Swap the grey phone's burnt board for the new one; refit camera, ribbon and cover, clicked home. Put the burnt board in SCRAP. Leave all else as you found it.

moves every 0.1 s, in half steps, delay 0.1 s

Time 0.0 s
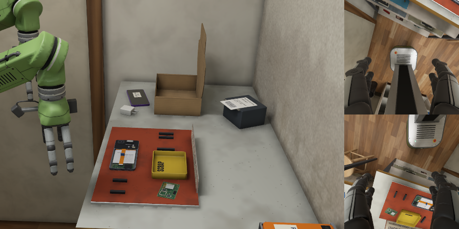C526 R434631457500600500463500593126t518426647i518574647m482574647r482426647e361593460 L397623537500600500537500407126t518574647i518426647m482426647r482574647e325582553

R498498500 L498500500
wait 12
R498500500
hold
hold
hold
hold
R500498502 L500498500t500499500i500501500m500501500r500499500
R508492510500492500500t500505500i500495500m500495500r500505500 L512492503t500494500i500506500m500506500r500494500
R519484521500482500500 L530486507t500488500i500512500m500512500r500488500
R534474543500468500500 L557480511t500489500i500512500m500512500r500488500
R547466560500456500500t500503500i500496500m500496500r500504500 L577472519t500491500i500511500m500511500r500489500e576490489
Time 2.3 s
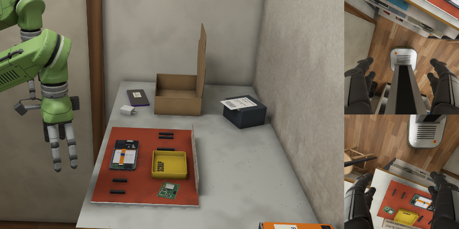C526 R436630459500600500457500590123t518430647i518569647m482569647r482431647e364592460 L400622538500600500537500407119t518568647i518432647m482432647r482568647e328581552

R551460572500446500500t500503500i500496500m500496500r500504500 L586472534t500494500i500511500m500511500r500489500
R550460578500444498500t500503500i500496500m500496500r500504500 L580478546t500495500i500511500m500511500r500489500
R538466586502444498500t500503500i500496500m500496500r500504500 L559492557t500495500i500511500m500511500r500489500
R526470593502442500500t500503500i500496500m500496500r500504500 L539500562t500493499i500511497m500511497r500489497
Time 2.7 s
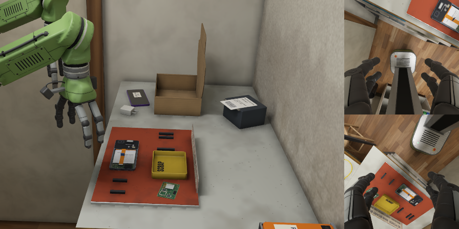C526 R447622473500600499428500570115t518434647i518565647m482565647r482435647e375585462 L417617544499600500537500407095t518557647i518447647m482447647r482553647e344577551

R512476598502440500500t500503500i500496500m500496500r500504500 L518506551t500492500i500511493m500511493r500489493
R500480600502438498500t500503500i500496500m500496500r500504500 L506504534t500491500i500512488m500512488r500488488
R488488601502440498500t500503500i500496500m500496500r500504500 L499502516t500491498i500512487m500512487r500488487
R478494599500440500500t500503500i500496500m500496500r500504500 Lt500491493i500511490m500511490r500489490
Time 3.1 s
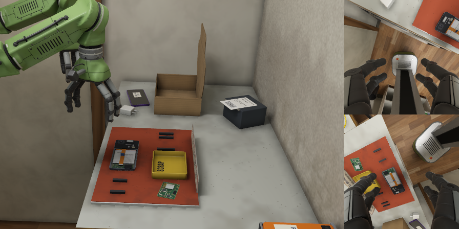C526 R451618493500600499405500533106t518438647i518560647m482560647r482440647e383580467 L423618554499600500537500407071t518548647i518462640m482462640r482538640e349577552

R470498595500440500500t500503500i500496500m500496500r500504500 Lt500491490i500511495m500511495r500489495
R466500592500440500500t500503500i500496500m500496500r500504500 Lt500490487i500510498m500510498r500490498
R466502580500444498500t500503500i500496500m500496500r500504500 Lt500489490i500505500m500505500r500495500
R469502563498454500500t500504500i500496500m500496500r500504500 Lt500491494i500505500m500505500r500495500
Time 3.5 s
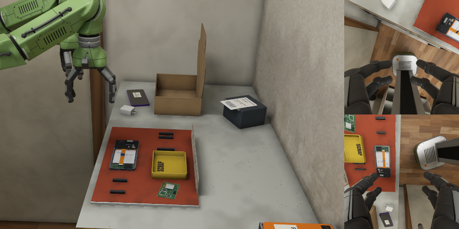C526 R446617514500600498401500489098t518442647i518555647m482555647r482445647e384578474 L423618555500600500537500407045t518535637i518475631m482475631r482525631e349577553

R476500543500468500500t500504500i500496500m500496500r500504500 Lt500493498
R483498527500482500500t500504500i500496500m500496500r500504500 Lt500493500i500503500m500503500r500497500
R491500512500492500500t500503500i500496500m500496500r500504500 Lt500494500
Rt500503500i500496500m500496500r500504500 Lt500495500
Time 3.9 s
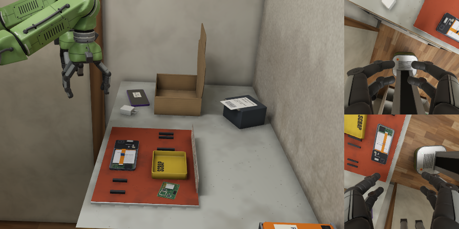C526 R441618524501600497407500464089t518447647i518551647m482551647r482449647e384577477 L423618555500600500537500407029t518525631i518480631m482480631r482520631e349577553

R500498498502500500500t500504500i500496500m500496500r500504500 Lt500499499i500504499m500504499r500496499
R500498498t500504500i500496500m500496500r500504500 Lt500495497i500510495m500510495r500490495
Rt500504500i500496499m500496499r500504499 Lt500499500i500499500m500499500r500501500
Rt500504500i500495497m500495497r500505497e494480494 Lr500503501
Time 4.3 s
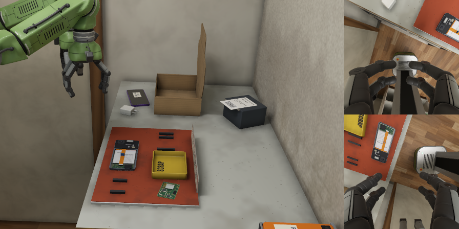C526 R441617525501600498407500463080t518451647i518546647m482546647r482454647e384577478 L423618555500600500537500407020t518520630i518484629m482484629r482516629e349577553

Ri500495495m500495495r500505495e494480494
Rt500503499i500495493m500495493r500505493
Rt500504497i500496493m500496493r500504493 L496498498
Rt500505495i500496493m500496493r500504493
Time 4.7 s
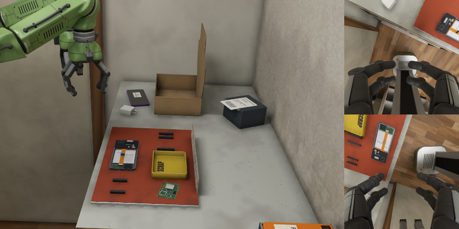C526 R440618525501600498407500463069t518455647i518540642m482540642r482460642e384575477 L423618555500600500537500407023t518519631i518480630m482480630r482519630e349577553

Rt500505493i500496493m500496493r500504493
Rt500505493i500495493m500495493r500505493
Rt500504493i500495495m500495495r500505495
Rt500504495i500495498m500495498r500505498
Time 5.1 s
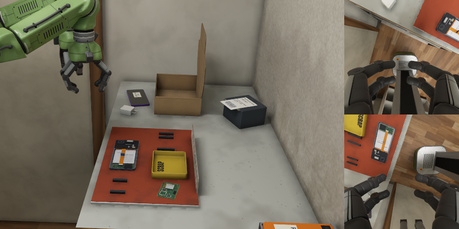C526 R441618525501600498407500463056t518462639i518534633m482534633r482466633e384575477 L423618555500600500537500407023t518519631i518480630m482480630r482519630e349577553

Rt500504495i500496499m500496499r500504499 B505500492
Rt500504495i500495500m500495500r500505500 B514501478
Rt500504497i500495500m500495500r500505500 L502500500 B524502461
Rt500504498i500495500m500495500r500505500 B533502446
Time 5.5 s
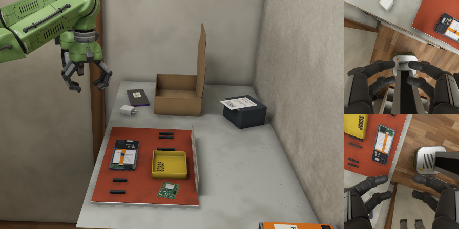C526 R442617522501600498406500466045t518467632i518528631m482528631r482472631e386575477 L425617553500600500534500406023t518519631i518480630m482480630r482519630e353577553

Rt500504500i500495500m500495500r500505500 B540502436
Rt500503500i500495500m500495500r500505500 B543502431
Rt500506500i500495500m500495500r500505500 B543502430
Ri500495500m500495500r500505500 B540502434
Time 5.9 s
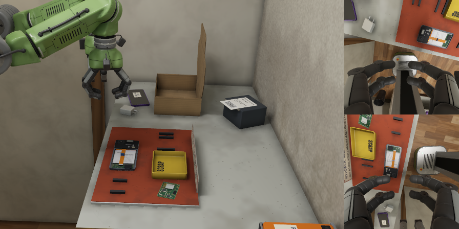C526 R460618508500600497402500483035t518472631i518522631m482522631r482478631e395575473 L449618542500600500517500402023t518519631i518480630m482480630r482519630e376577554

Rt500505500i500495500m500495500r500505500 B535501443
Rt500504500i500495500m500495500r500505500 B527501456
Rt500505500i500495500m500495500r500505500 B517501472
Rt500505500i500495500m500495500r500505500 B507501488
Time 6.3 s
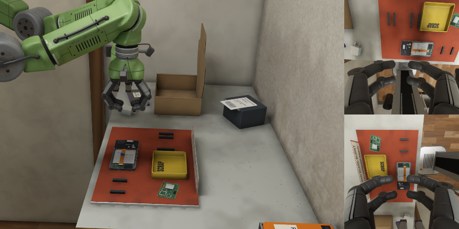C526 R474618491500600498400500499023t518478631i518517631m482517631r482483631e403575468 L469618526500600500501500400023t518519631i518480630m482480630r482519630e398577551

Rt500505500i500495500m500495500r500505500
Rt500505500
Rt500505500
Rt500505500
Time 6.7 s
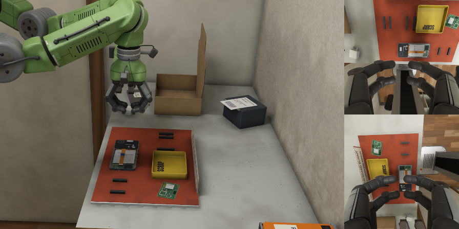C526 R474617489500600498400500501011t518484631i518511631m482511631r482489631e404575467 L470617524500600500498500400023t518519631i518480630m482480630r482519630e401577550

Rt500500499
Rt500504497i500492496m500492496r500508496
Rt500502500i500499500m500499500r500501500
Rt500505498i500494497m500494497r500506497
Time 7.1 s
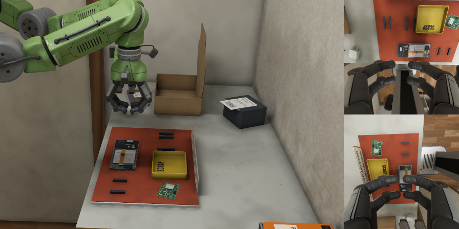C526 R475618489500600497400500502006t518487630i518509630m482509630r482491630e405575467 L471618524500600500499500400023t518519631i518480630m482480630r482519630e402577550

Rt500501502i500504502m500503502r500497502
Rt500500501m500503501
R498504501 L498504501
R500516500e503516501 L500516500e502516499
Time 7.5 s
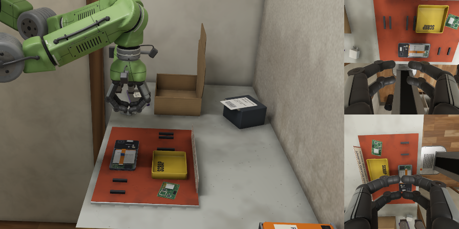C526 R475617489500600497400500502002t518491630i518508630m482508630r482492630e404575467 L470617524500600500499500400023t518519631i518480630m482480630r482519630e401577550

R500532500r500499500e502532499 L500532500e502532499
R499546498e500544500 L498546501e500544500
R497550499e500550500 L497552499e500550500
R496548500e500550500 L497548499e502550499
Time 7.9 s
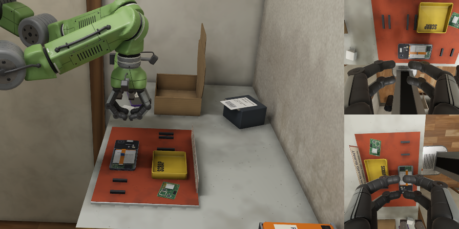C526 R475624489500600497400500501004t518490631i518510631m482510630r482490631e404581467 L471624524500600500498500400023t518519631i518480630m482480630r482519630e401583550

R496546502e500546500 L497544499e502548499
R498544501e503544501 L498542501e502544499
R498542501e503544501 L498542501e500542500
R500540500e503542501 L498542501e500542500
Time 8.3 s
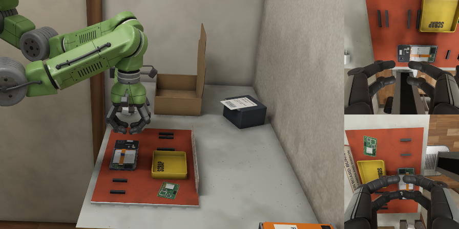C526 R475634489500600497400500501004t518490631i518510631m482510630r482490631e404591467 L470634524500600500498500400023t518519631i518480630m482480630r482519630e401593550

R498540501e502542499 L497540499e502542499
R497534499e502538499 L497534499e502538499
R497520499e503526501 L497518499e504526500
Le504512498
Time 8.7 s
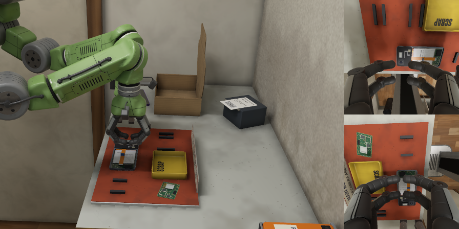C526 R475643489500600497400500502004t518490631i518510631m482510630r482490631e404600467 L470643524500600500498500400023t518519631i518480630m482480630r482519630e401602550

hold
hold
hold
hold
R498514510 L496516502
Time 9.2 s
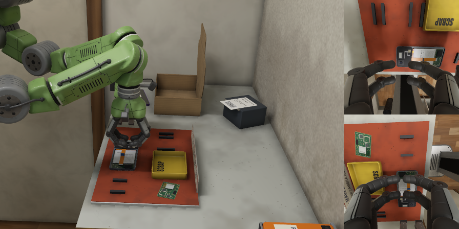C526 R475644489500600497400500502004t518490631i518510631m482510630r482490631e405601467 L470643524500600500499500400023t518519631i518480630m482480630r482519630e401603550

R497534521 L493534503
R494554534 L493552503
R494566538 L496558502
R494556529 L498550501
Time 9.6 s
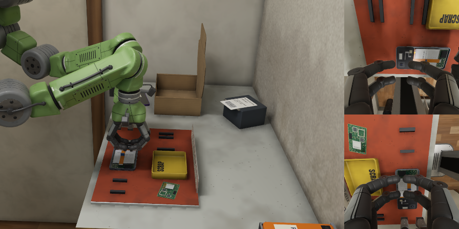C526 R475650493500600497400500502004t518490631i518510631m482510630r482490631e405605468 L470650524500600500498500400023t518519631i518480630m482480630r482519630e400607550

R496536515 L500536500
R498516505 L497518499
R497506499 L497506499
hold
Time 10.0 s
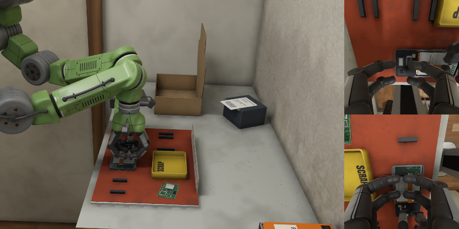C526 R474659497500600497400500501004t518490631i518510631m482510630r482490631e405610469 L470658524500600500499500400023t518519631i518480630m482480630r482519630e399611551

hold
hold
hold
hold
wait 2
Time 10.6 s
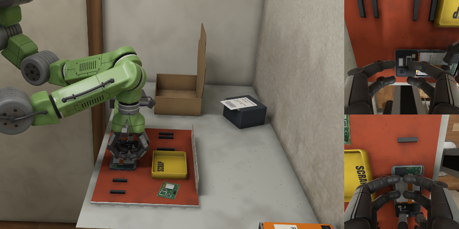C526 R474659497500600497400500502004t518490631i518510631m482510630r482490631e404610469 L470658524500600500499500400023t518519631i518480630m482480630r482519630e399612551

R497498499
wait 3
R497510499
R496520500
R498522501
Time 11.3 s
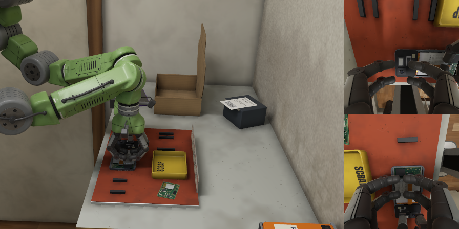C526 R474660497500600497400500502004t518490631i518510631m482510630r482490631e404610469 L470658524500600500499500400023t518519631i518480630m482480630r482519630e399612551

R498518501 L498500501
R497520499 L500512500
R497522499 L502524499
R497526499 L502526499
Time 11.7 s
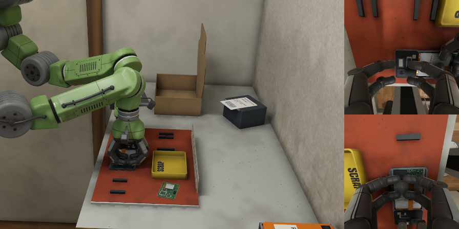C526 R474664497500600498400500502004t518491630i518510630m482510630r482490630e404612469 L470660524500600500499500400023t518519631i518480630m482480630r482519630e399612551

R497532499500500500500 L503522501t500496500i500503500m500503500r500498500
R495534498m500501502r500499502 L503516501t500494500i500505500m500505500r500495500
R495532498r500499502
Rt500502500i500496499m500497500r500504499 Lt500496500i500505500m500505500r500495500
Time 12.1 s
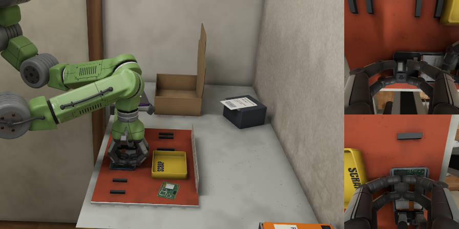C526 R474665497502600499400502502002t518491629i518509628m482509628r482491628e404613469 L470664524500600500498500400016t518515631i518483631m482483630r482516630e400614551

Rt500506498i500491496m500491497r500509496 Li500499500m500499500r500501500
Rt500508496i500488494m500489494r500512494 Lt500498500i500499500m500499500
Rt500505498i500491496m500491496r500509496 Lt500497500i500499500m500499500r500500499
Rt500504500i500493498m500493499r500507498 Lt500497500
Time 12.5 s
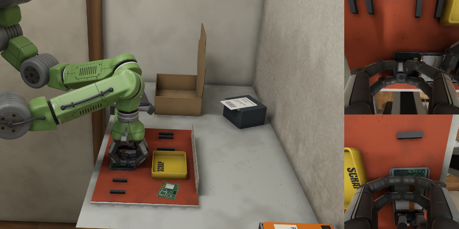C526 R474665497501600499400502501000t518494626i518506626m482506625r482495626e404613469 L470664524500600500499500400012t518512631i518483631m482483630r482516630e399614551

Rt500503500i500495499m500494499r500505499 Lt500497500
Rt500502501i500496500m500495500r500504500 Lt500499498i500506497m500506497r500495498
Rt500501501i500497500m500497501r500503500
Rt500500502i500498501r500502501 Lt500499498r500495498
Rm500498502r500501501 Lt500498499m500506498r500494498
Ri500499502m500499502 Li500506498m500507497r500493497
Rt500499502r500500502 Lt500497499m500508497r500492497
Ri500500502 Li500507497m500509496r500491496
Rm500500502 Lt500496498i500508496r500490495
Lm500510495r500489495
Lt500495497i500509495m500511494r500488494
Li500510495m500512493r500487493
Lt500494497i500511495m500513493r500486493
Li500512494
Lt500493496m500514492r500485492
Li500513493m500515491r500484491
hold
Lt500492495i500515492m500517490r500482490
hold
Lt500491495i500516491m500518489r500481489
hold
Lt500490494i500518490m500520488r500480487
hold
Lt500489493i500519489m500521486r500478486
hold
Lt500488493i500520488m500523485r500477485
Lt500488492i500521487r500476484
Li500522486m500524484
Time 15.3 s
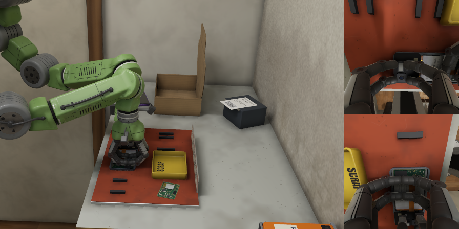C526 R474665497502600499400502502000t518494626i518506626m482506626r482495626e404613469 L470664524500600500499500400009t518510630i518485630m482484630r482516630e399614551

Lt500487492m500525483r500475483
Lt500487491i500523485r500474482
Lt500486491i500524484m500526482r500474481
hold
Lt500485490i500525483m500527480r500472480
hold
L502500499i500526482m500528479r500471478
L502496499t500484489i500527481m500529478
L500492500r500470477
Rt500500502i500499502m500499502 L500486500t500483488i500528479m500530476r500470475
Rr500501501 L500482500
Ri500499501m500498502 L498486501t500482487i500529478m500531475r500469474
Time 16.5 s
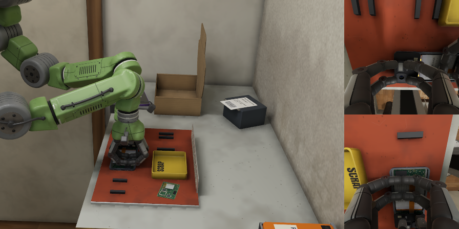C526 R474665497502600499400502502000t518494626i518506626m482507626r482495626e404613469 L470661524500600500499500400009t518510630i518485630m482484631r482516630e399614551

L500488500
Lt500481486i500530476m500532473r500468472
L503498501
L503500501t500481485i500531475m500533472r500467471
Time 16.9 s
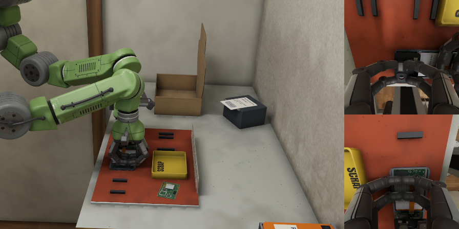C526 R474665497502600499400502501000t518494626i518506626m482507626r482495626e404613469 L470659524500600500499500400009t518510630i518485630m482484631r482516630e399612551

hold
Lt500480484i500532473m500534470r500466469
hold
Lt500479484i500533472m500534469r500465468
Lt500479483m500535468r500465467
Lt500478483i500534471m500535467
hold
L504502500
L506504499
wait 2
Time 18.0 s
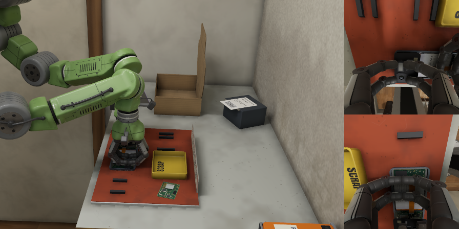C526 R474665497502600499400502501000t518494626i518506626m482507626r482495626e404613469 L470660524500600500498500400009t518510630i518485631m482484631r482516630e400612551

hold
R494512496 L501494511t500479484i500533472m500534469r500466468
R494498496 L501490526t500483488i500529478m500531475r500469474
R496484497i500499501r500501501 L500492553501500497500t500486491i500525483m500527480r500473479
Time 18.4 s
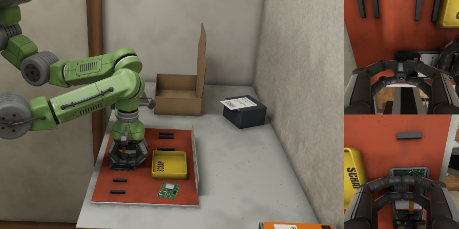C526 R474665497501600498400501501000t518493628i518506627m482506627r482494627e404613469 L470659526500600500498500400009t518510630i518485631m482484631r482516630e400612551

R496472497t500500501m500499501 L500494575t500490494i500520488m500522485r500477484
R496464500t500498501i500501501m500501501r500499501 L495500584501500497500t500491495i500517490m500520487r500479486
R494466501500496500500t500494501i500505501m500506501r500495501 L496504577t500493496i500515491m500518488r500481487
R492474506500476500500t500492501i500508502m500508502r500492502 L496518553i500514492m500517489r500482488
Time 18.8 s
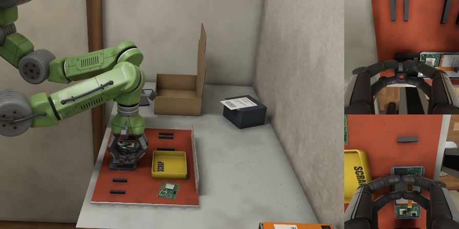C526 R474659497500600498400500501000t518492629i518507629m482507629r482493629e404611469 L471658541502600500499500400009t518510630i518486631m482484631r482516630e396612554

R487484510501452502500i500508502r500492502 L499530527t500494497i500513493m500516490r500483489
R484494512501430502500i500505501r500495501 L500530509i500512493m500515490r500484489
R481496511501414502500m500502500 L500522500t500496498i500509495m500512493r500488492
R477498513501408502500 L499512498t500499499i500503499m500504498r500495498
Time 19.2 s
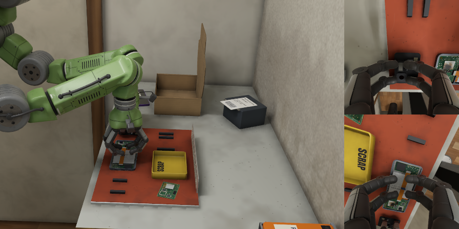C526 R471656499500600499407500463014t518485630i518515631m482514631r482485631e402608469 L471664547501600500498500400009t518510631i518486631m482484631r482516630e394614556

R478500515502408504500m500501500 Lt500501500i500499500m500499500r500500501
R478500515504410503500 Lr500501500
R480500514504410503500 Lt500502500i500497500m500497500r500502500
R484502512503412501500 L497502499t500503500i500497500m500497500r500503500
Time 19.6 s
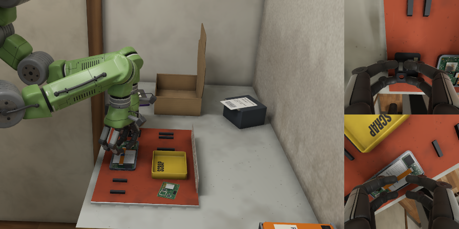C526 R467656502499600500450499414015t518484630i518515631m482515630r482485631e400606469 L471665546502600500499500400010t518511630i518485631m482484631r482517631e394614556

R485502511501418502500 Lt500507500i500495500m500495500r500505500
R486506509501444502500 Lt500507500i500497500m500498500r500503500
R486508509501472502500
R491506504
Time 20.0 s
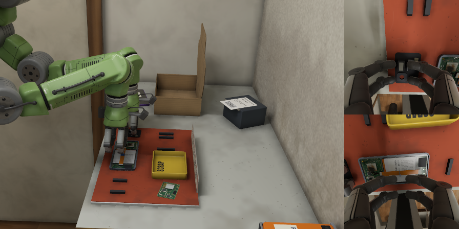C526 R464657505498600500496500400015t518484630i518515631m482515630r482485631e398603469 L471665546502600500498500400021t518518631i518481631m482480631r482521631e394614556

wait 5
Lr500499500
hold
hold
hold
Lr500501500
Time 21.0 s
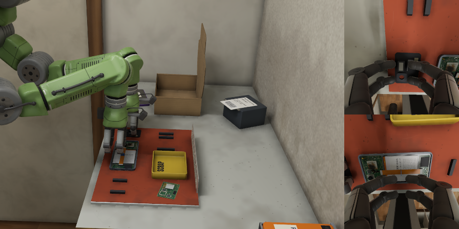C526 R464658505498600500498500400015t518484630i518515631m482515630r482485631e398604468 L471665546502600500499500400023t518519630i518481631m482480631r482520630e394614556

hold
L497498499
L496496500
Lr500499500
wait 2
L497486499
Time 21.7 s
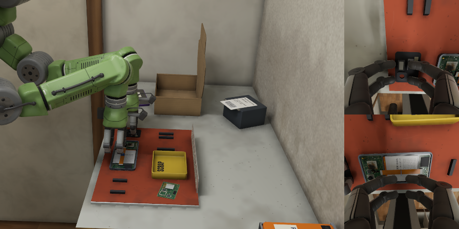C526 R464658505498600500498500400015t518484630i518515631m482515630r482485631e398604468 L470665546502600500499500400023t518519630i518481631m482480631r482520630e394614556

L498472496t500497500i500503500m500503500r500498500
L503464488496498500500t500495500i500505500m500505500r500495500
L509466476487494500500i500505500m500505500
L519476460476490500500t500497500i500505500m500505500r500495500
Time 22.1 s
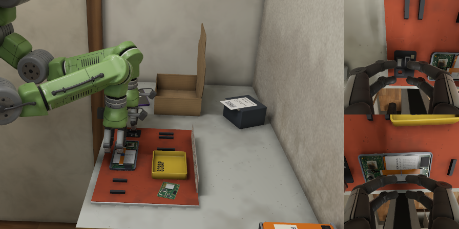C526 R464658505498600500498500400015t518484630i518515631m482515630r482485631e398604468 L471659545502600498500498400016t518516630i518484631m482483631r482517630e395613556

L526488448468488502500t500497500i500505500m500505500r500495500
L529492444464486504500m500505500
L528494443463486502500t500497500m500503500r500497500
L525494440463486502500t500496498i500508496m500508496r500493497
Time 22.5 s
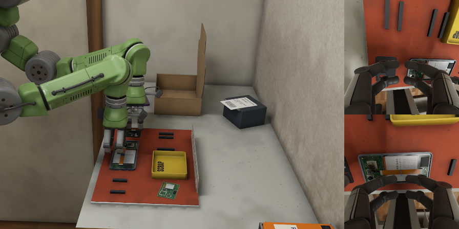C526 R464658505498600500498500400015t518484630i518515631m482515630r482485631e398604468 L477657533501597476509476403008t518512631i518489631m482489631r482512630e400613556

L521498437467486500500t500499500i500501500m500501500r500499500
L512504432478490499500t500497498i500506497m500506497r500494497
R497502499 L503510430t500501501i500497502m500497502r500502502
R500514500 L496516440
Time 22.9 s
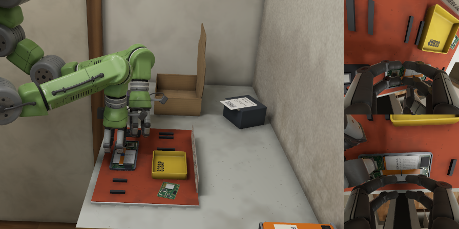C526 R464658505498600500498500400015t518484630i518515631m482515630r482485631e398604468 L481657519503591458517458411000t518509629i518493629m482493629r482508629e404617555

R503524501502498499500 L496520458
R502526499 L498518477
R500522500t500503500i500497500m500497500r500503500 L498518490i500499500r500501500
R498514501t500505500i500495500m500495500r500505500 L496518497
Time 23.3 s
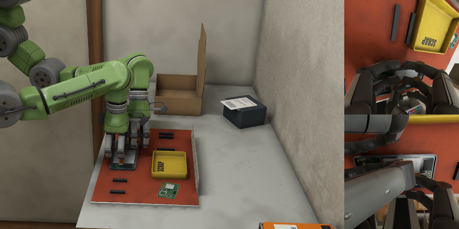C526 R464662505498600500499500400015t518485630i518515631m482515630r482485631e398606468 L481661511503591458517458411005t518511630i518490631m482490631r482510631e404618553

Rr500505500 L496520500
Rt500504500i500495500m500495500r500505500 L496528500
R499500498t500503500i500495500m500495500r500505500 L497534499m500497502
Rt500503500i500495500m500495500r500505500 L498532496m500495504
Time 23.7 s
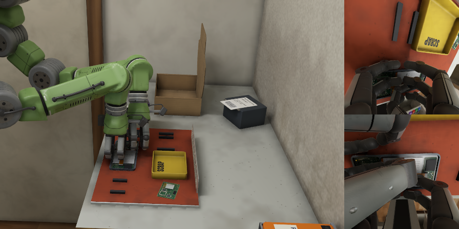C526 R464663506498600500499500400004t518490630i518510631m482510631r482490631e398606468 L480663512504591458516458411005t518511630i518490631m482495626r482510631e404619553

Rt500503500i500500499m500495500r500505500 L497530495m500492507
R504502498t500504500i500501499 Lm500490508
Rt500499500i500498499m500499499r500501499 Lm500489509
Rt500504496i500489494m500490493r500510493 Lm500488510
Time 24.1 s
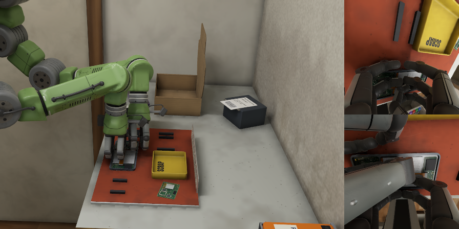C526 R464664505498600501499501400000t518494630i518510630m482507632r482494632e398607468 L480663512503591459517459410005t518511631i518490630m482496625r482511631e405619553

Rt500511491i500477485m500479484r500521483 Lm500487511
Rt500518485i500470475m500471474r500529473 Lm500486511
Ri500471475 Lm500485511
Rt500518485i500471474m500471474r500529474 Lm500485510
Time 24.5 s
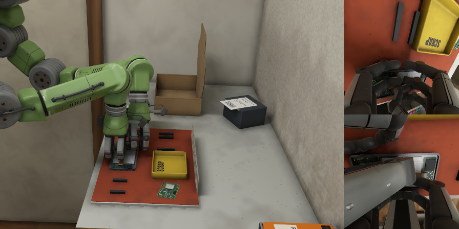C526 R464664505498600500499500400000t518494629i518507630m482505629r482495630e398607468 L480663512503591460517460410005t518511631i518490630m482494628r482511631e405619553

Rm500471475 Lm500485510
Lm500484509
Lm500484509
Lm500484509
Lm500483509
hold
R502496499
R500490500 Lm500483509
R500486500 Lm500482509
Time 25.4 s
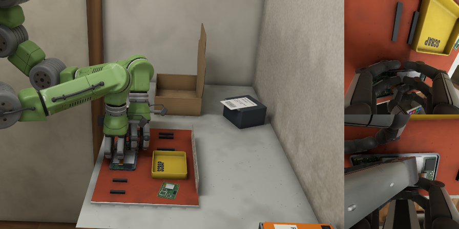C526 R464664505498600500499500400000t518494629i518506630m482505630r482495630e398607468 L480662512503592460517460410005t518511630i518490630m482492631r482511631e405619552

R497486499
R501488497 Lm500482508
R502488499
Lm500482508
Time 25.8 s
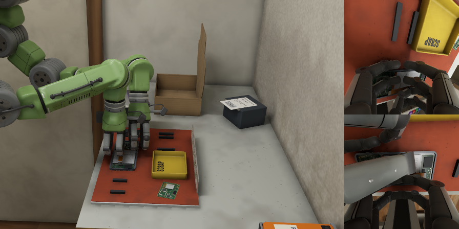C526 R463660505498600501499501400000t518494629i518506630m482505630r482495630e398605468 L481662512503592460517460410005t518511630i518490630m482492631r482511631e405619552

Lm500482508
hold
R504500498 Lm500481508
hold
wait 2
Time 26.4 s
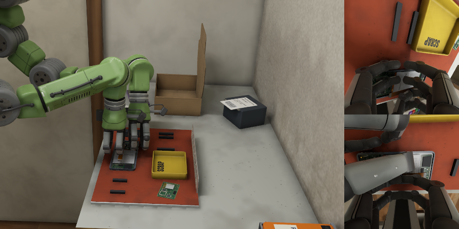C526 R463659505498600501499501400000t518494629i518506630m482505630r482495630e398605468 L481662511503592460517460410005t518511630i518490630m482491631r482511631e405618552

hold
R506502499 Lm500481507
R509504500
hold
hold
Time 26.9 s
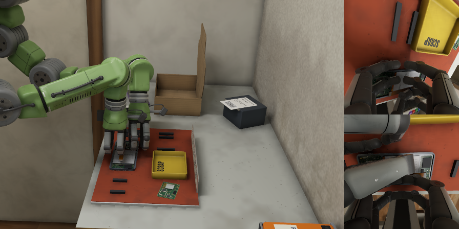C526 R464660505498600501499501400000t518494629i518506630m482505630r482495630e398605468 L481662511503592460517460410005t518511630i518490630m482491631r482511631e405619552

R503502496i500471472 L496532500
R501500484t500516488i500474477m500475479r500526478 L496520500
R500496467t500513491i500478482m500479484r500522483 L496506500
R498490439t500511493i500480485m500481487r500520486 L496494502
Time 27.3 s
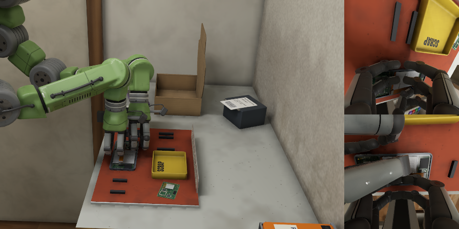C526 R464660503498600501499501400000t518494629i518506630m482505630r482495630e398605468 L481662511503591460517460410005t518511630i518490630m482489632r482511631e405618552

R497486418t500509494i500482487m500483489r500518488e477506475 L495484504t500502500i500497500m500481505r500503500
R497488404i500483488m500485490r500516490e477510475 L495474504t500505500i500494500m500483502r500506500
R498494402t500508495i500485489e481508478 L495470503499498498500m500491499r500505500
R503500403m500486491r500515491e488506484 L489476510504480505500m500507495
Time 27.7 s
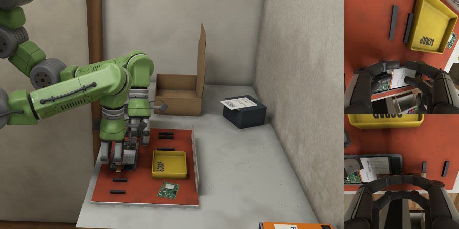C526 R464657485498600501499501400000t518494630i518506631m482505630r482495630e393606463 L480658511503591458517458411012t518514631i518486630m482470637r482514631e405619553

R505508412t500507496i500486490m500487492r500514491e494508487 L480488518510458511500m500514494
R505518436 L475494527516436515500m500513495
R502526462 L471498531519424518500m500508497
R500528482i500487491m500488492r500513492 L469500532520418519500
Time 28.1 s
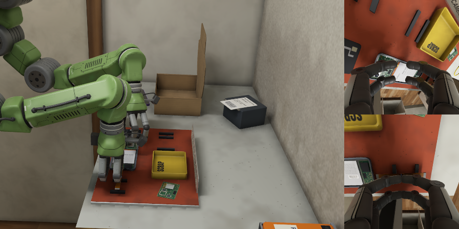C526 R465660470498600501499501400000t518494630i518506631m482505630r482495630e391607460 L477655516509594468550468419016t518516630i518484630m482481631r482516631e400618553

R500522496t500505497i500490493m500491494r500510494 L467500533521418521500
R500512500t500502499i500496498m500496498r500504498 L469500532521418521500
R498506501t500499500i500501500m500499500r500499500 L471500533521418521500
Rt500499500m500501500 L476502529520422519500
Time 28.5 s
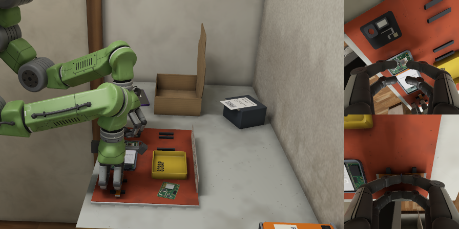C526 R466663468498600501499501400000t518493630i518506630m482506631r482494631e391609460 L470655523508599488591488460016t518516631i518484630m482484630r482516631e396618553

Rt500498500i500502500m500501500r500499500 L480506523519430517500
Rt500497500i500502500m500502499r500499499 L485512516511458510500
Rt500494500i500507500m500506499r500494499 L489518510504484505500
Rt500491501i500510501m500508500r500492500
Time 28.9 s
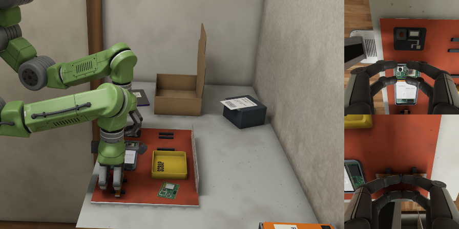C526 R466664468498600501499501400001t518491630i518508630m482507631r482492631e390609460 L466657528501600500600499498016t518516631i518484630m482484630r482516631e396617552

Rt500490501i500511501r500493500 L496504502
Rt500492501i500509501
Rm500502500 L498500501
hold
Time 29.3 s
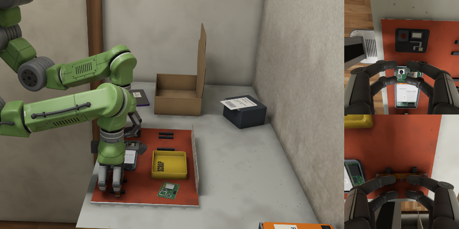C526 R465664468498600501499501400021t518481630i518518630m482515631r482485631e390609460 L466658529500600500600500499016t518516631i518484630m482484630r482516631e396617553

Ri500502501
Rt500501501i500500501
Rt500506499i500496499m500495498r500505498
Rt500509497i500491496m500490495r500510495
Rt500510496i500488494m500488493r500512493
Rm500492495r500509495
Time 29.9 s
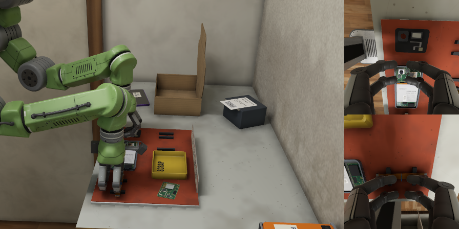C526 R465664468498600501499501400015t518485629i518516629m482511629r482488629e390609460 L466658529500600500600500499016t518516631i518484630m482484630r482516631e396617553

Rt500496503i500504504m500508504r500492504
R496498502
R494496501
hold
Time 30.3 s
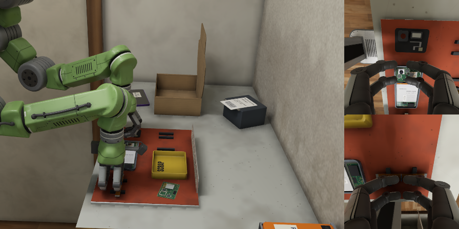C526 R465664468498600501499501400010t518487629i518513629m482512629r482488629e390609460 L466658529500600500600500499016t518516631i518484630m482484630r482516631e396617553

hold
hold
L498502501
L498510501
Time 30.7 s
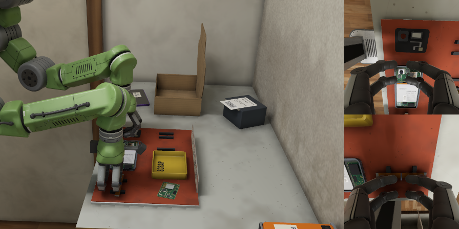C526 R465663468498600501499501400015t518484631i518515631m482515630r482485630e390609460 L466658529500600500600500499016t518516631i518484630m482484630r482516631e396617553

L498520501
L498522501
L498518501t500498500i500503500m500503500r500497500
L498512501t500496500i500505500m500505500r500495500
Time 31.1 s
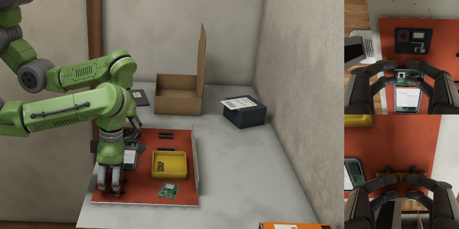C526 R465663468498600501499501400015t518484631i518515631m482515630r482485630e390609460 L466662529500600500600500499016t518516631i518484630m482484630r482516631e395619553

Lr500495500
Lt500496500i500505500m500505500r500495500
Lt500497500i500505500m500505500r500495500
L498500501t500496500i500505500m500505500r500495500
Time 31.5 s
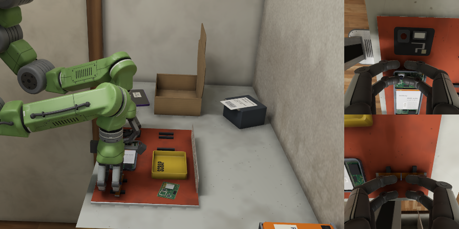C526 R465663468498600501499501400015t518484631i518515631m482515630r482485630e390609460 L466664529500600500600500499006t518511631i518489631m482489631r482511631e395620553

Lt500496500i500505500m500499500r500500499
Lt500496500i500504500m500500499r500500499
Lt500496500
Lt500500498i500502498m500504498r500496498
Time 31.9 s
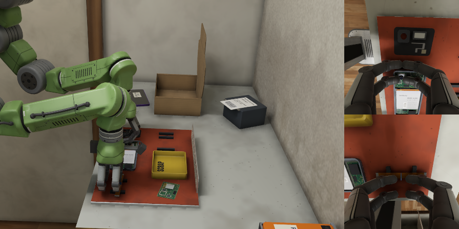C526 R465663468498600501499501400015t518484631i518515631m482515630r482485630e390609460 L466664529500600500600500499000t518507631i518494631m482489631r482511631e395620553

Lt500500498i500503497m500505498r500495498
R498498501
R498486501 L498496501
R498472505t500498500i500502500m500503500r500498500 L498492501i500502499
R501466526t500496500i500504500m500504500r500496500 L498488501
R502468552m500504500 L499482503m500504498
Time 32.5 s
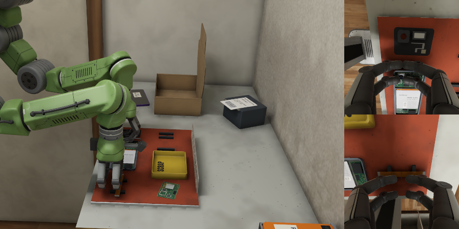C526 R465661468498600501499501400016t518484631i518516631m482516630r482484630e390608460 L466663529500600500600500499000t518508630i518495630m482489631r482510631e395620553

R504480580499500503500 L500474515
R507490600 L503468534
R508498611501500502500 L507478563
R509498613502500504500 L510492588
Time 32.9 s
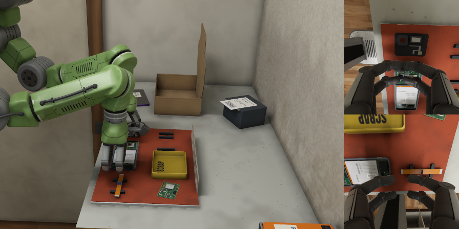C526 R466657484497600500499500400023t518480631i518519631m482519631r482481630e395606463 L466658532500600500600500499000t518508630i518495630m482489631r482510631e395617553

R508500611 L514500601
R509498608 L513502602
R505498601503500501500 L513500593
R505500590 L510498582
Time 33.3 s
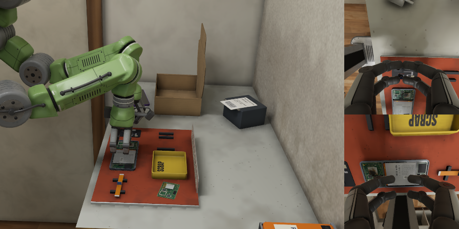C526 R468657507495600499499499400023t518480631i518519631m482519631r482481630e404606472 L469657552500600499600500499000t518508630i518495630m482489631r482510631e395616557

R503506563501500502500 L507498557
R503510534 L503500534
R500508513 L501498515
hold
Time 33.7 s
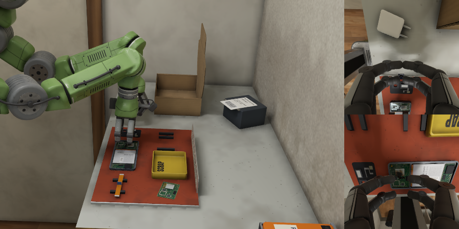C526 R469658521493600499499499400023t518480631i518519631m482519631r482481630e410605479 L471657565500600499600500499000t518508630i518495630m482489631r482510631e397615559

hold
hold
hold
hold
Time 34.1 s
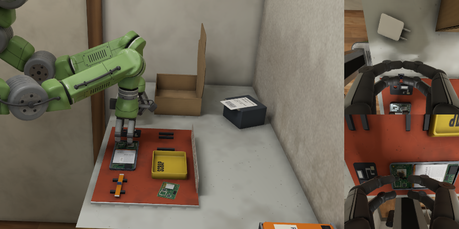C526 R469658522493600500499500400023t518480631i518519631m482519631r482481630e410606479 L471657566500600500600500499000t518508630i518495630m482489631r482510631e397615559

hold
hold
hold
R498498496 L498498496
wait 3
R498514496
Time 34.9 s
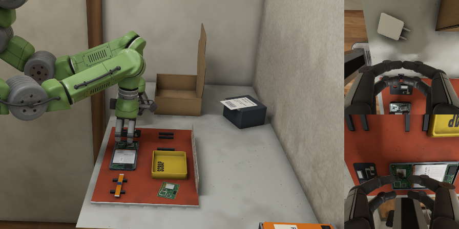C526 R469658522493600500499500400023t518480631i518519631m482519631r482481630e410606479 L471657565500600500600500499000t518508630i518495630m482489631r482510631e397615559

R498526496501502502500
R498528496
R499520498502500499500t500504500i500497500m500497500r500503500
R497512499t500506500i500495500m500495500r500505500
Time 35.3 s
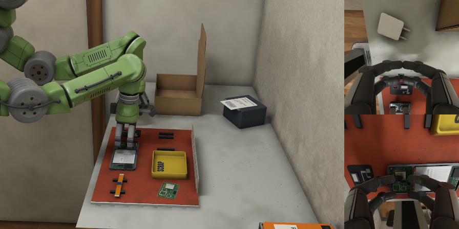C526 R469662521492600500499500400023t518480631i518519631m482519631r482481630e410607479 L471657565500600500600500499000t518508630i518495630m482489631r482510631e397615559

R497504499t500506500i500495500
Rt500499500i500495500m500495500r500505500
Ri500499499m500495500r500505500
Ri500500499m500495500r500505500
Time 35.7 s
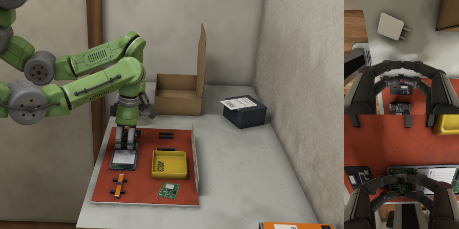C526 R469664521493600501499501400016t518484631i518516631m482515631r482486630e409608478 L471657565500600500600500499000t518508630i518495630m482489631r482510631e397615559

Rm500495500r500505500
Rm500495500r500505500
R497500499m500495500r500505500
Rt500501500m500498500r500502500
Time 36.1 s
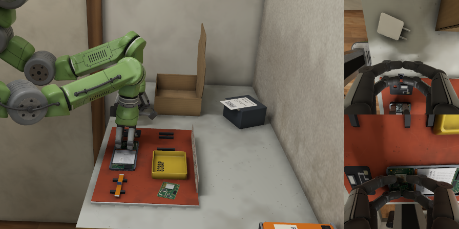C526 R469664521493600501499501400017t518483630i518516630m482509631r482491631e409609478 L471657565500600500600500499000t518508630i518495630m482489631r482510631e397615559

Rt500504499i500495499m500497498r500503498
Rt500507497i500491496m500493495r500507495
Rt500506498i500492497m500494496r500506496
R499496498i500491496m500494496r500506496
R499492498t500507497m500493496r500507496
R497488499i500489495
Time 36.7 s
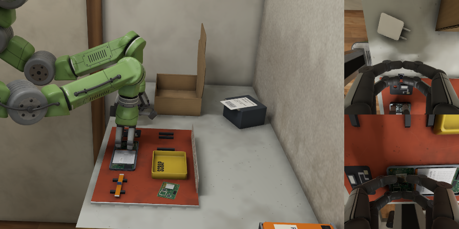C526 R469664521493600501499501400016t518484631i518516631m482506630r482494629e409608478 L471657565500600500600500499000t518508630i518495630m482489631r482510631e397615559

R499480498i500489494m500492495r500508495
R503466496t500508496i500488494m500491495
R512454488
R536464468
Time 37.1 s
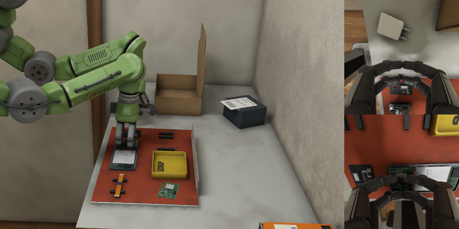C526 R470660521493600501499501400016t518484631i518516631m482506629r482494629e410607478 L471657565500600500600500499000t518508630i518495630m482489631r482510631e397615559

R560482445
R575494434
R577498433
R577498433
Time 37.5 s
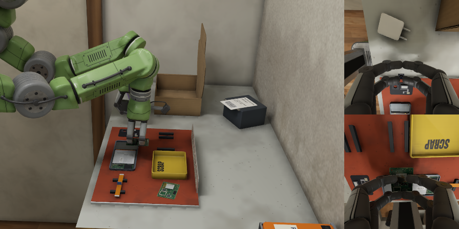C526 R481655512493600501499501400016t518485631i518516631m482506629r482494629e417602477 L471657565500600500600500499000t518508630i518495630m482489631r482510631e397615559

R573498435
R567500440
R558502449
R541506465
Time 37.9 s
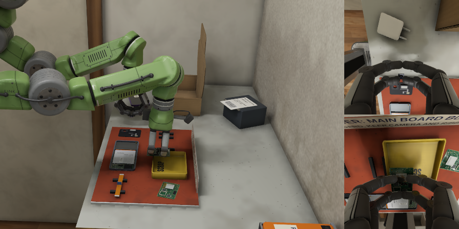C526 R497655498492600501499501400016t518485631i518516631m482506629r482494629e428599474 L471657565500600500600500499000t518508630i518495630m482489631r482510631e397615559

R520508482
R505506491
hold
R497500499
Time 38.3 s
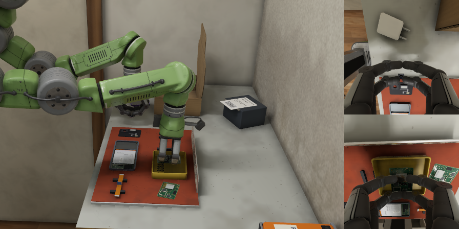C526 R503657493493600501499501400016t518485631i518516631m482506629r482494629e432597473 L471657565500600500600500499000t518508630i518495630m482489631r482510631e397615559

R498500501502500499500
hold
hold
hold
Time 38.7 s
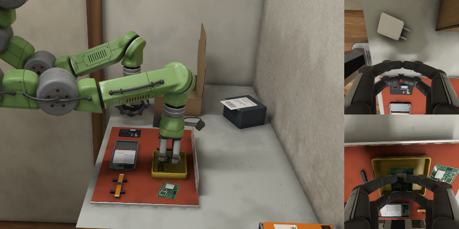C526 R503657493493600501499501400016t518485631i518516631m482506629r482494629e432598473 L471657565500600500600500499000t518508630i518495630m482489631r482510631e397615559

hold
hold
hold
R496498500
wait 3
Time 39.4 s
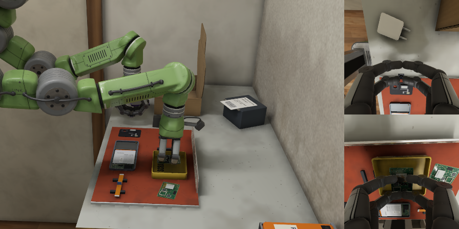C526 R503657493493600501499501400016t518485631i518516631m482506629r482494629e432598473 L471657565500600500600500499000t518508630i518495630m482489631r482510631e397615559

R499506498502500499500
R499516498504498500500t500508494r500509495
R499522498
R499522498
R497520499
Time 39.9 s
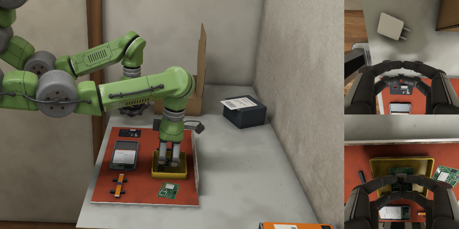C526 R503660493493600503500503400016t518485631i518516631m482506629r482494629e432599472 L471657565500600500600500499000t518508630i518495630m482489631r482510631e397615559

R497512499t500506496i500491495m500493496r500507496
R497506499t500502499i500497499m500498499r500502499
R499504498t500499500i500501500m500501500r500499500
Rt500498500
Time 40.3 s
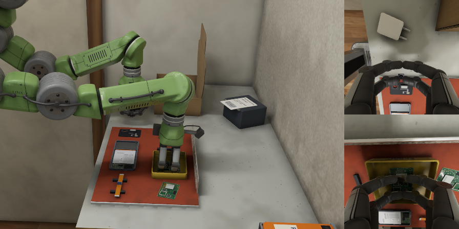C526 R503663493493600503500503400016t519485631i518516631m482506630r482494630e432601472 L471657565500600500600500499000t518508630i518495630m482489631r482510631e397615559

Rt500498500i500503500m500502500r500498500
Rt500497500i500504500m500502500r500498500
R497498499t500495500i500507500m500507500r500493500
Rt500497500i500508500m500511500r500489500
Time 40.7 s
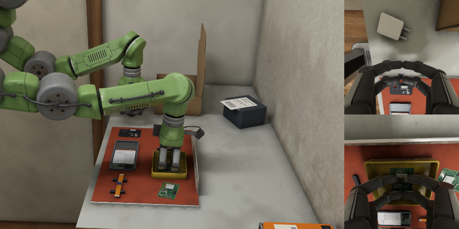C526 R503664493493600503500503400021t518482631i518519631m482509630r482492630e432601472 L471657565500600500600500499000t518508630i518495630m482489631r482510631e397615559

Rt500499500
Ri500503500m500506501r500494501
R497488499t500501500i500499500r500497501
R497474499
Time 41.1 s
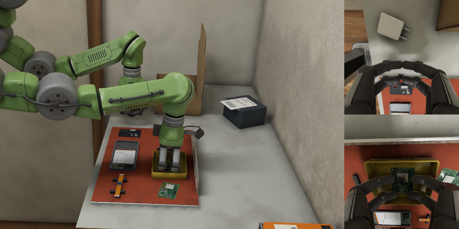C526 R503663493493600503500503400030t518480631i518525631m482518630r482482630e432601472 L471657565500600500600500499000t518508630i518495630m482489631r482510631e397615559

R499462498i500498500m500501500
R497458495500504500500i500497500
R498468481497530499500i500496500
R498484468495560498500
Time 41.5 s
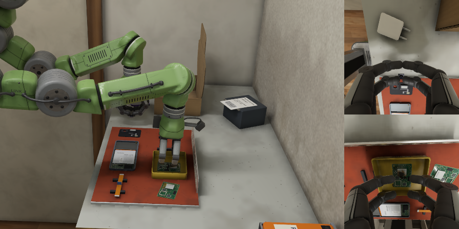C526 R503656493494600503497503400026t519480631i518522631m482519631r482481631e432598472 L471657565500600500600500499000t518508630i518495630m482489631r482510631e397615559

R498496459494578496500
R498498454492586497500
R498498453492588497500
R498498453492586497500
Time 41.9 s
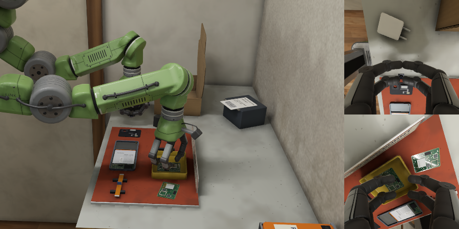C526 R503655484497600501443499418024t519480631i518520631m482520631r482481631e430601469 L471657565500600500600500499000t518508630i518495630m482489631r482510631e397615559

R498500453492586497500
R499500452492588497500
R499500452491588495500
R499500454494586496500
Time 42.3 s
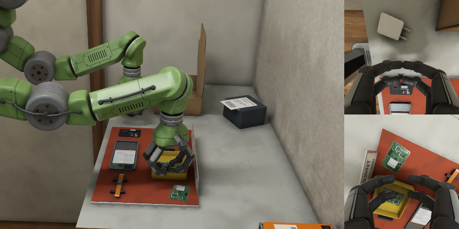C526 R503655474499600497405498468024t519480631i518520630m482520631r482481631e428604466 L471657565500600500600500499000t518508630i518495630m482489631r482510631e397615559

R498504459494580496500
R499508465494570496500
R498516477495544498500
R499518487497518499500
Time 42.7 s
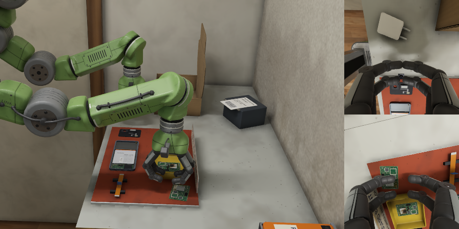C526 R503656465499600493402500522024t519480631i518520630m482520631r482481631e428607463 L471657565500600500600500499000t518508630i518495630m482489631r482510631e397615559

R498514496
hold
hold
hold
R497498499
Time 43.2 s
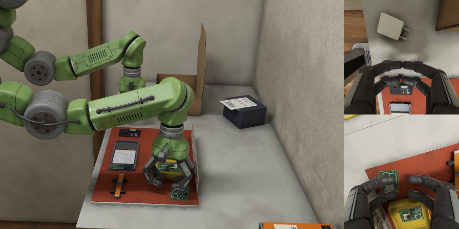C526 R503659465499600493403501525024t519480631i518520630m482520631r482481631e428609463 L471657565500600500600500499000t518508630i518495630m482489631r482510631e397615559

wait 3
R502490499500504500500t500497500i500503500m500503500r500497500
R507482497500508500500
R514484496500518500500i500502500
R517492494500528500500
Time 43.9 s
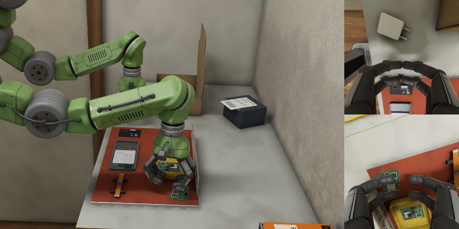C526 R504657464499600493404501528028t518478631i518522631m482521631r482479631e429608463 L471657565500600500600500499000t518508630i518495630m482489631r482510631e397615559

R517498494500534500500
R516502492500534500500
R513510494500522500500
R507514497502510499500
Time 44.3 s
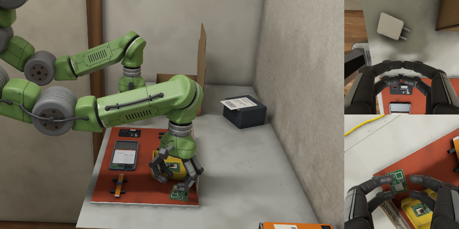C526 R508657463496600493413500549029t518477631i518522631m482522631r482478631e434606462 L471657565500600500600500499000t518508630i518495630m482489631r482510631e397615559

R502510499
hold
hold
hold
hold
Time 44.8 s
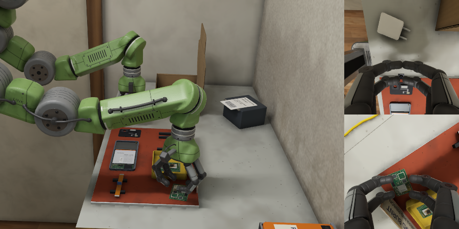C526 R509659463496600494415500553029t518477631i518522631m482522631r482478631e435606462 L471657565500600500600500499000t518508630i518495630m482489631r482510631e397615559

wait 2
R497512499
R498524501497500499500
R498526501
R498520501t500505500i500497500m500497500r500503500
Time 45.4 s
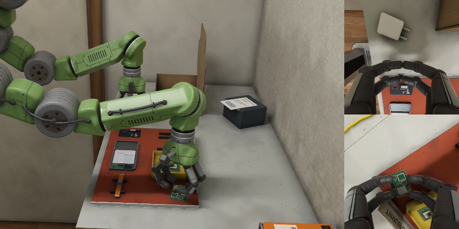C526 R509662463497600494415500552029t518477631i518522631m482522631r482478631e435607462 L471657565500600500600500499000t518508630i518495630m482489631r482510631e397615559

R497512499t500507500i500495500m500495500r500505500
R497506499i500495500m500495500r500505500
Ri500495500m500495500r500505500
Rt500502500i500495500m500495500r500505500
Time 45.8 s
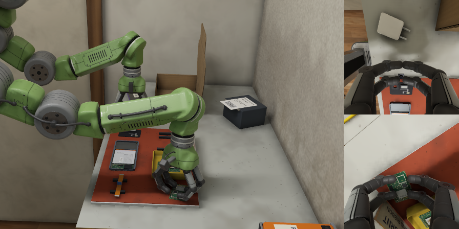C526 R510665463497600493415501552019t519483631i518518631m482519630r482482631e434608462 L471657565500600500600500499000t518508630i518495630m482489631r482510631e397615559

Rt500502500i500495500m500501500r500500499
Rt500503499i500495500m500500499r500500499
Rt500503500i500495500
Rt500503500i500495500
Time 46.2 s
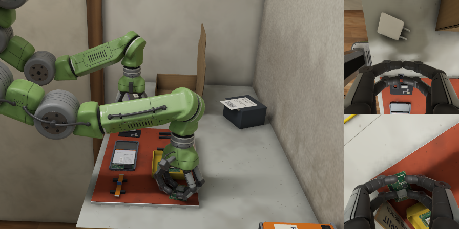C526 R509665463497600493415501552011t519486631i518513631m482518630r482482631e434608462 L471657565500600500600500499000t518508630i518495630m482489631r482510631e397615559

Rt500503500i500495500
Rt500503500i500495500
Rt500503500i500495500
Rt500503500i500497500
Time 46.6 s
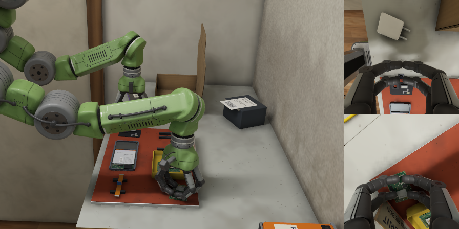C526 R510665463497600493415501552002t519490631i518507631m482518630r482482630e434608462 L471657565500600500600500499000t518508630i518495630m482489631r482510631e397615559

Rt500503500
Rt500503500
Rt500504499
Rt500500499i500497499m500499500r500501500
Rt500500498i500495497m500497499r500503499
R497494499
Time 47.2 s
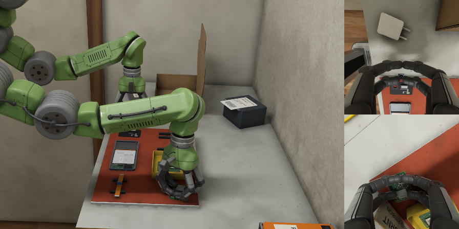C526 R510665463497600493415501552000t519492631i518505631m482518630r482482630e434608462 L471657565500600500600500499000t518508630i518495630m482489631r482510631e397615559

R497490499t500502499r500504499
R498482501t500502499
R495474504500502500500
R487456515500508500500t500499500i500499500m500501501r500499501
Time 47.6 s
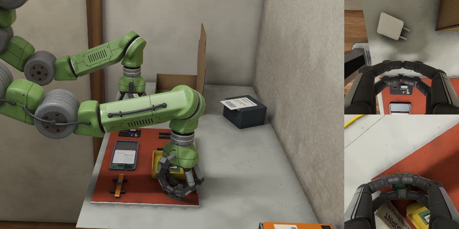C526 R509662463497600493415501553000t519492631i518504631m482516629r482485629e434608462 L471657565500600500600500499000t518508630i518495630m482489631r482510631e397615559

R474450534500516500500t500504500i500499500m500497501r500504501
R455466563500530500500i500499500
R440488583501542502500i500500499m500496501
R433498593501548502500i500499499m500495500r500505500
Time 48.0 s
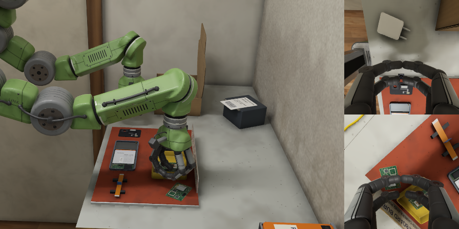C526 R503655472496600494424501565000t519493632i518506632m482514630r482488630e431607465 L471657565500600500600500499000t518508630i518495630m482489631r482510631e397615559

R433500593500548500500t500503499m500495500r500505500
R433502593500548500500m500495500r500505500e462512527
R435500592503548501500m500495500r500505500
R433500593503548501500t500501499i500498499m500495500r500503500
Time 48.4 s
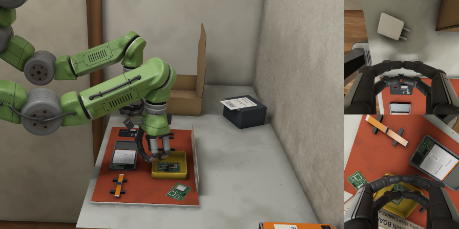C526 R489655492495600495451502587000t519494632i518507632m482508631r482493631e422611471 L471657565500600500600500499000t518508630i518495630m482489631r482510631e397615559

R432500591503546501500t500502498i500496497m500498498r500502498
R434500590501546502500t500503498i500495497m500497498r500503498
R437504587501546502500t500503498
R446512574503540501500
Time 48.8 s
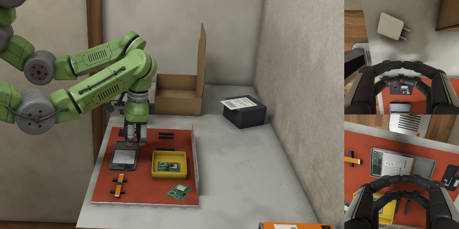C526 R476655511494600498483501599000t519494631i518506631m482507630r482494630e415614477 L471657565500600500600500499000t518508630i518495630m482489631r482510631e397614559

R459520554503530501500t500502498
R478526528
R491526509
R497514499
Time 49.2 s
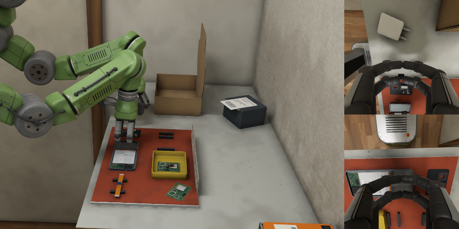C526 R469660521493600499501501600000t519494631i518506631m482507631r482494631e412619480 L471657566500600500600500499000t518508630i518495630m482489631r482510631e397614559

Ri500496497m500498498
R499498498
Rt500502498i500497497
Ri500497498
Rt500501499
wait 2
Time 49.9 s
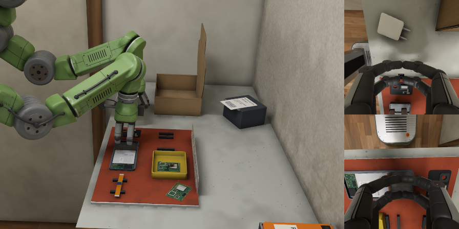C526 R469661521493600500501500600000t519493630i518506630m482508630r482495630e412620480 L471657565500600500600500499000t518508630i518495630m482489631r482510631e397614559

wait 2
Ri500498499
hold
Rt500501499
hold
R497494499m500498499r500501499
R497478499t500496500i500504500m500503500r500496500
R501462493499508498500t500488501i500512500m500509500r500489500
R513452476499526498500t500484502i500516500m500512500r500486500
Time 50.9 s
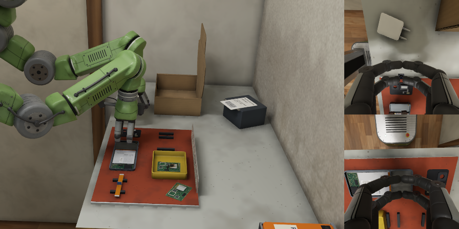C526 R469658521493600500501500600001t519491630i518508630m482509630r482493630e412619480 L471657565500600500600500499000t518508630i518495630m482489631r482510631e397614559

R527454454497546499500t500489500
R541472432495566498500i500506500e514464478 Le502502499
R550490417494580496500t500500499
R554498413494586496500
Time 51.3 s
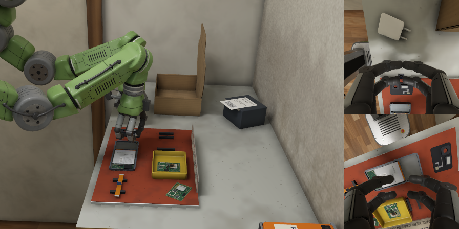C526 R475651511494600500538502592028t518478631i518522630m482519630r482480630e414612477 L471657566500600500600500499000t518508630i518495630m482489631r482510631e397615559

R556500412494590496500
R555498415494588496500t500501500i500499500
R553498415494588496500
R553498415493588494500t500501500
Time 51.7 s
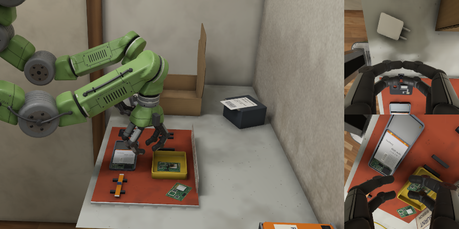C526 R488651492496600499586504551026t518479631i518521630m482520630r482480630e419613472 L471657565500600500600500499000t518508630i518495630m482489631r482510631e397615559

R553498415493588494500i500499500
R554498413491588495500
R553498415494586496500
R549498422494582496500
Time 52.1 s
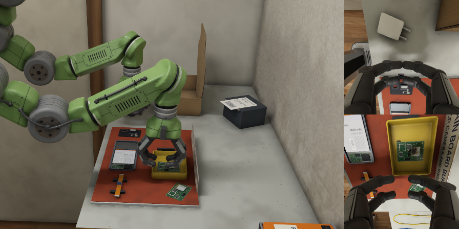C526 R499651474496600496599503488025t519480631i518520630m482520630r482480630e428614467 L471657565500600500600500499000t518508630i518495630m482489631r482510631e397615559

R541504432494570496500
R529518453496548495500
R516530473498528496500
R504532489498512496500
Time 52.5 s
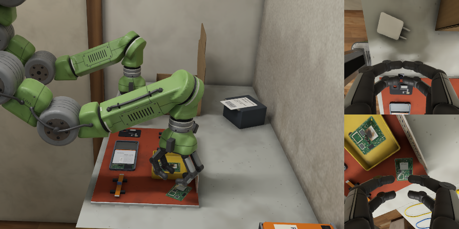C526 R508654462496600495585501447025t518480631i518520630m482520630r482480630e436612462 L471657565500600500600500499000t518508630i518495630m482489631r482510631e397615559

R498526496499504498500
R496514502
hold
hold
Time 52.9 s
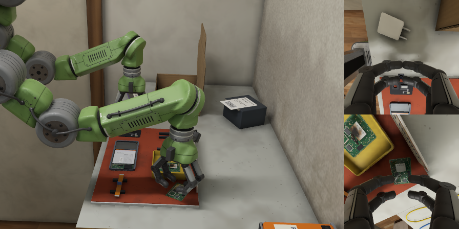C526 R508659461496600495583500444025t518480631i518520630m482520630r482480630e435613461 L471657565500600500600500499000t518508630i518495630m482489631r482510631e397615559

R497498499
hold
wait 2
R501512506
R504524509
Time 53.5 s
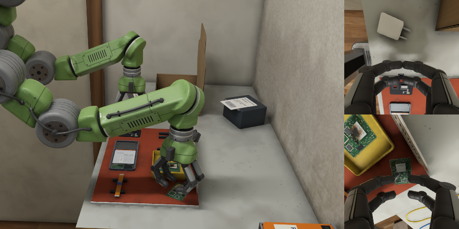C526 R508659461497600494583500444025t518480631i518520630m482520630r482480630e435613461 L471657565500600500600500499000t518508630i518495630m482489631r482510631e397615559

R504528509
R502522504500500500500t500503500i500498500m500498500r500503500
R498512501t500505500i500495500m500496500r500505500
R497504499m500496500
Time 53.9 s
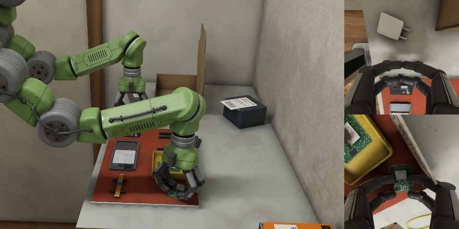C526 R509664463496600494583500444022t519481631i518519630m482519630r482481630e435613462 L471657565500600500600500499000t518508630i518495630m482489631r482510631e397615559

Rt500504500i500495500m500496500r500505500
Rt500498500i500500501m500496500r500505500
Rm500496500r500505500
Ri500500499m500496500r500505500
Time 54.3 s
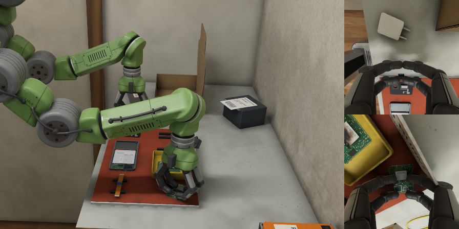C526 R509665463496600494583500444018t519483631i518517631m482514630r482487630e435614462 L471657565500600500600500499000t518508630i518495630m482489631r482510631e397615559

Rm500496501r500505500
Rm500496500r500505500
Rm500495500r500505500
Rm500495500r500504500
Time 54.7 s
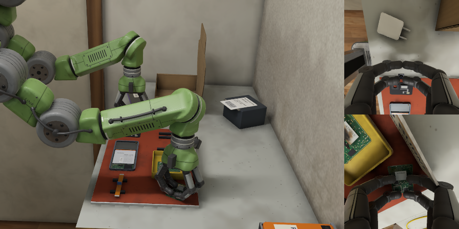C526 R509665463496600494583500444019t518482630i518517630m482510631r482493631e435614462 L471657565500600500600500499000t518508630i518495630m482489631r482510631e397615559

Rm500495500
Rt500504499i500496499m500497498r500503498
Rt500507498i500492497m500493495r500508495
Rt500508497i500491496m500492494r500509494
Rm500493495r500508495
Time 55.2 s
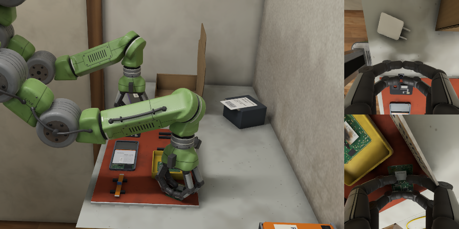C526 R509665463496600494583500444017t518484630i518516630m482507630r482495630e435614462 L471657565500600500600500499000t518508630i518495630m482489631r482510631e397615559

Ri500490495m500492495r500509495
Rt500507497i500489495m500491495
R497496499t500508496i500488494r500510494
R497492499
R497490499
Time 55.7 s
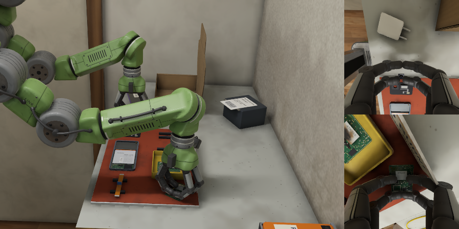C526 R509664463496600494583500444016t519484631i518516630m482507630r482495630e435614462 L471657565500600500600500499000t518508630i518495630m482489631r482510631e397615559

R496486497
R495484494
R494484492
hold
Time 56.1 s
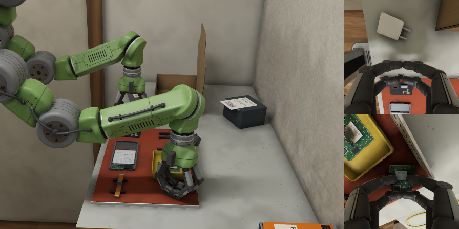C526 R509662462496600494583500444016t519484631i518516630m482507630r482495630e435614462 L471657565500600500600500499000t518508630i518495630m482489631r482510631e397615559

R497494499
hold
R498498501
R496498500500498500500
R484488499502492499500
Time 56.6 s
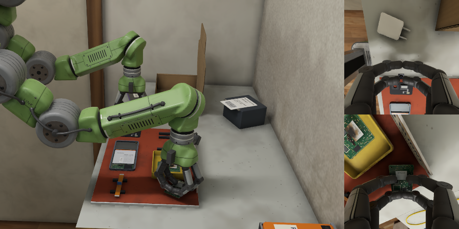C526 R509661462496600494583500444016t519484631i518516630m482507630r482495630e435614461 L471657565500600500600500499000t518508630i518495630m482489631r482510631e397615559

R471478498505480497500
R455472503507460497500
R448470511509442496500
R455478521506422499500
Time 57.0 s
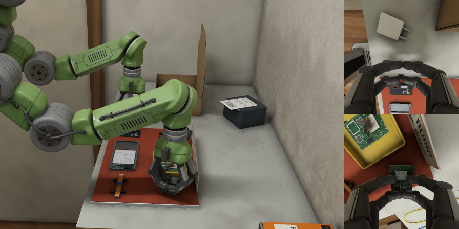C526 R504658462499600497590500457016t519484631i518516630m482507630r482495630e430617461 L471657565500600500600500499000t518508630i518495630m482489631r482510631e397615559

R468488530503408501500
R476496538501400502500
R477500540499400503500
R477500540498398501500
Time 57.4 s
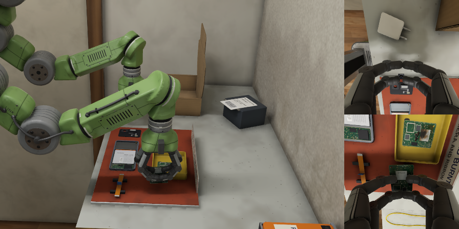C526 R496654468500600500598500519016t519484631i518516630m482507630r482495630e424619462 L471657565500600500600500499000t518508630i518495630m482489631r482510631e397615559

R475498541500398500500
R475498541501400502500
R476500542501400502500
R477500541501400502500
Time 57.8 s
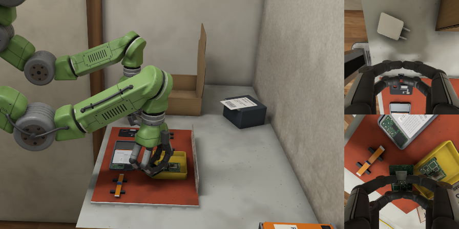C526 R491655476500600499560500580016t519484631i518516630m482507630r482495630e420618465 L471657565500600500600500499000t518508630i518495630m482489631r482510631e397615559

R477500540501400502500
R477498540501400502500
R477500540500400500500
R477500540502400499500
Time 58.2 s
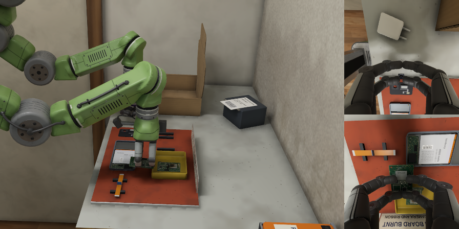C526 R487655485499600499492501600016t519484631i518516630m482507630r482495630e416617468 L471657565500600500600500499000t518508630i518495630m482489631r482510631e397615559

R477500540503400501500
R477498540503400501500
R475500541504400500500
R477502540506400499500
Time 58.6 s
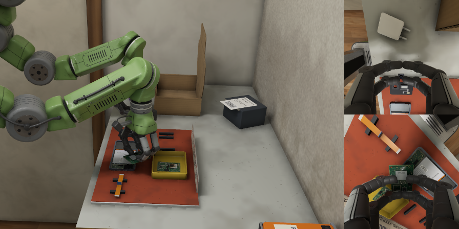C526 R482655494499600500427499569016t519484631i518516630m482507630r482495630e413615470 L471657565500600500600500499000t518508630i518495630m482489631r482510631e397615559

R477502540504400500500
R477502540504400500500
R477500540504400500500
R477500540504400500500
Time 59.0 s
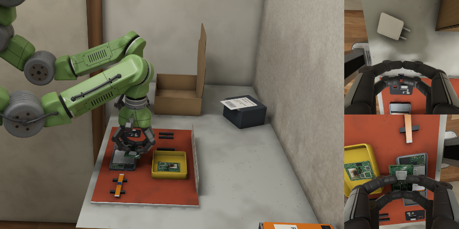C526 R478656502498600503400498503016t519484631i518516630m482507630r482495630e410613472 L471657565500600500600500499000t518508630i518495630m482489631r482510631e397615559

R477500540504400500500
R477502540507400501500
R477502540507400501500
R477502540504400500500
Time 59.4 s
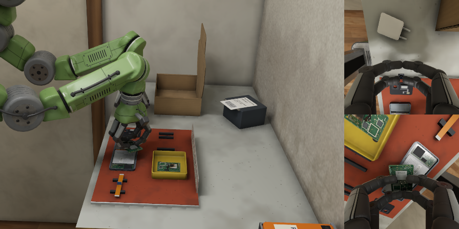C526 R473656511495600504424499435016t519484631i518516630m482507630r482495630e409610474 L471657565500600500600500499000t518508630i518495630m482489631r482510631e397615559

R478502539504402500500
R482506533504414500500
R487512524504434500500
R491520513502462499500
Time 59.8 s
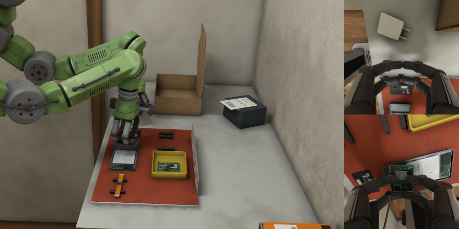C526 R469657519492600502483501402016t519484631i518516630m482507630r482495630e409607477 L471657565500600500600500499000t518508630i518495630m482489631r482510631e397615559

R494524505
R496516500
hold
R499498498502500499500
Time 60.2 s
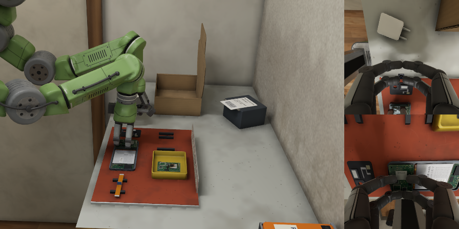C526 R468661521492600501500501400016t519484631i518516630m482507630r482495630e409608478 L471657565500600500600500499000t518508630i518495630m482489631r482510631e397615559

hold
hold
R497500499
hold
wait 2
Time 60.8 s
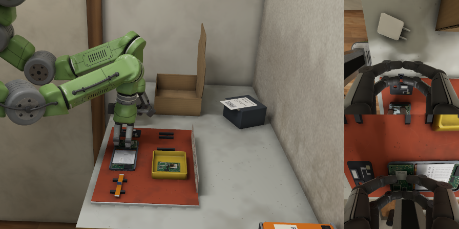C526 R468662521492600502500502400016t519484631i518516630m482507630r482495630e408608478 L471657565500600500600500499000t518508630i518495630m482489631r482510631e397615559

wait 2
R497498499504500503500
R497500499507500506500
R497500499509500505500
R497500499509500505500
R497502499
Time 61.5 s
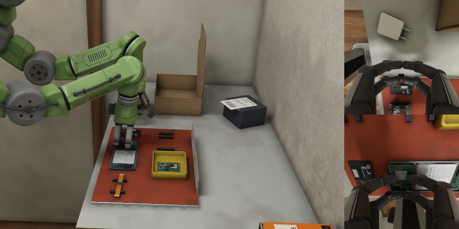C526 R467662521490599506500506400016t519484631i518516630m482507630r482495630e409609477 L471657565500600500600500499000t518508630i518495630m482489631r482510631e397615559

R499504498
R501504497
R502502495
R500502496496500497500
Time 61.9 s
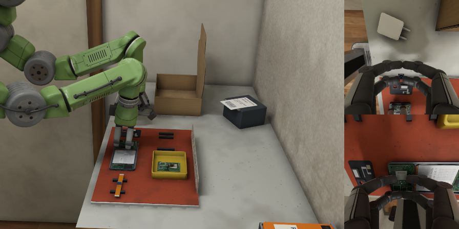C526 R468662521488599508500508400016t519484631i518516630m482507630r482495630e409609476 L471657565500600500600500499000t518508630i518495630m482489631r482510631e397615559

R497504499493500494500
R496504502493500494500
R496504500493502494500
R497502499
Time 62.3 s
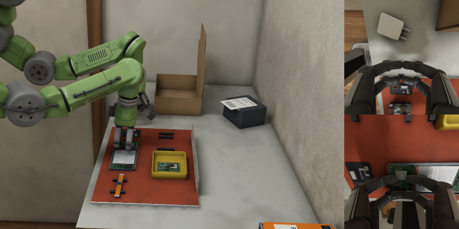C526 R468663521491599505500505400016t519484631i518516630m482507630r482495630e409609477 L471657565500600500600500499000t518508630i518495630m482489631r482510631e397615559

R497500499497500499500
R499500498
hold
hold
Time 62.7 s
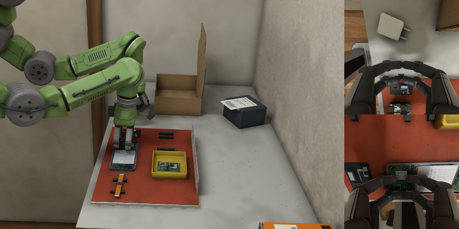C526 R468664521492600502499502400016t519484631i518516630m482507630r482495630e408609477 L471657565500600500600500499000t518508630i518495630m482489631r482510631e397615559

hold
R497498499t500504498i500494498m500495497r500505497
Rt500501500i500499500m500499500r500501500
Rt500499500i500501500m500501500r500499500
R499496498 L498498496
R499484498t500498500 L496500482
R497472495t500498500i500503500m500507500r500493500 L493500461
R495466469t500501500i500501500r500491500 L487502431
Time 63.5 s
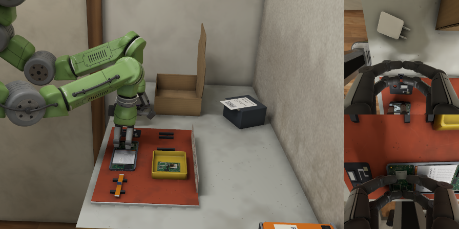C526 R468663521492600502499502400018t519483631i518517631m482508630r482494631e408609477 L471657564500600500600500499000t518508630i518495630m482489631r482510631e397615559

R494468441499500498500i500499500 L485502407
R492480413i500497500m500503500 L482502396
R492492398498500496500 L483502393
R493498391 L485504401
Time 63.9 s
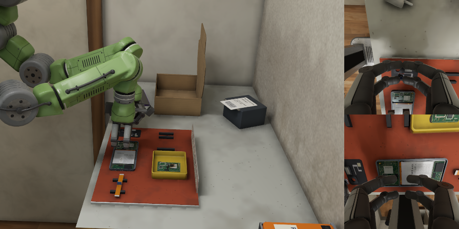C526 R467657510493600502499502400017t519484631i518517631m482515631r482485631e404607472 L469658547500600500600500499000t518508630i518495630m482489631r482510631e395616556

R494500392496500497500 L486508414498502501500
R493500395 L492512444
R493500395496500497500 L495516471
R492500402 L496512491
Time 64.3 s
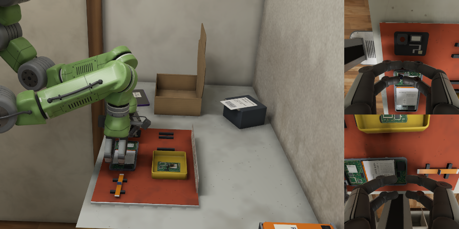C526 R466656488495600502499502400015t519484631i518515631m482515630r482485631e396607464 L466660529500600501600500498000t518508630i518495630m482489631r482510631e396618553

R492502413496502497500
R495504436
R496508464
R498506486
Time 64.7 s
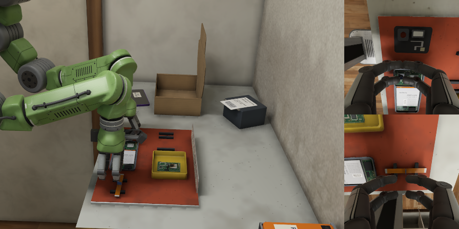C526 R465657470497600501498501400015t519484631i518515631m482515630r482485631e391607460 L466661528500600500600500498000t518508630i518495630m482489631r482510631e396619553

hold
hold
hold
hold
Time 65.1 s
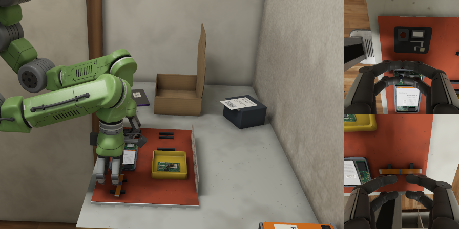C526 R465658468497600500498500400015t519484631i518515631m482515630r482485631e391607460 L466662528500600500600500498000t518508630i518495630m482489631r482510631e396619553

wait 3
R498500501
L499500503
R500500500
hold
hold
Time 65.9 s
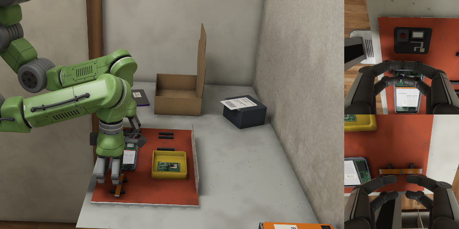C526 R465658468497600500498500400015t519484631i518515631m482515630r482485631e391607460 L466662529500600500600500498000t518508630i518495630m482489631r482510631e396619553

R498498501
hold
L500500500508500507500
L499500498516500515500
L498498496519498518500
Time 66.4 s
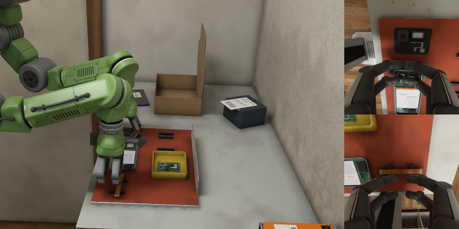C526 R465658468497600500498500400015t519484631i518515631m482515630r482485631e391607460 L466662529496600504600504498000t518508630i518495630m482489631r482510631e397618552

L498498496518498516500
L499500498511500510500
Re500502500 L499502498e508480494
L499504498
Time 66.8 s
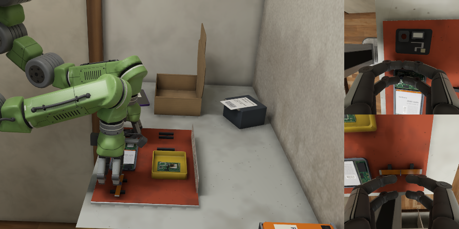C526 R465658468497600500498500400015t519484631i518515631m482515630r482485631e391607460 L466662528487598514599514499000t518508630i518495630m482489631r482510631e403612549

L500500496
L500502496496500495500
L499502498491500491500
L496502502490500489500
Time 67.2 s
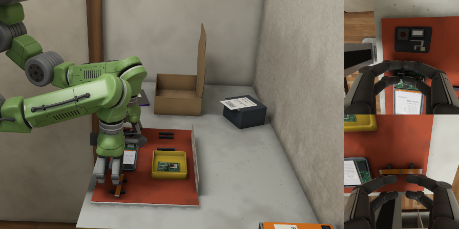C526 R465658468497600500498500400015t519484631i518515631m482515630r482485631e391608460 L466663527489599512599512499000t518508630i518495630m482489631r482510631e403611548

L496502502491500491500
L496502502491500491500
L496502502489500490500
L497502504489500490500
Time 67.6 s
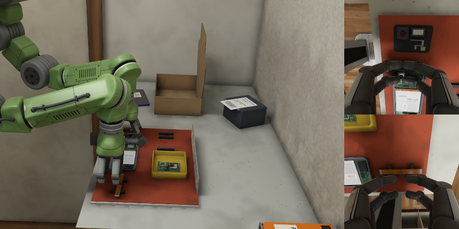C526 R465658468497600500498500400015t519484631i518515631m482515630r482485631e391608460 L466663527496600505600504498000t518508630i518495630m482489631r482510631e399615551

L497502504492500493500
L498502501496500495500
hold
hold
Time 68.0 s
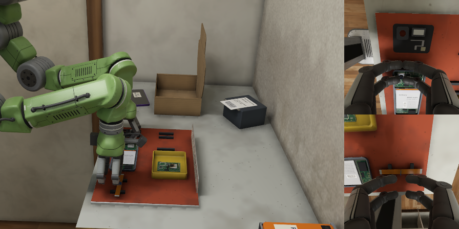C526 R465658468497600500498500400015t519484631i518515631m482515630r482485631e391608460 L466663528501600500600499498000t518508630i518495630m482489631r482510631e395618553

hold
R501512502501500502500 L498500501i500501499m500503498r500497498
R503524501501502502500 Lt500503500i500496500m500500499r500500499
R501526502 Lt500507501i500491501m500496500r500505500
R498520501t500503500i500497500m500497500r500503500 L498496501t500508501i500490501m500495500r500506500
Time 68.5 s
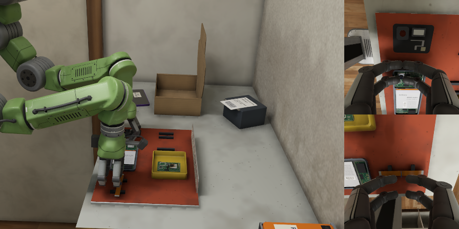C526 R465660468496600500498500400015t519484631i518515631m482515630r482485631e392609460 L466663528501600500600499498000t518508630i518494630m482489630r482510631e395618553

R498512501t500506500i500495500m500495500r500505500 L498486501
R498506501i500495500r500505500 L496478502t500502500
Rt500504500i500495500m500495500r500505500 L495474504
Rt500503500i500495500m500495500r500505500 L495478504500498500500
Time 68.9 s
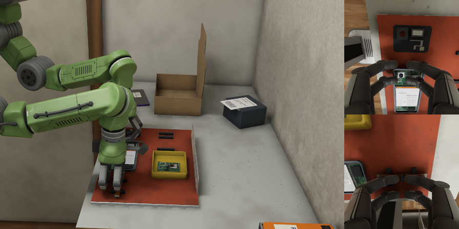C526 R466663468496600500497500400006t519489631i518511630m482511631r482489631e392610460 L466661528501600500600499498016t518516631i518484631m482485630r482515631e395617553

Rt500503500i500495500m500495500r500505500 L497486504
Rt500503500i500500501m500495500r500505500
Rt500499500i500499500m500499500r500501500
R497500499t500501498i500496497m500495496r500505496
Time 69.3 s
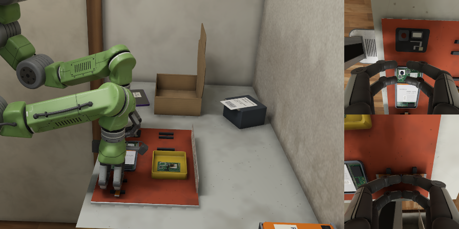C526 R466663468497600500497500400000t519493631i518508631m482507631r482493631e392610460 L466658528501600500600499499016t518516631i518484631m482484630r482516631e395615553

Rt500504496i500490494m500491493r500509493
Rt500507496i500489493m500488492r500512492
Rm500489493
hold
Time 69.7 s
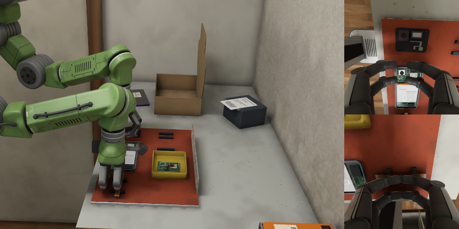C526 R465664468496600500497500400000t519493629i518506629m482506630r482494630e392610460 L466658528501600500600499499016t518516631i518484631m482484630r482516631e395615553

hold
R498496501i500490494 L501494506500508500500t500504500i500496500m500496500r500504500
R498492501 L502490514500520500500
R498486501 L503492521502546499500t500503500i500497500
R497482504 L502496523502570499500
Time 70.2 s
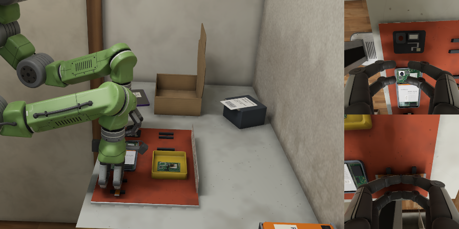C526 R466663468496600500497500400000t519493629i518506629m482506630r482494630e392610460 L466657530501600500599499489022t518519631i518481631m482481630r482519631e395615553

R497480521 L505496529501582497500
R496480544500498500500 L505498531501582497500
R495486571 L506498532503584496500
R496494590500498500500 L505500533504584498500
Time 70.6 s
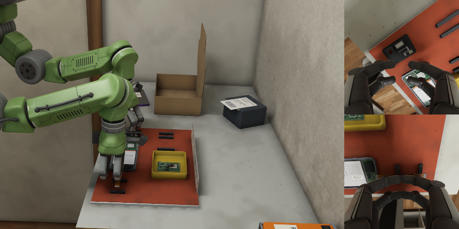C526 R465659474496600500498500400000t519493629i518506629m482506630r482494630e392608461 L468657536502600500577499436023t518520631i518481631m482480631r482520631e394612554

R493498603502498499500 L505500535504584498500
R493500603502496499500 L506500532503584496500
R493502594 L504500527501580497500
R493506579502498499500 L503502521501570497500
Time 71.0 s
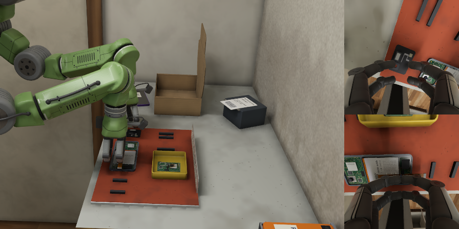C526 R464659495497600500500500400000t519493629i518506629m482506630r482494630e396609465 L469657543504600500526499403023t518520631i518480631m482480631r482520631e392609556

R495512551 L500508515502544499500
R498518523 L501510513502520499500
R498514505 L501508506
hold
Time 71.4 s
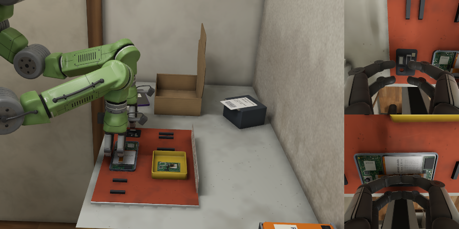C526 R464662505497600500501500400000t519493629i518506629m482506630r482494630e398610469 L470659546504600500498500400023t518520631i518480631m482480631r482520631e392608556

hold
L497498499
hold
hold
hold
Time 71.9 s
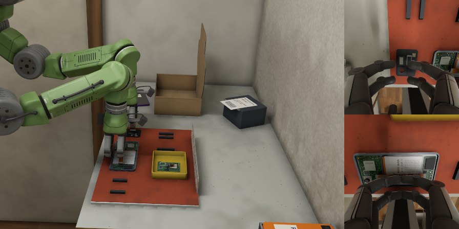C526 R464662505497600501501501400000t519493629i518506629m482506630r482494630e398611468 L470659546504600500498500400023t518520631i518480631m482480631r482520631e392609556

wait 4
R501500497497502499500 L499514498500502500500
R502502495496502500500 L501526497
R500504496 L501530497
R499504498 L502524499t500496500i500503500m500503500r500497500
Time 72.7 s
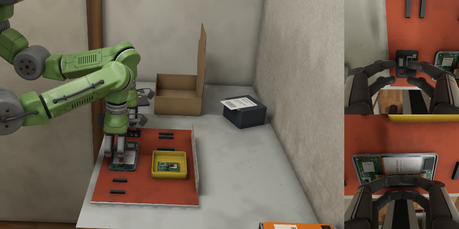C526 R464662504497600499500499400000t519493629i518506629m482506630r482494630e399611469 L470662546504600500498500400023t518520631i518480631m482480631r482520631e392610556

R497506499 L498514501t500493500i500505500m500505500r500495500
R497506499 L497504499t500494500i500505500r500495500
R497510499 Li500505500m500505500r500495500
R497516499 Lt500498500i500505500m500500501r500501500
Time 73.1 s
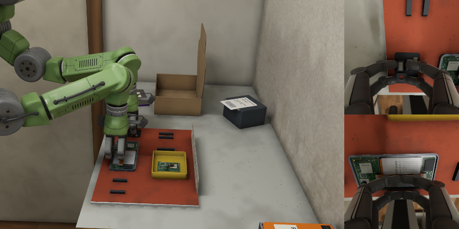C526 R464664504497600499500499400000t519493629i518506629m482506630r482494630e398611469 L471665546504600500498500400014t518514631i518484631m482484630r482516630e392611556

R497522499 Lt500498500i500500499m500500499r500500499
R497526499498500501500 Lt500497500i500499499m500500499r500500499
R496526497 Lt500501499i500503498m500503499r500497499
R496522497 Lt500499498i500508497m500507497r500494497
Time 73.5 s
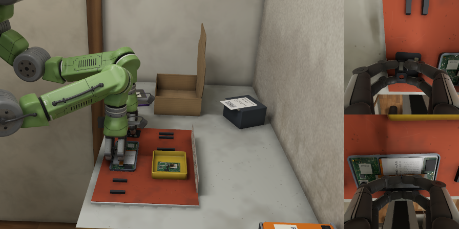C526 R464665504499600499500499400000t519494628i518507628m482506630r482494630e398612469 L470665546504600500498500400010t518511630i518485631m482484630r482516630e392611556

R496516497
R496508497 Lt500498499i500507497m500507497r500493497
R496500497 Li500508497m500507497r500491497
R496494497 Lt500497498i500508496m500508496r500490496
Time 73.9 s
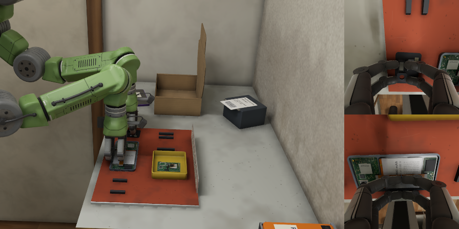C526 R464664504499600498500498400000t519494628i518507628m482506630r482494630e398612469 L470665546504600500498500400009t518512630i518487630m482485630r482517630e392611556

R497490499 Lt500496498i500509496m500509496
R497490499t500507496i500489494m500488493r500512493 Li500510495m500510495r500489495
R500492500 Lt500495498i500511495r500488495
Lt500495497i500512494m500511494r500487494
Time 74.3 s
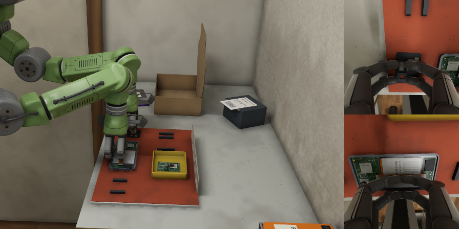C526 R464663504497600498500498400000t519493629i518506630m482505629r482495630e398611469 L471665546504600500498500400009t518512630i518487630m482485630r482517630e392611556

Lt500494496m500512493r500486493
hold
hold
R497500499
R497502499
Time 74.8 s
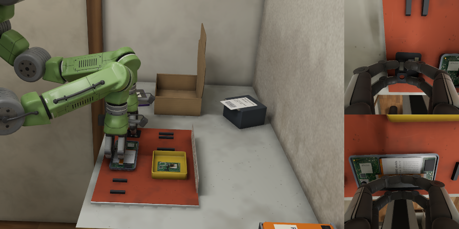C526 R464663504497600498500498400000t519493630i518506630m482505629r482495630e399611469 L471665546504600500498500400009t518512630i518487630m482485630r482517630e392611556

R497504499
R500504500t500506497i500491495m500491496r500509495
Rt500502499i500497499m500497499r500503499 L498498501
Rt500499500i500501500m500501500r500499500 L498494501
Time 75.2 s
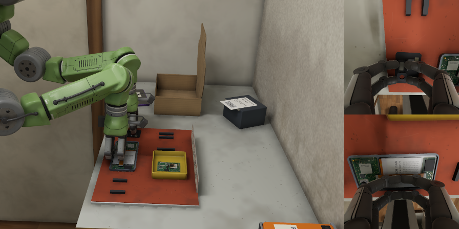C526 R464664504497600498500498400000t519493630i518506630m482505630r482494630e398611469 L470665546504600500497500400009t518512630i518487630m482485630r482517631e392611556

Rt500498500 L499488498
R497498499t500498500i500502500m500502499r500498499 L498484496
R497486499t500497500i500502500m500502499r500498499 L499474487
R496472497i500502500 L497468475
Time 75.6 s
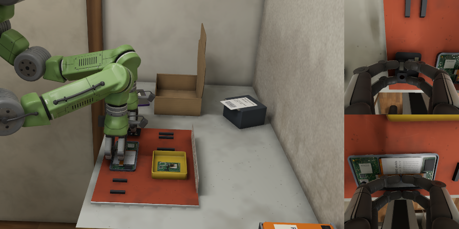C526 R464663504497600498500498400001t519491630i518508630m482508630r482492630e398611469 L470663546504600500498500400009t518512630i518487630m482485630r482517631e392610556

R498458481t500493500i500508500m500508500r500492500 L496476444500498500500
R499448461t500488500i500514500m500513501r500486501 L495490418500496500500
R501450436t500483502i500518500m500518501r500482501 L496502411502494499500
R500460416t500482503i500519503m500519503r500481503 L497506422500494500500
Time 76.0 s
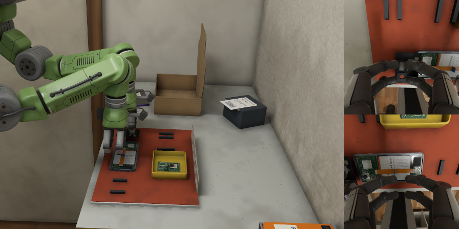C526 R464654498498600498500498400020t519481630i518517630m482517630r482483630e398608467 L470659533504600501499501400009t518512630i518487630m482485630r482517631e394609554

R500466405t500485508i500519510m500520510r500481510 L496510449
R500464405t500485514i500518515m500518515r500482515 L496514478
R501464407t500483513i500519513m500519513r500481513e490482483 L497512495
R500466410t500481508i500518507m500518507r500482507e498490486
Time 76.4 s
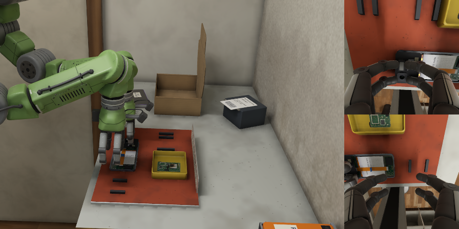C526 R465647479498600499500499400065t519460642i518541642m482541642r482459643e394603462 L470662524504600501502501400009t518512630i518487630m482485630r482517631e396610552

R500470416t500481502i500517502m500518502r500482502 L498500501
R501472427t500481500i500517500m500518500r500482500
R500480447t500482500i500518500m500518500r500482500e504490494
R498488468t500487500i500514500m500514500r500487500e506500495
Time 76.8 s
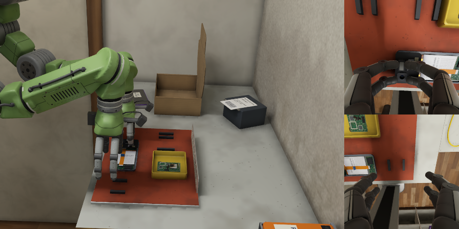C526 R465641462498600499500499400112t519436647i518563647m482563647r482436647e392600460 L470662524504600500502500400009t518512630i518487630m482485630r482517631e396611552

R500494485m500507500
Rm500502500r500498500
hold
hold
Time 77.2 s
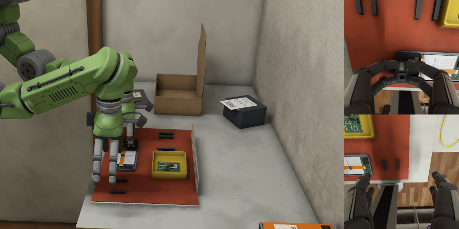C526 R465640459497600498500498400126t519426647i518574647m482574646r482426647e393600459 L470662524504600500502500400009t518512630i518487630m482485630r482517631e396611552

hold
L500500500
L502500499
L502500499499498498500
hold
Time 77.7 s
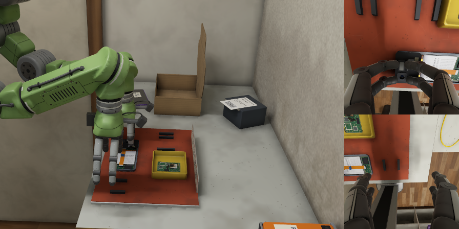C526 R465640459497600498500498400126t519426647i518574647m482574646r482426647e393600459 L470662524504600500502500400009t518512630i518487630m482485630r482517631e397611552

L496502502500500500500
L496504502
L498504501
L497504499
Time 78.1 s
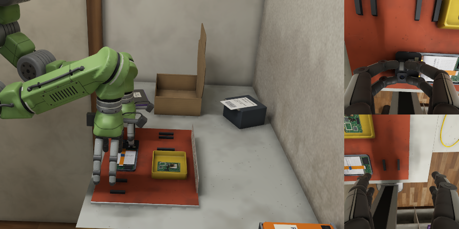C526 R465640459497600498500498400126t519426647i518574647m482574646r482426647e393600459 L470663524505600500502500400009t518512630i518487630m482485630r482517631e396611552

hold
hold
hold
L498506501
L498512501i500513493m500512494
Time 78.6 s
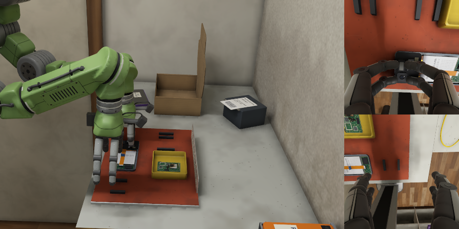C526 R465640459497600498500498400126t519426647i518574647m482574646r482426647e393600459 L470663524505600500502500400009t518512630i518487630m482485630r482517630e396612552

L498518501
L498524501
R500500500 L498528501
L498532501
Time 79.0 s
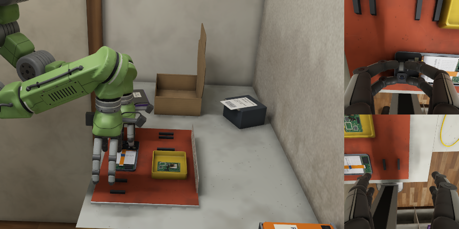C526 R465639460498600498500498400126t519426647i518574647m482574646r482426647e393600459 L470664524506600500502500400009t518512629i518487630m482485630r482517630e396612552

L498532501
L498530501
L498522501
L498512501
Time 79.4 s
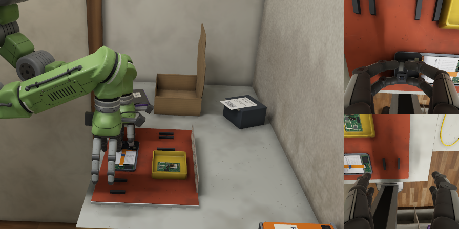C526 R464639460498600498500498400126t519426647i518574647m482574646r482426647e393600459 L470664524506600500502500400009t518512628i518487629m482484629r482517629e396612552

L498504501
L498496501
L498492501
L497490499
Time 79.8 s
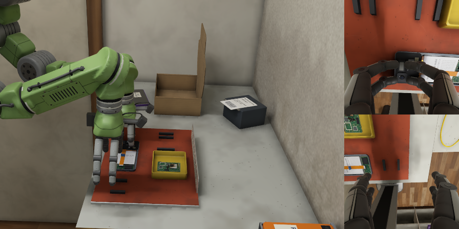C526 R465640459497600498500498400126t519426647i518574647m482574646r482426647e393600459 L470663524504600500502500400009t518512629i518487630m482485630r482518630e396612552

L497490499
Le496486500
hold
hold
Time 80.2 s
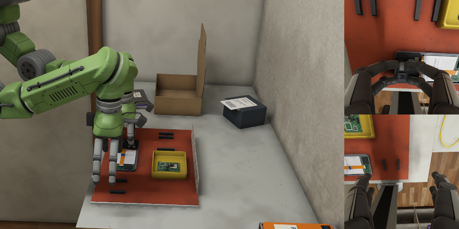C526 R465640459497600498500498400126t519426647i518574647m482574646r482426647e393600459 L470662524504600500502500400009t518512630i518488630m482486630r482518631e396611552

hold
L498502501
L498504501
L498504501
L498504501t500495497i500509495m500509495r500488494
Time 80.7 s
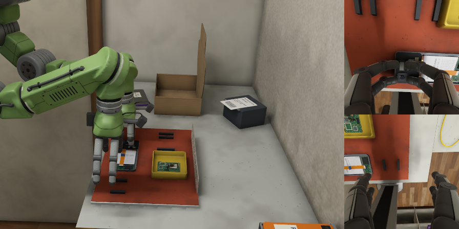C526 R465640459497600498500498400126t519426647i518574647m482574646r482426647e393600459 L470663524504600500502500400009t518512630i518488630m482486631r482518631e396611552

Lt500498499i500503498m500503498r500496498
L498498501t500501500i500499500m500499500r500501500
Lt500502500
L498496501t500503500i500498500m500498500r500503500
L498486501t500505500i500494500m500495500r500505500
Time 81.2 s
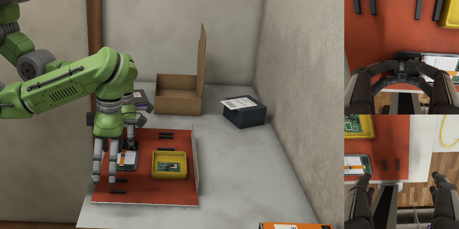C526 R465640459497600498500498400126t519426647i518574647m482574646r482426647e393600459 L470663524505600500502500400010t518513630i518487630m482485631r482518631e396611552

L499474503t500503500i500496500m500498500r500502500
L496458515t500508501i500491500m500493500r500506500
L493446532t500512501i500488500m500489500r500510500
L489446556t500516504i500484504m500484504r500515507
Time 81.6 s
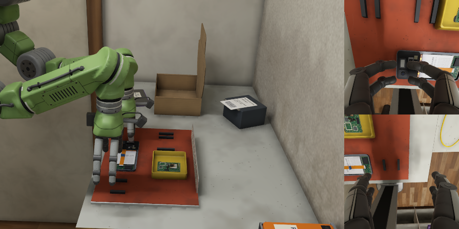C526 R465640459497600498500498400126t519426647i518574647m482574646r482426647e393600459 L470658525505600500502500400021t518518630i518482630m482481631r482522631e396609552

L486452575t500515508i500482511m500482511r500518514
L487456586t500516515i500484514m500482515r500518514
L487458586t500518512i500481511m500482511r500518508e484488514
L487462577t500519507i500482506m500483505r500517503e492496511
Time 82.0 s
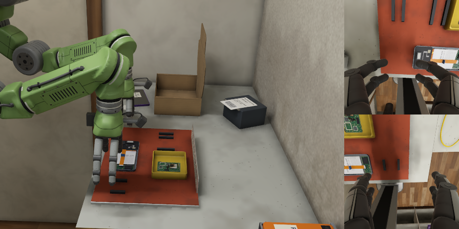C526 R465640459497600498500498400126t519426647i518574647m482574646r482426647e393600459 L468647539505600500502500400061t518538640i518461640m482460641r482543643e392604555

L491466566t500519502i500481503m500483502r500517501e494498507
L493476547t500518500i500482501m500482501r500518501
L494486529t500517500i500482500m500482500r500516500
L495492513
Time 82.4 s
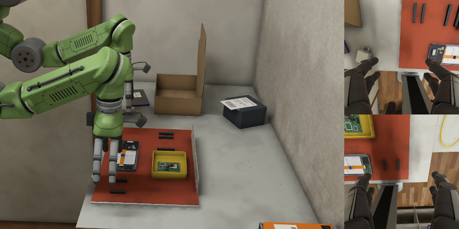C526 R465640459497600498500498400126t519426647i518574647m482574646r482426647e393600459 L466641553505600500502499400108t518562647i518438647m482438647r482564647e390603557

Lt500506500
Lm500498500
hold
hold
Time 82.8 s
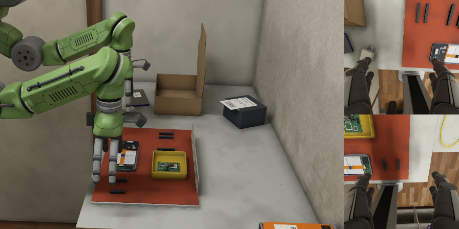C526 R465640459497600498500498400126t519426647i518574647m482574646r482426647e393600459 L466640554505600500502500400126t518574647i518426647m482426646r482575646e390602557

hold
hold
hold
hold
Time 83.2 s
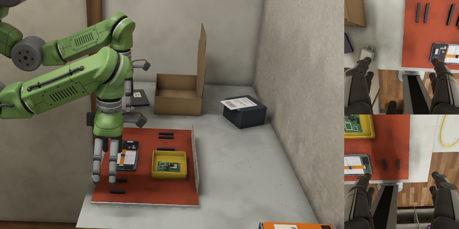C526 R465640459497600498500498400126t519426647i518574647m482574646r482426647e393600459 L466640554505600500502500400126t518574647i518426647m482426647r482575646e390602557

L498500501
hold
hold
hold
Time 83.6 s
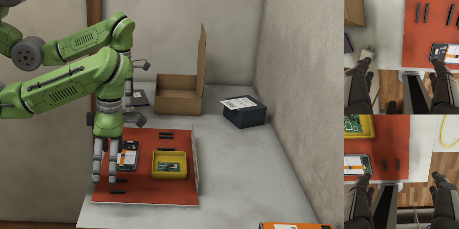C526 R465640459497600498500498400126t519426647i518574647m482574646r482426647e393600459 L466640554505600500502500400126t518574647i518426647m482426647r482575646e390602557

done
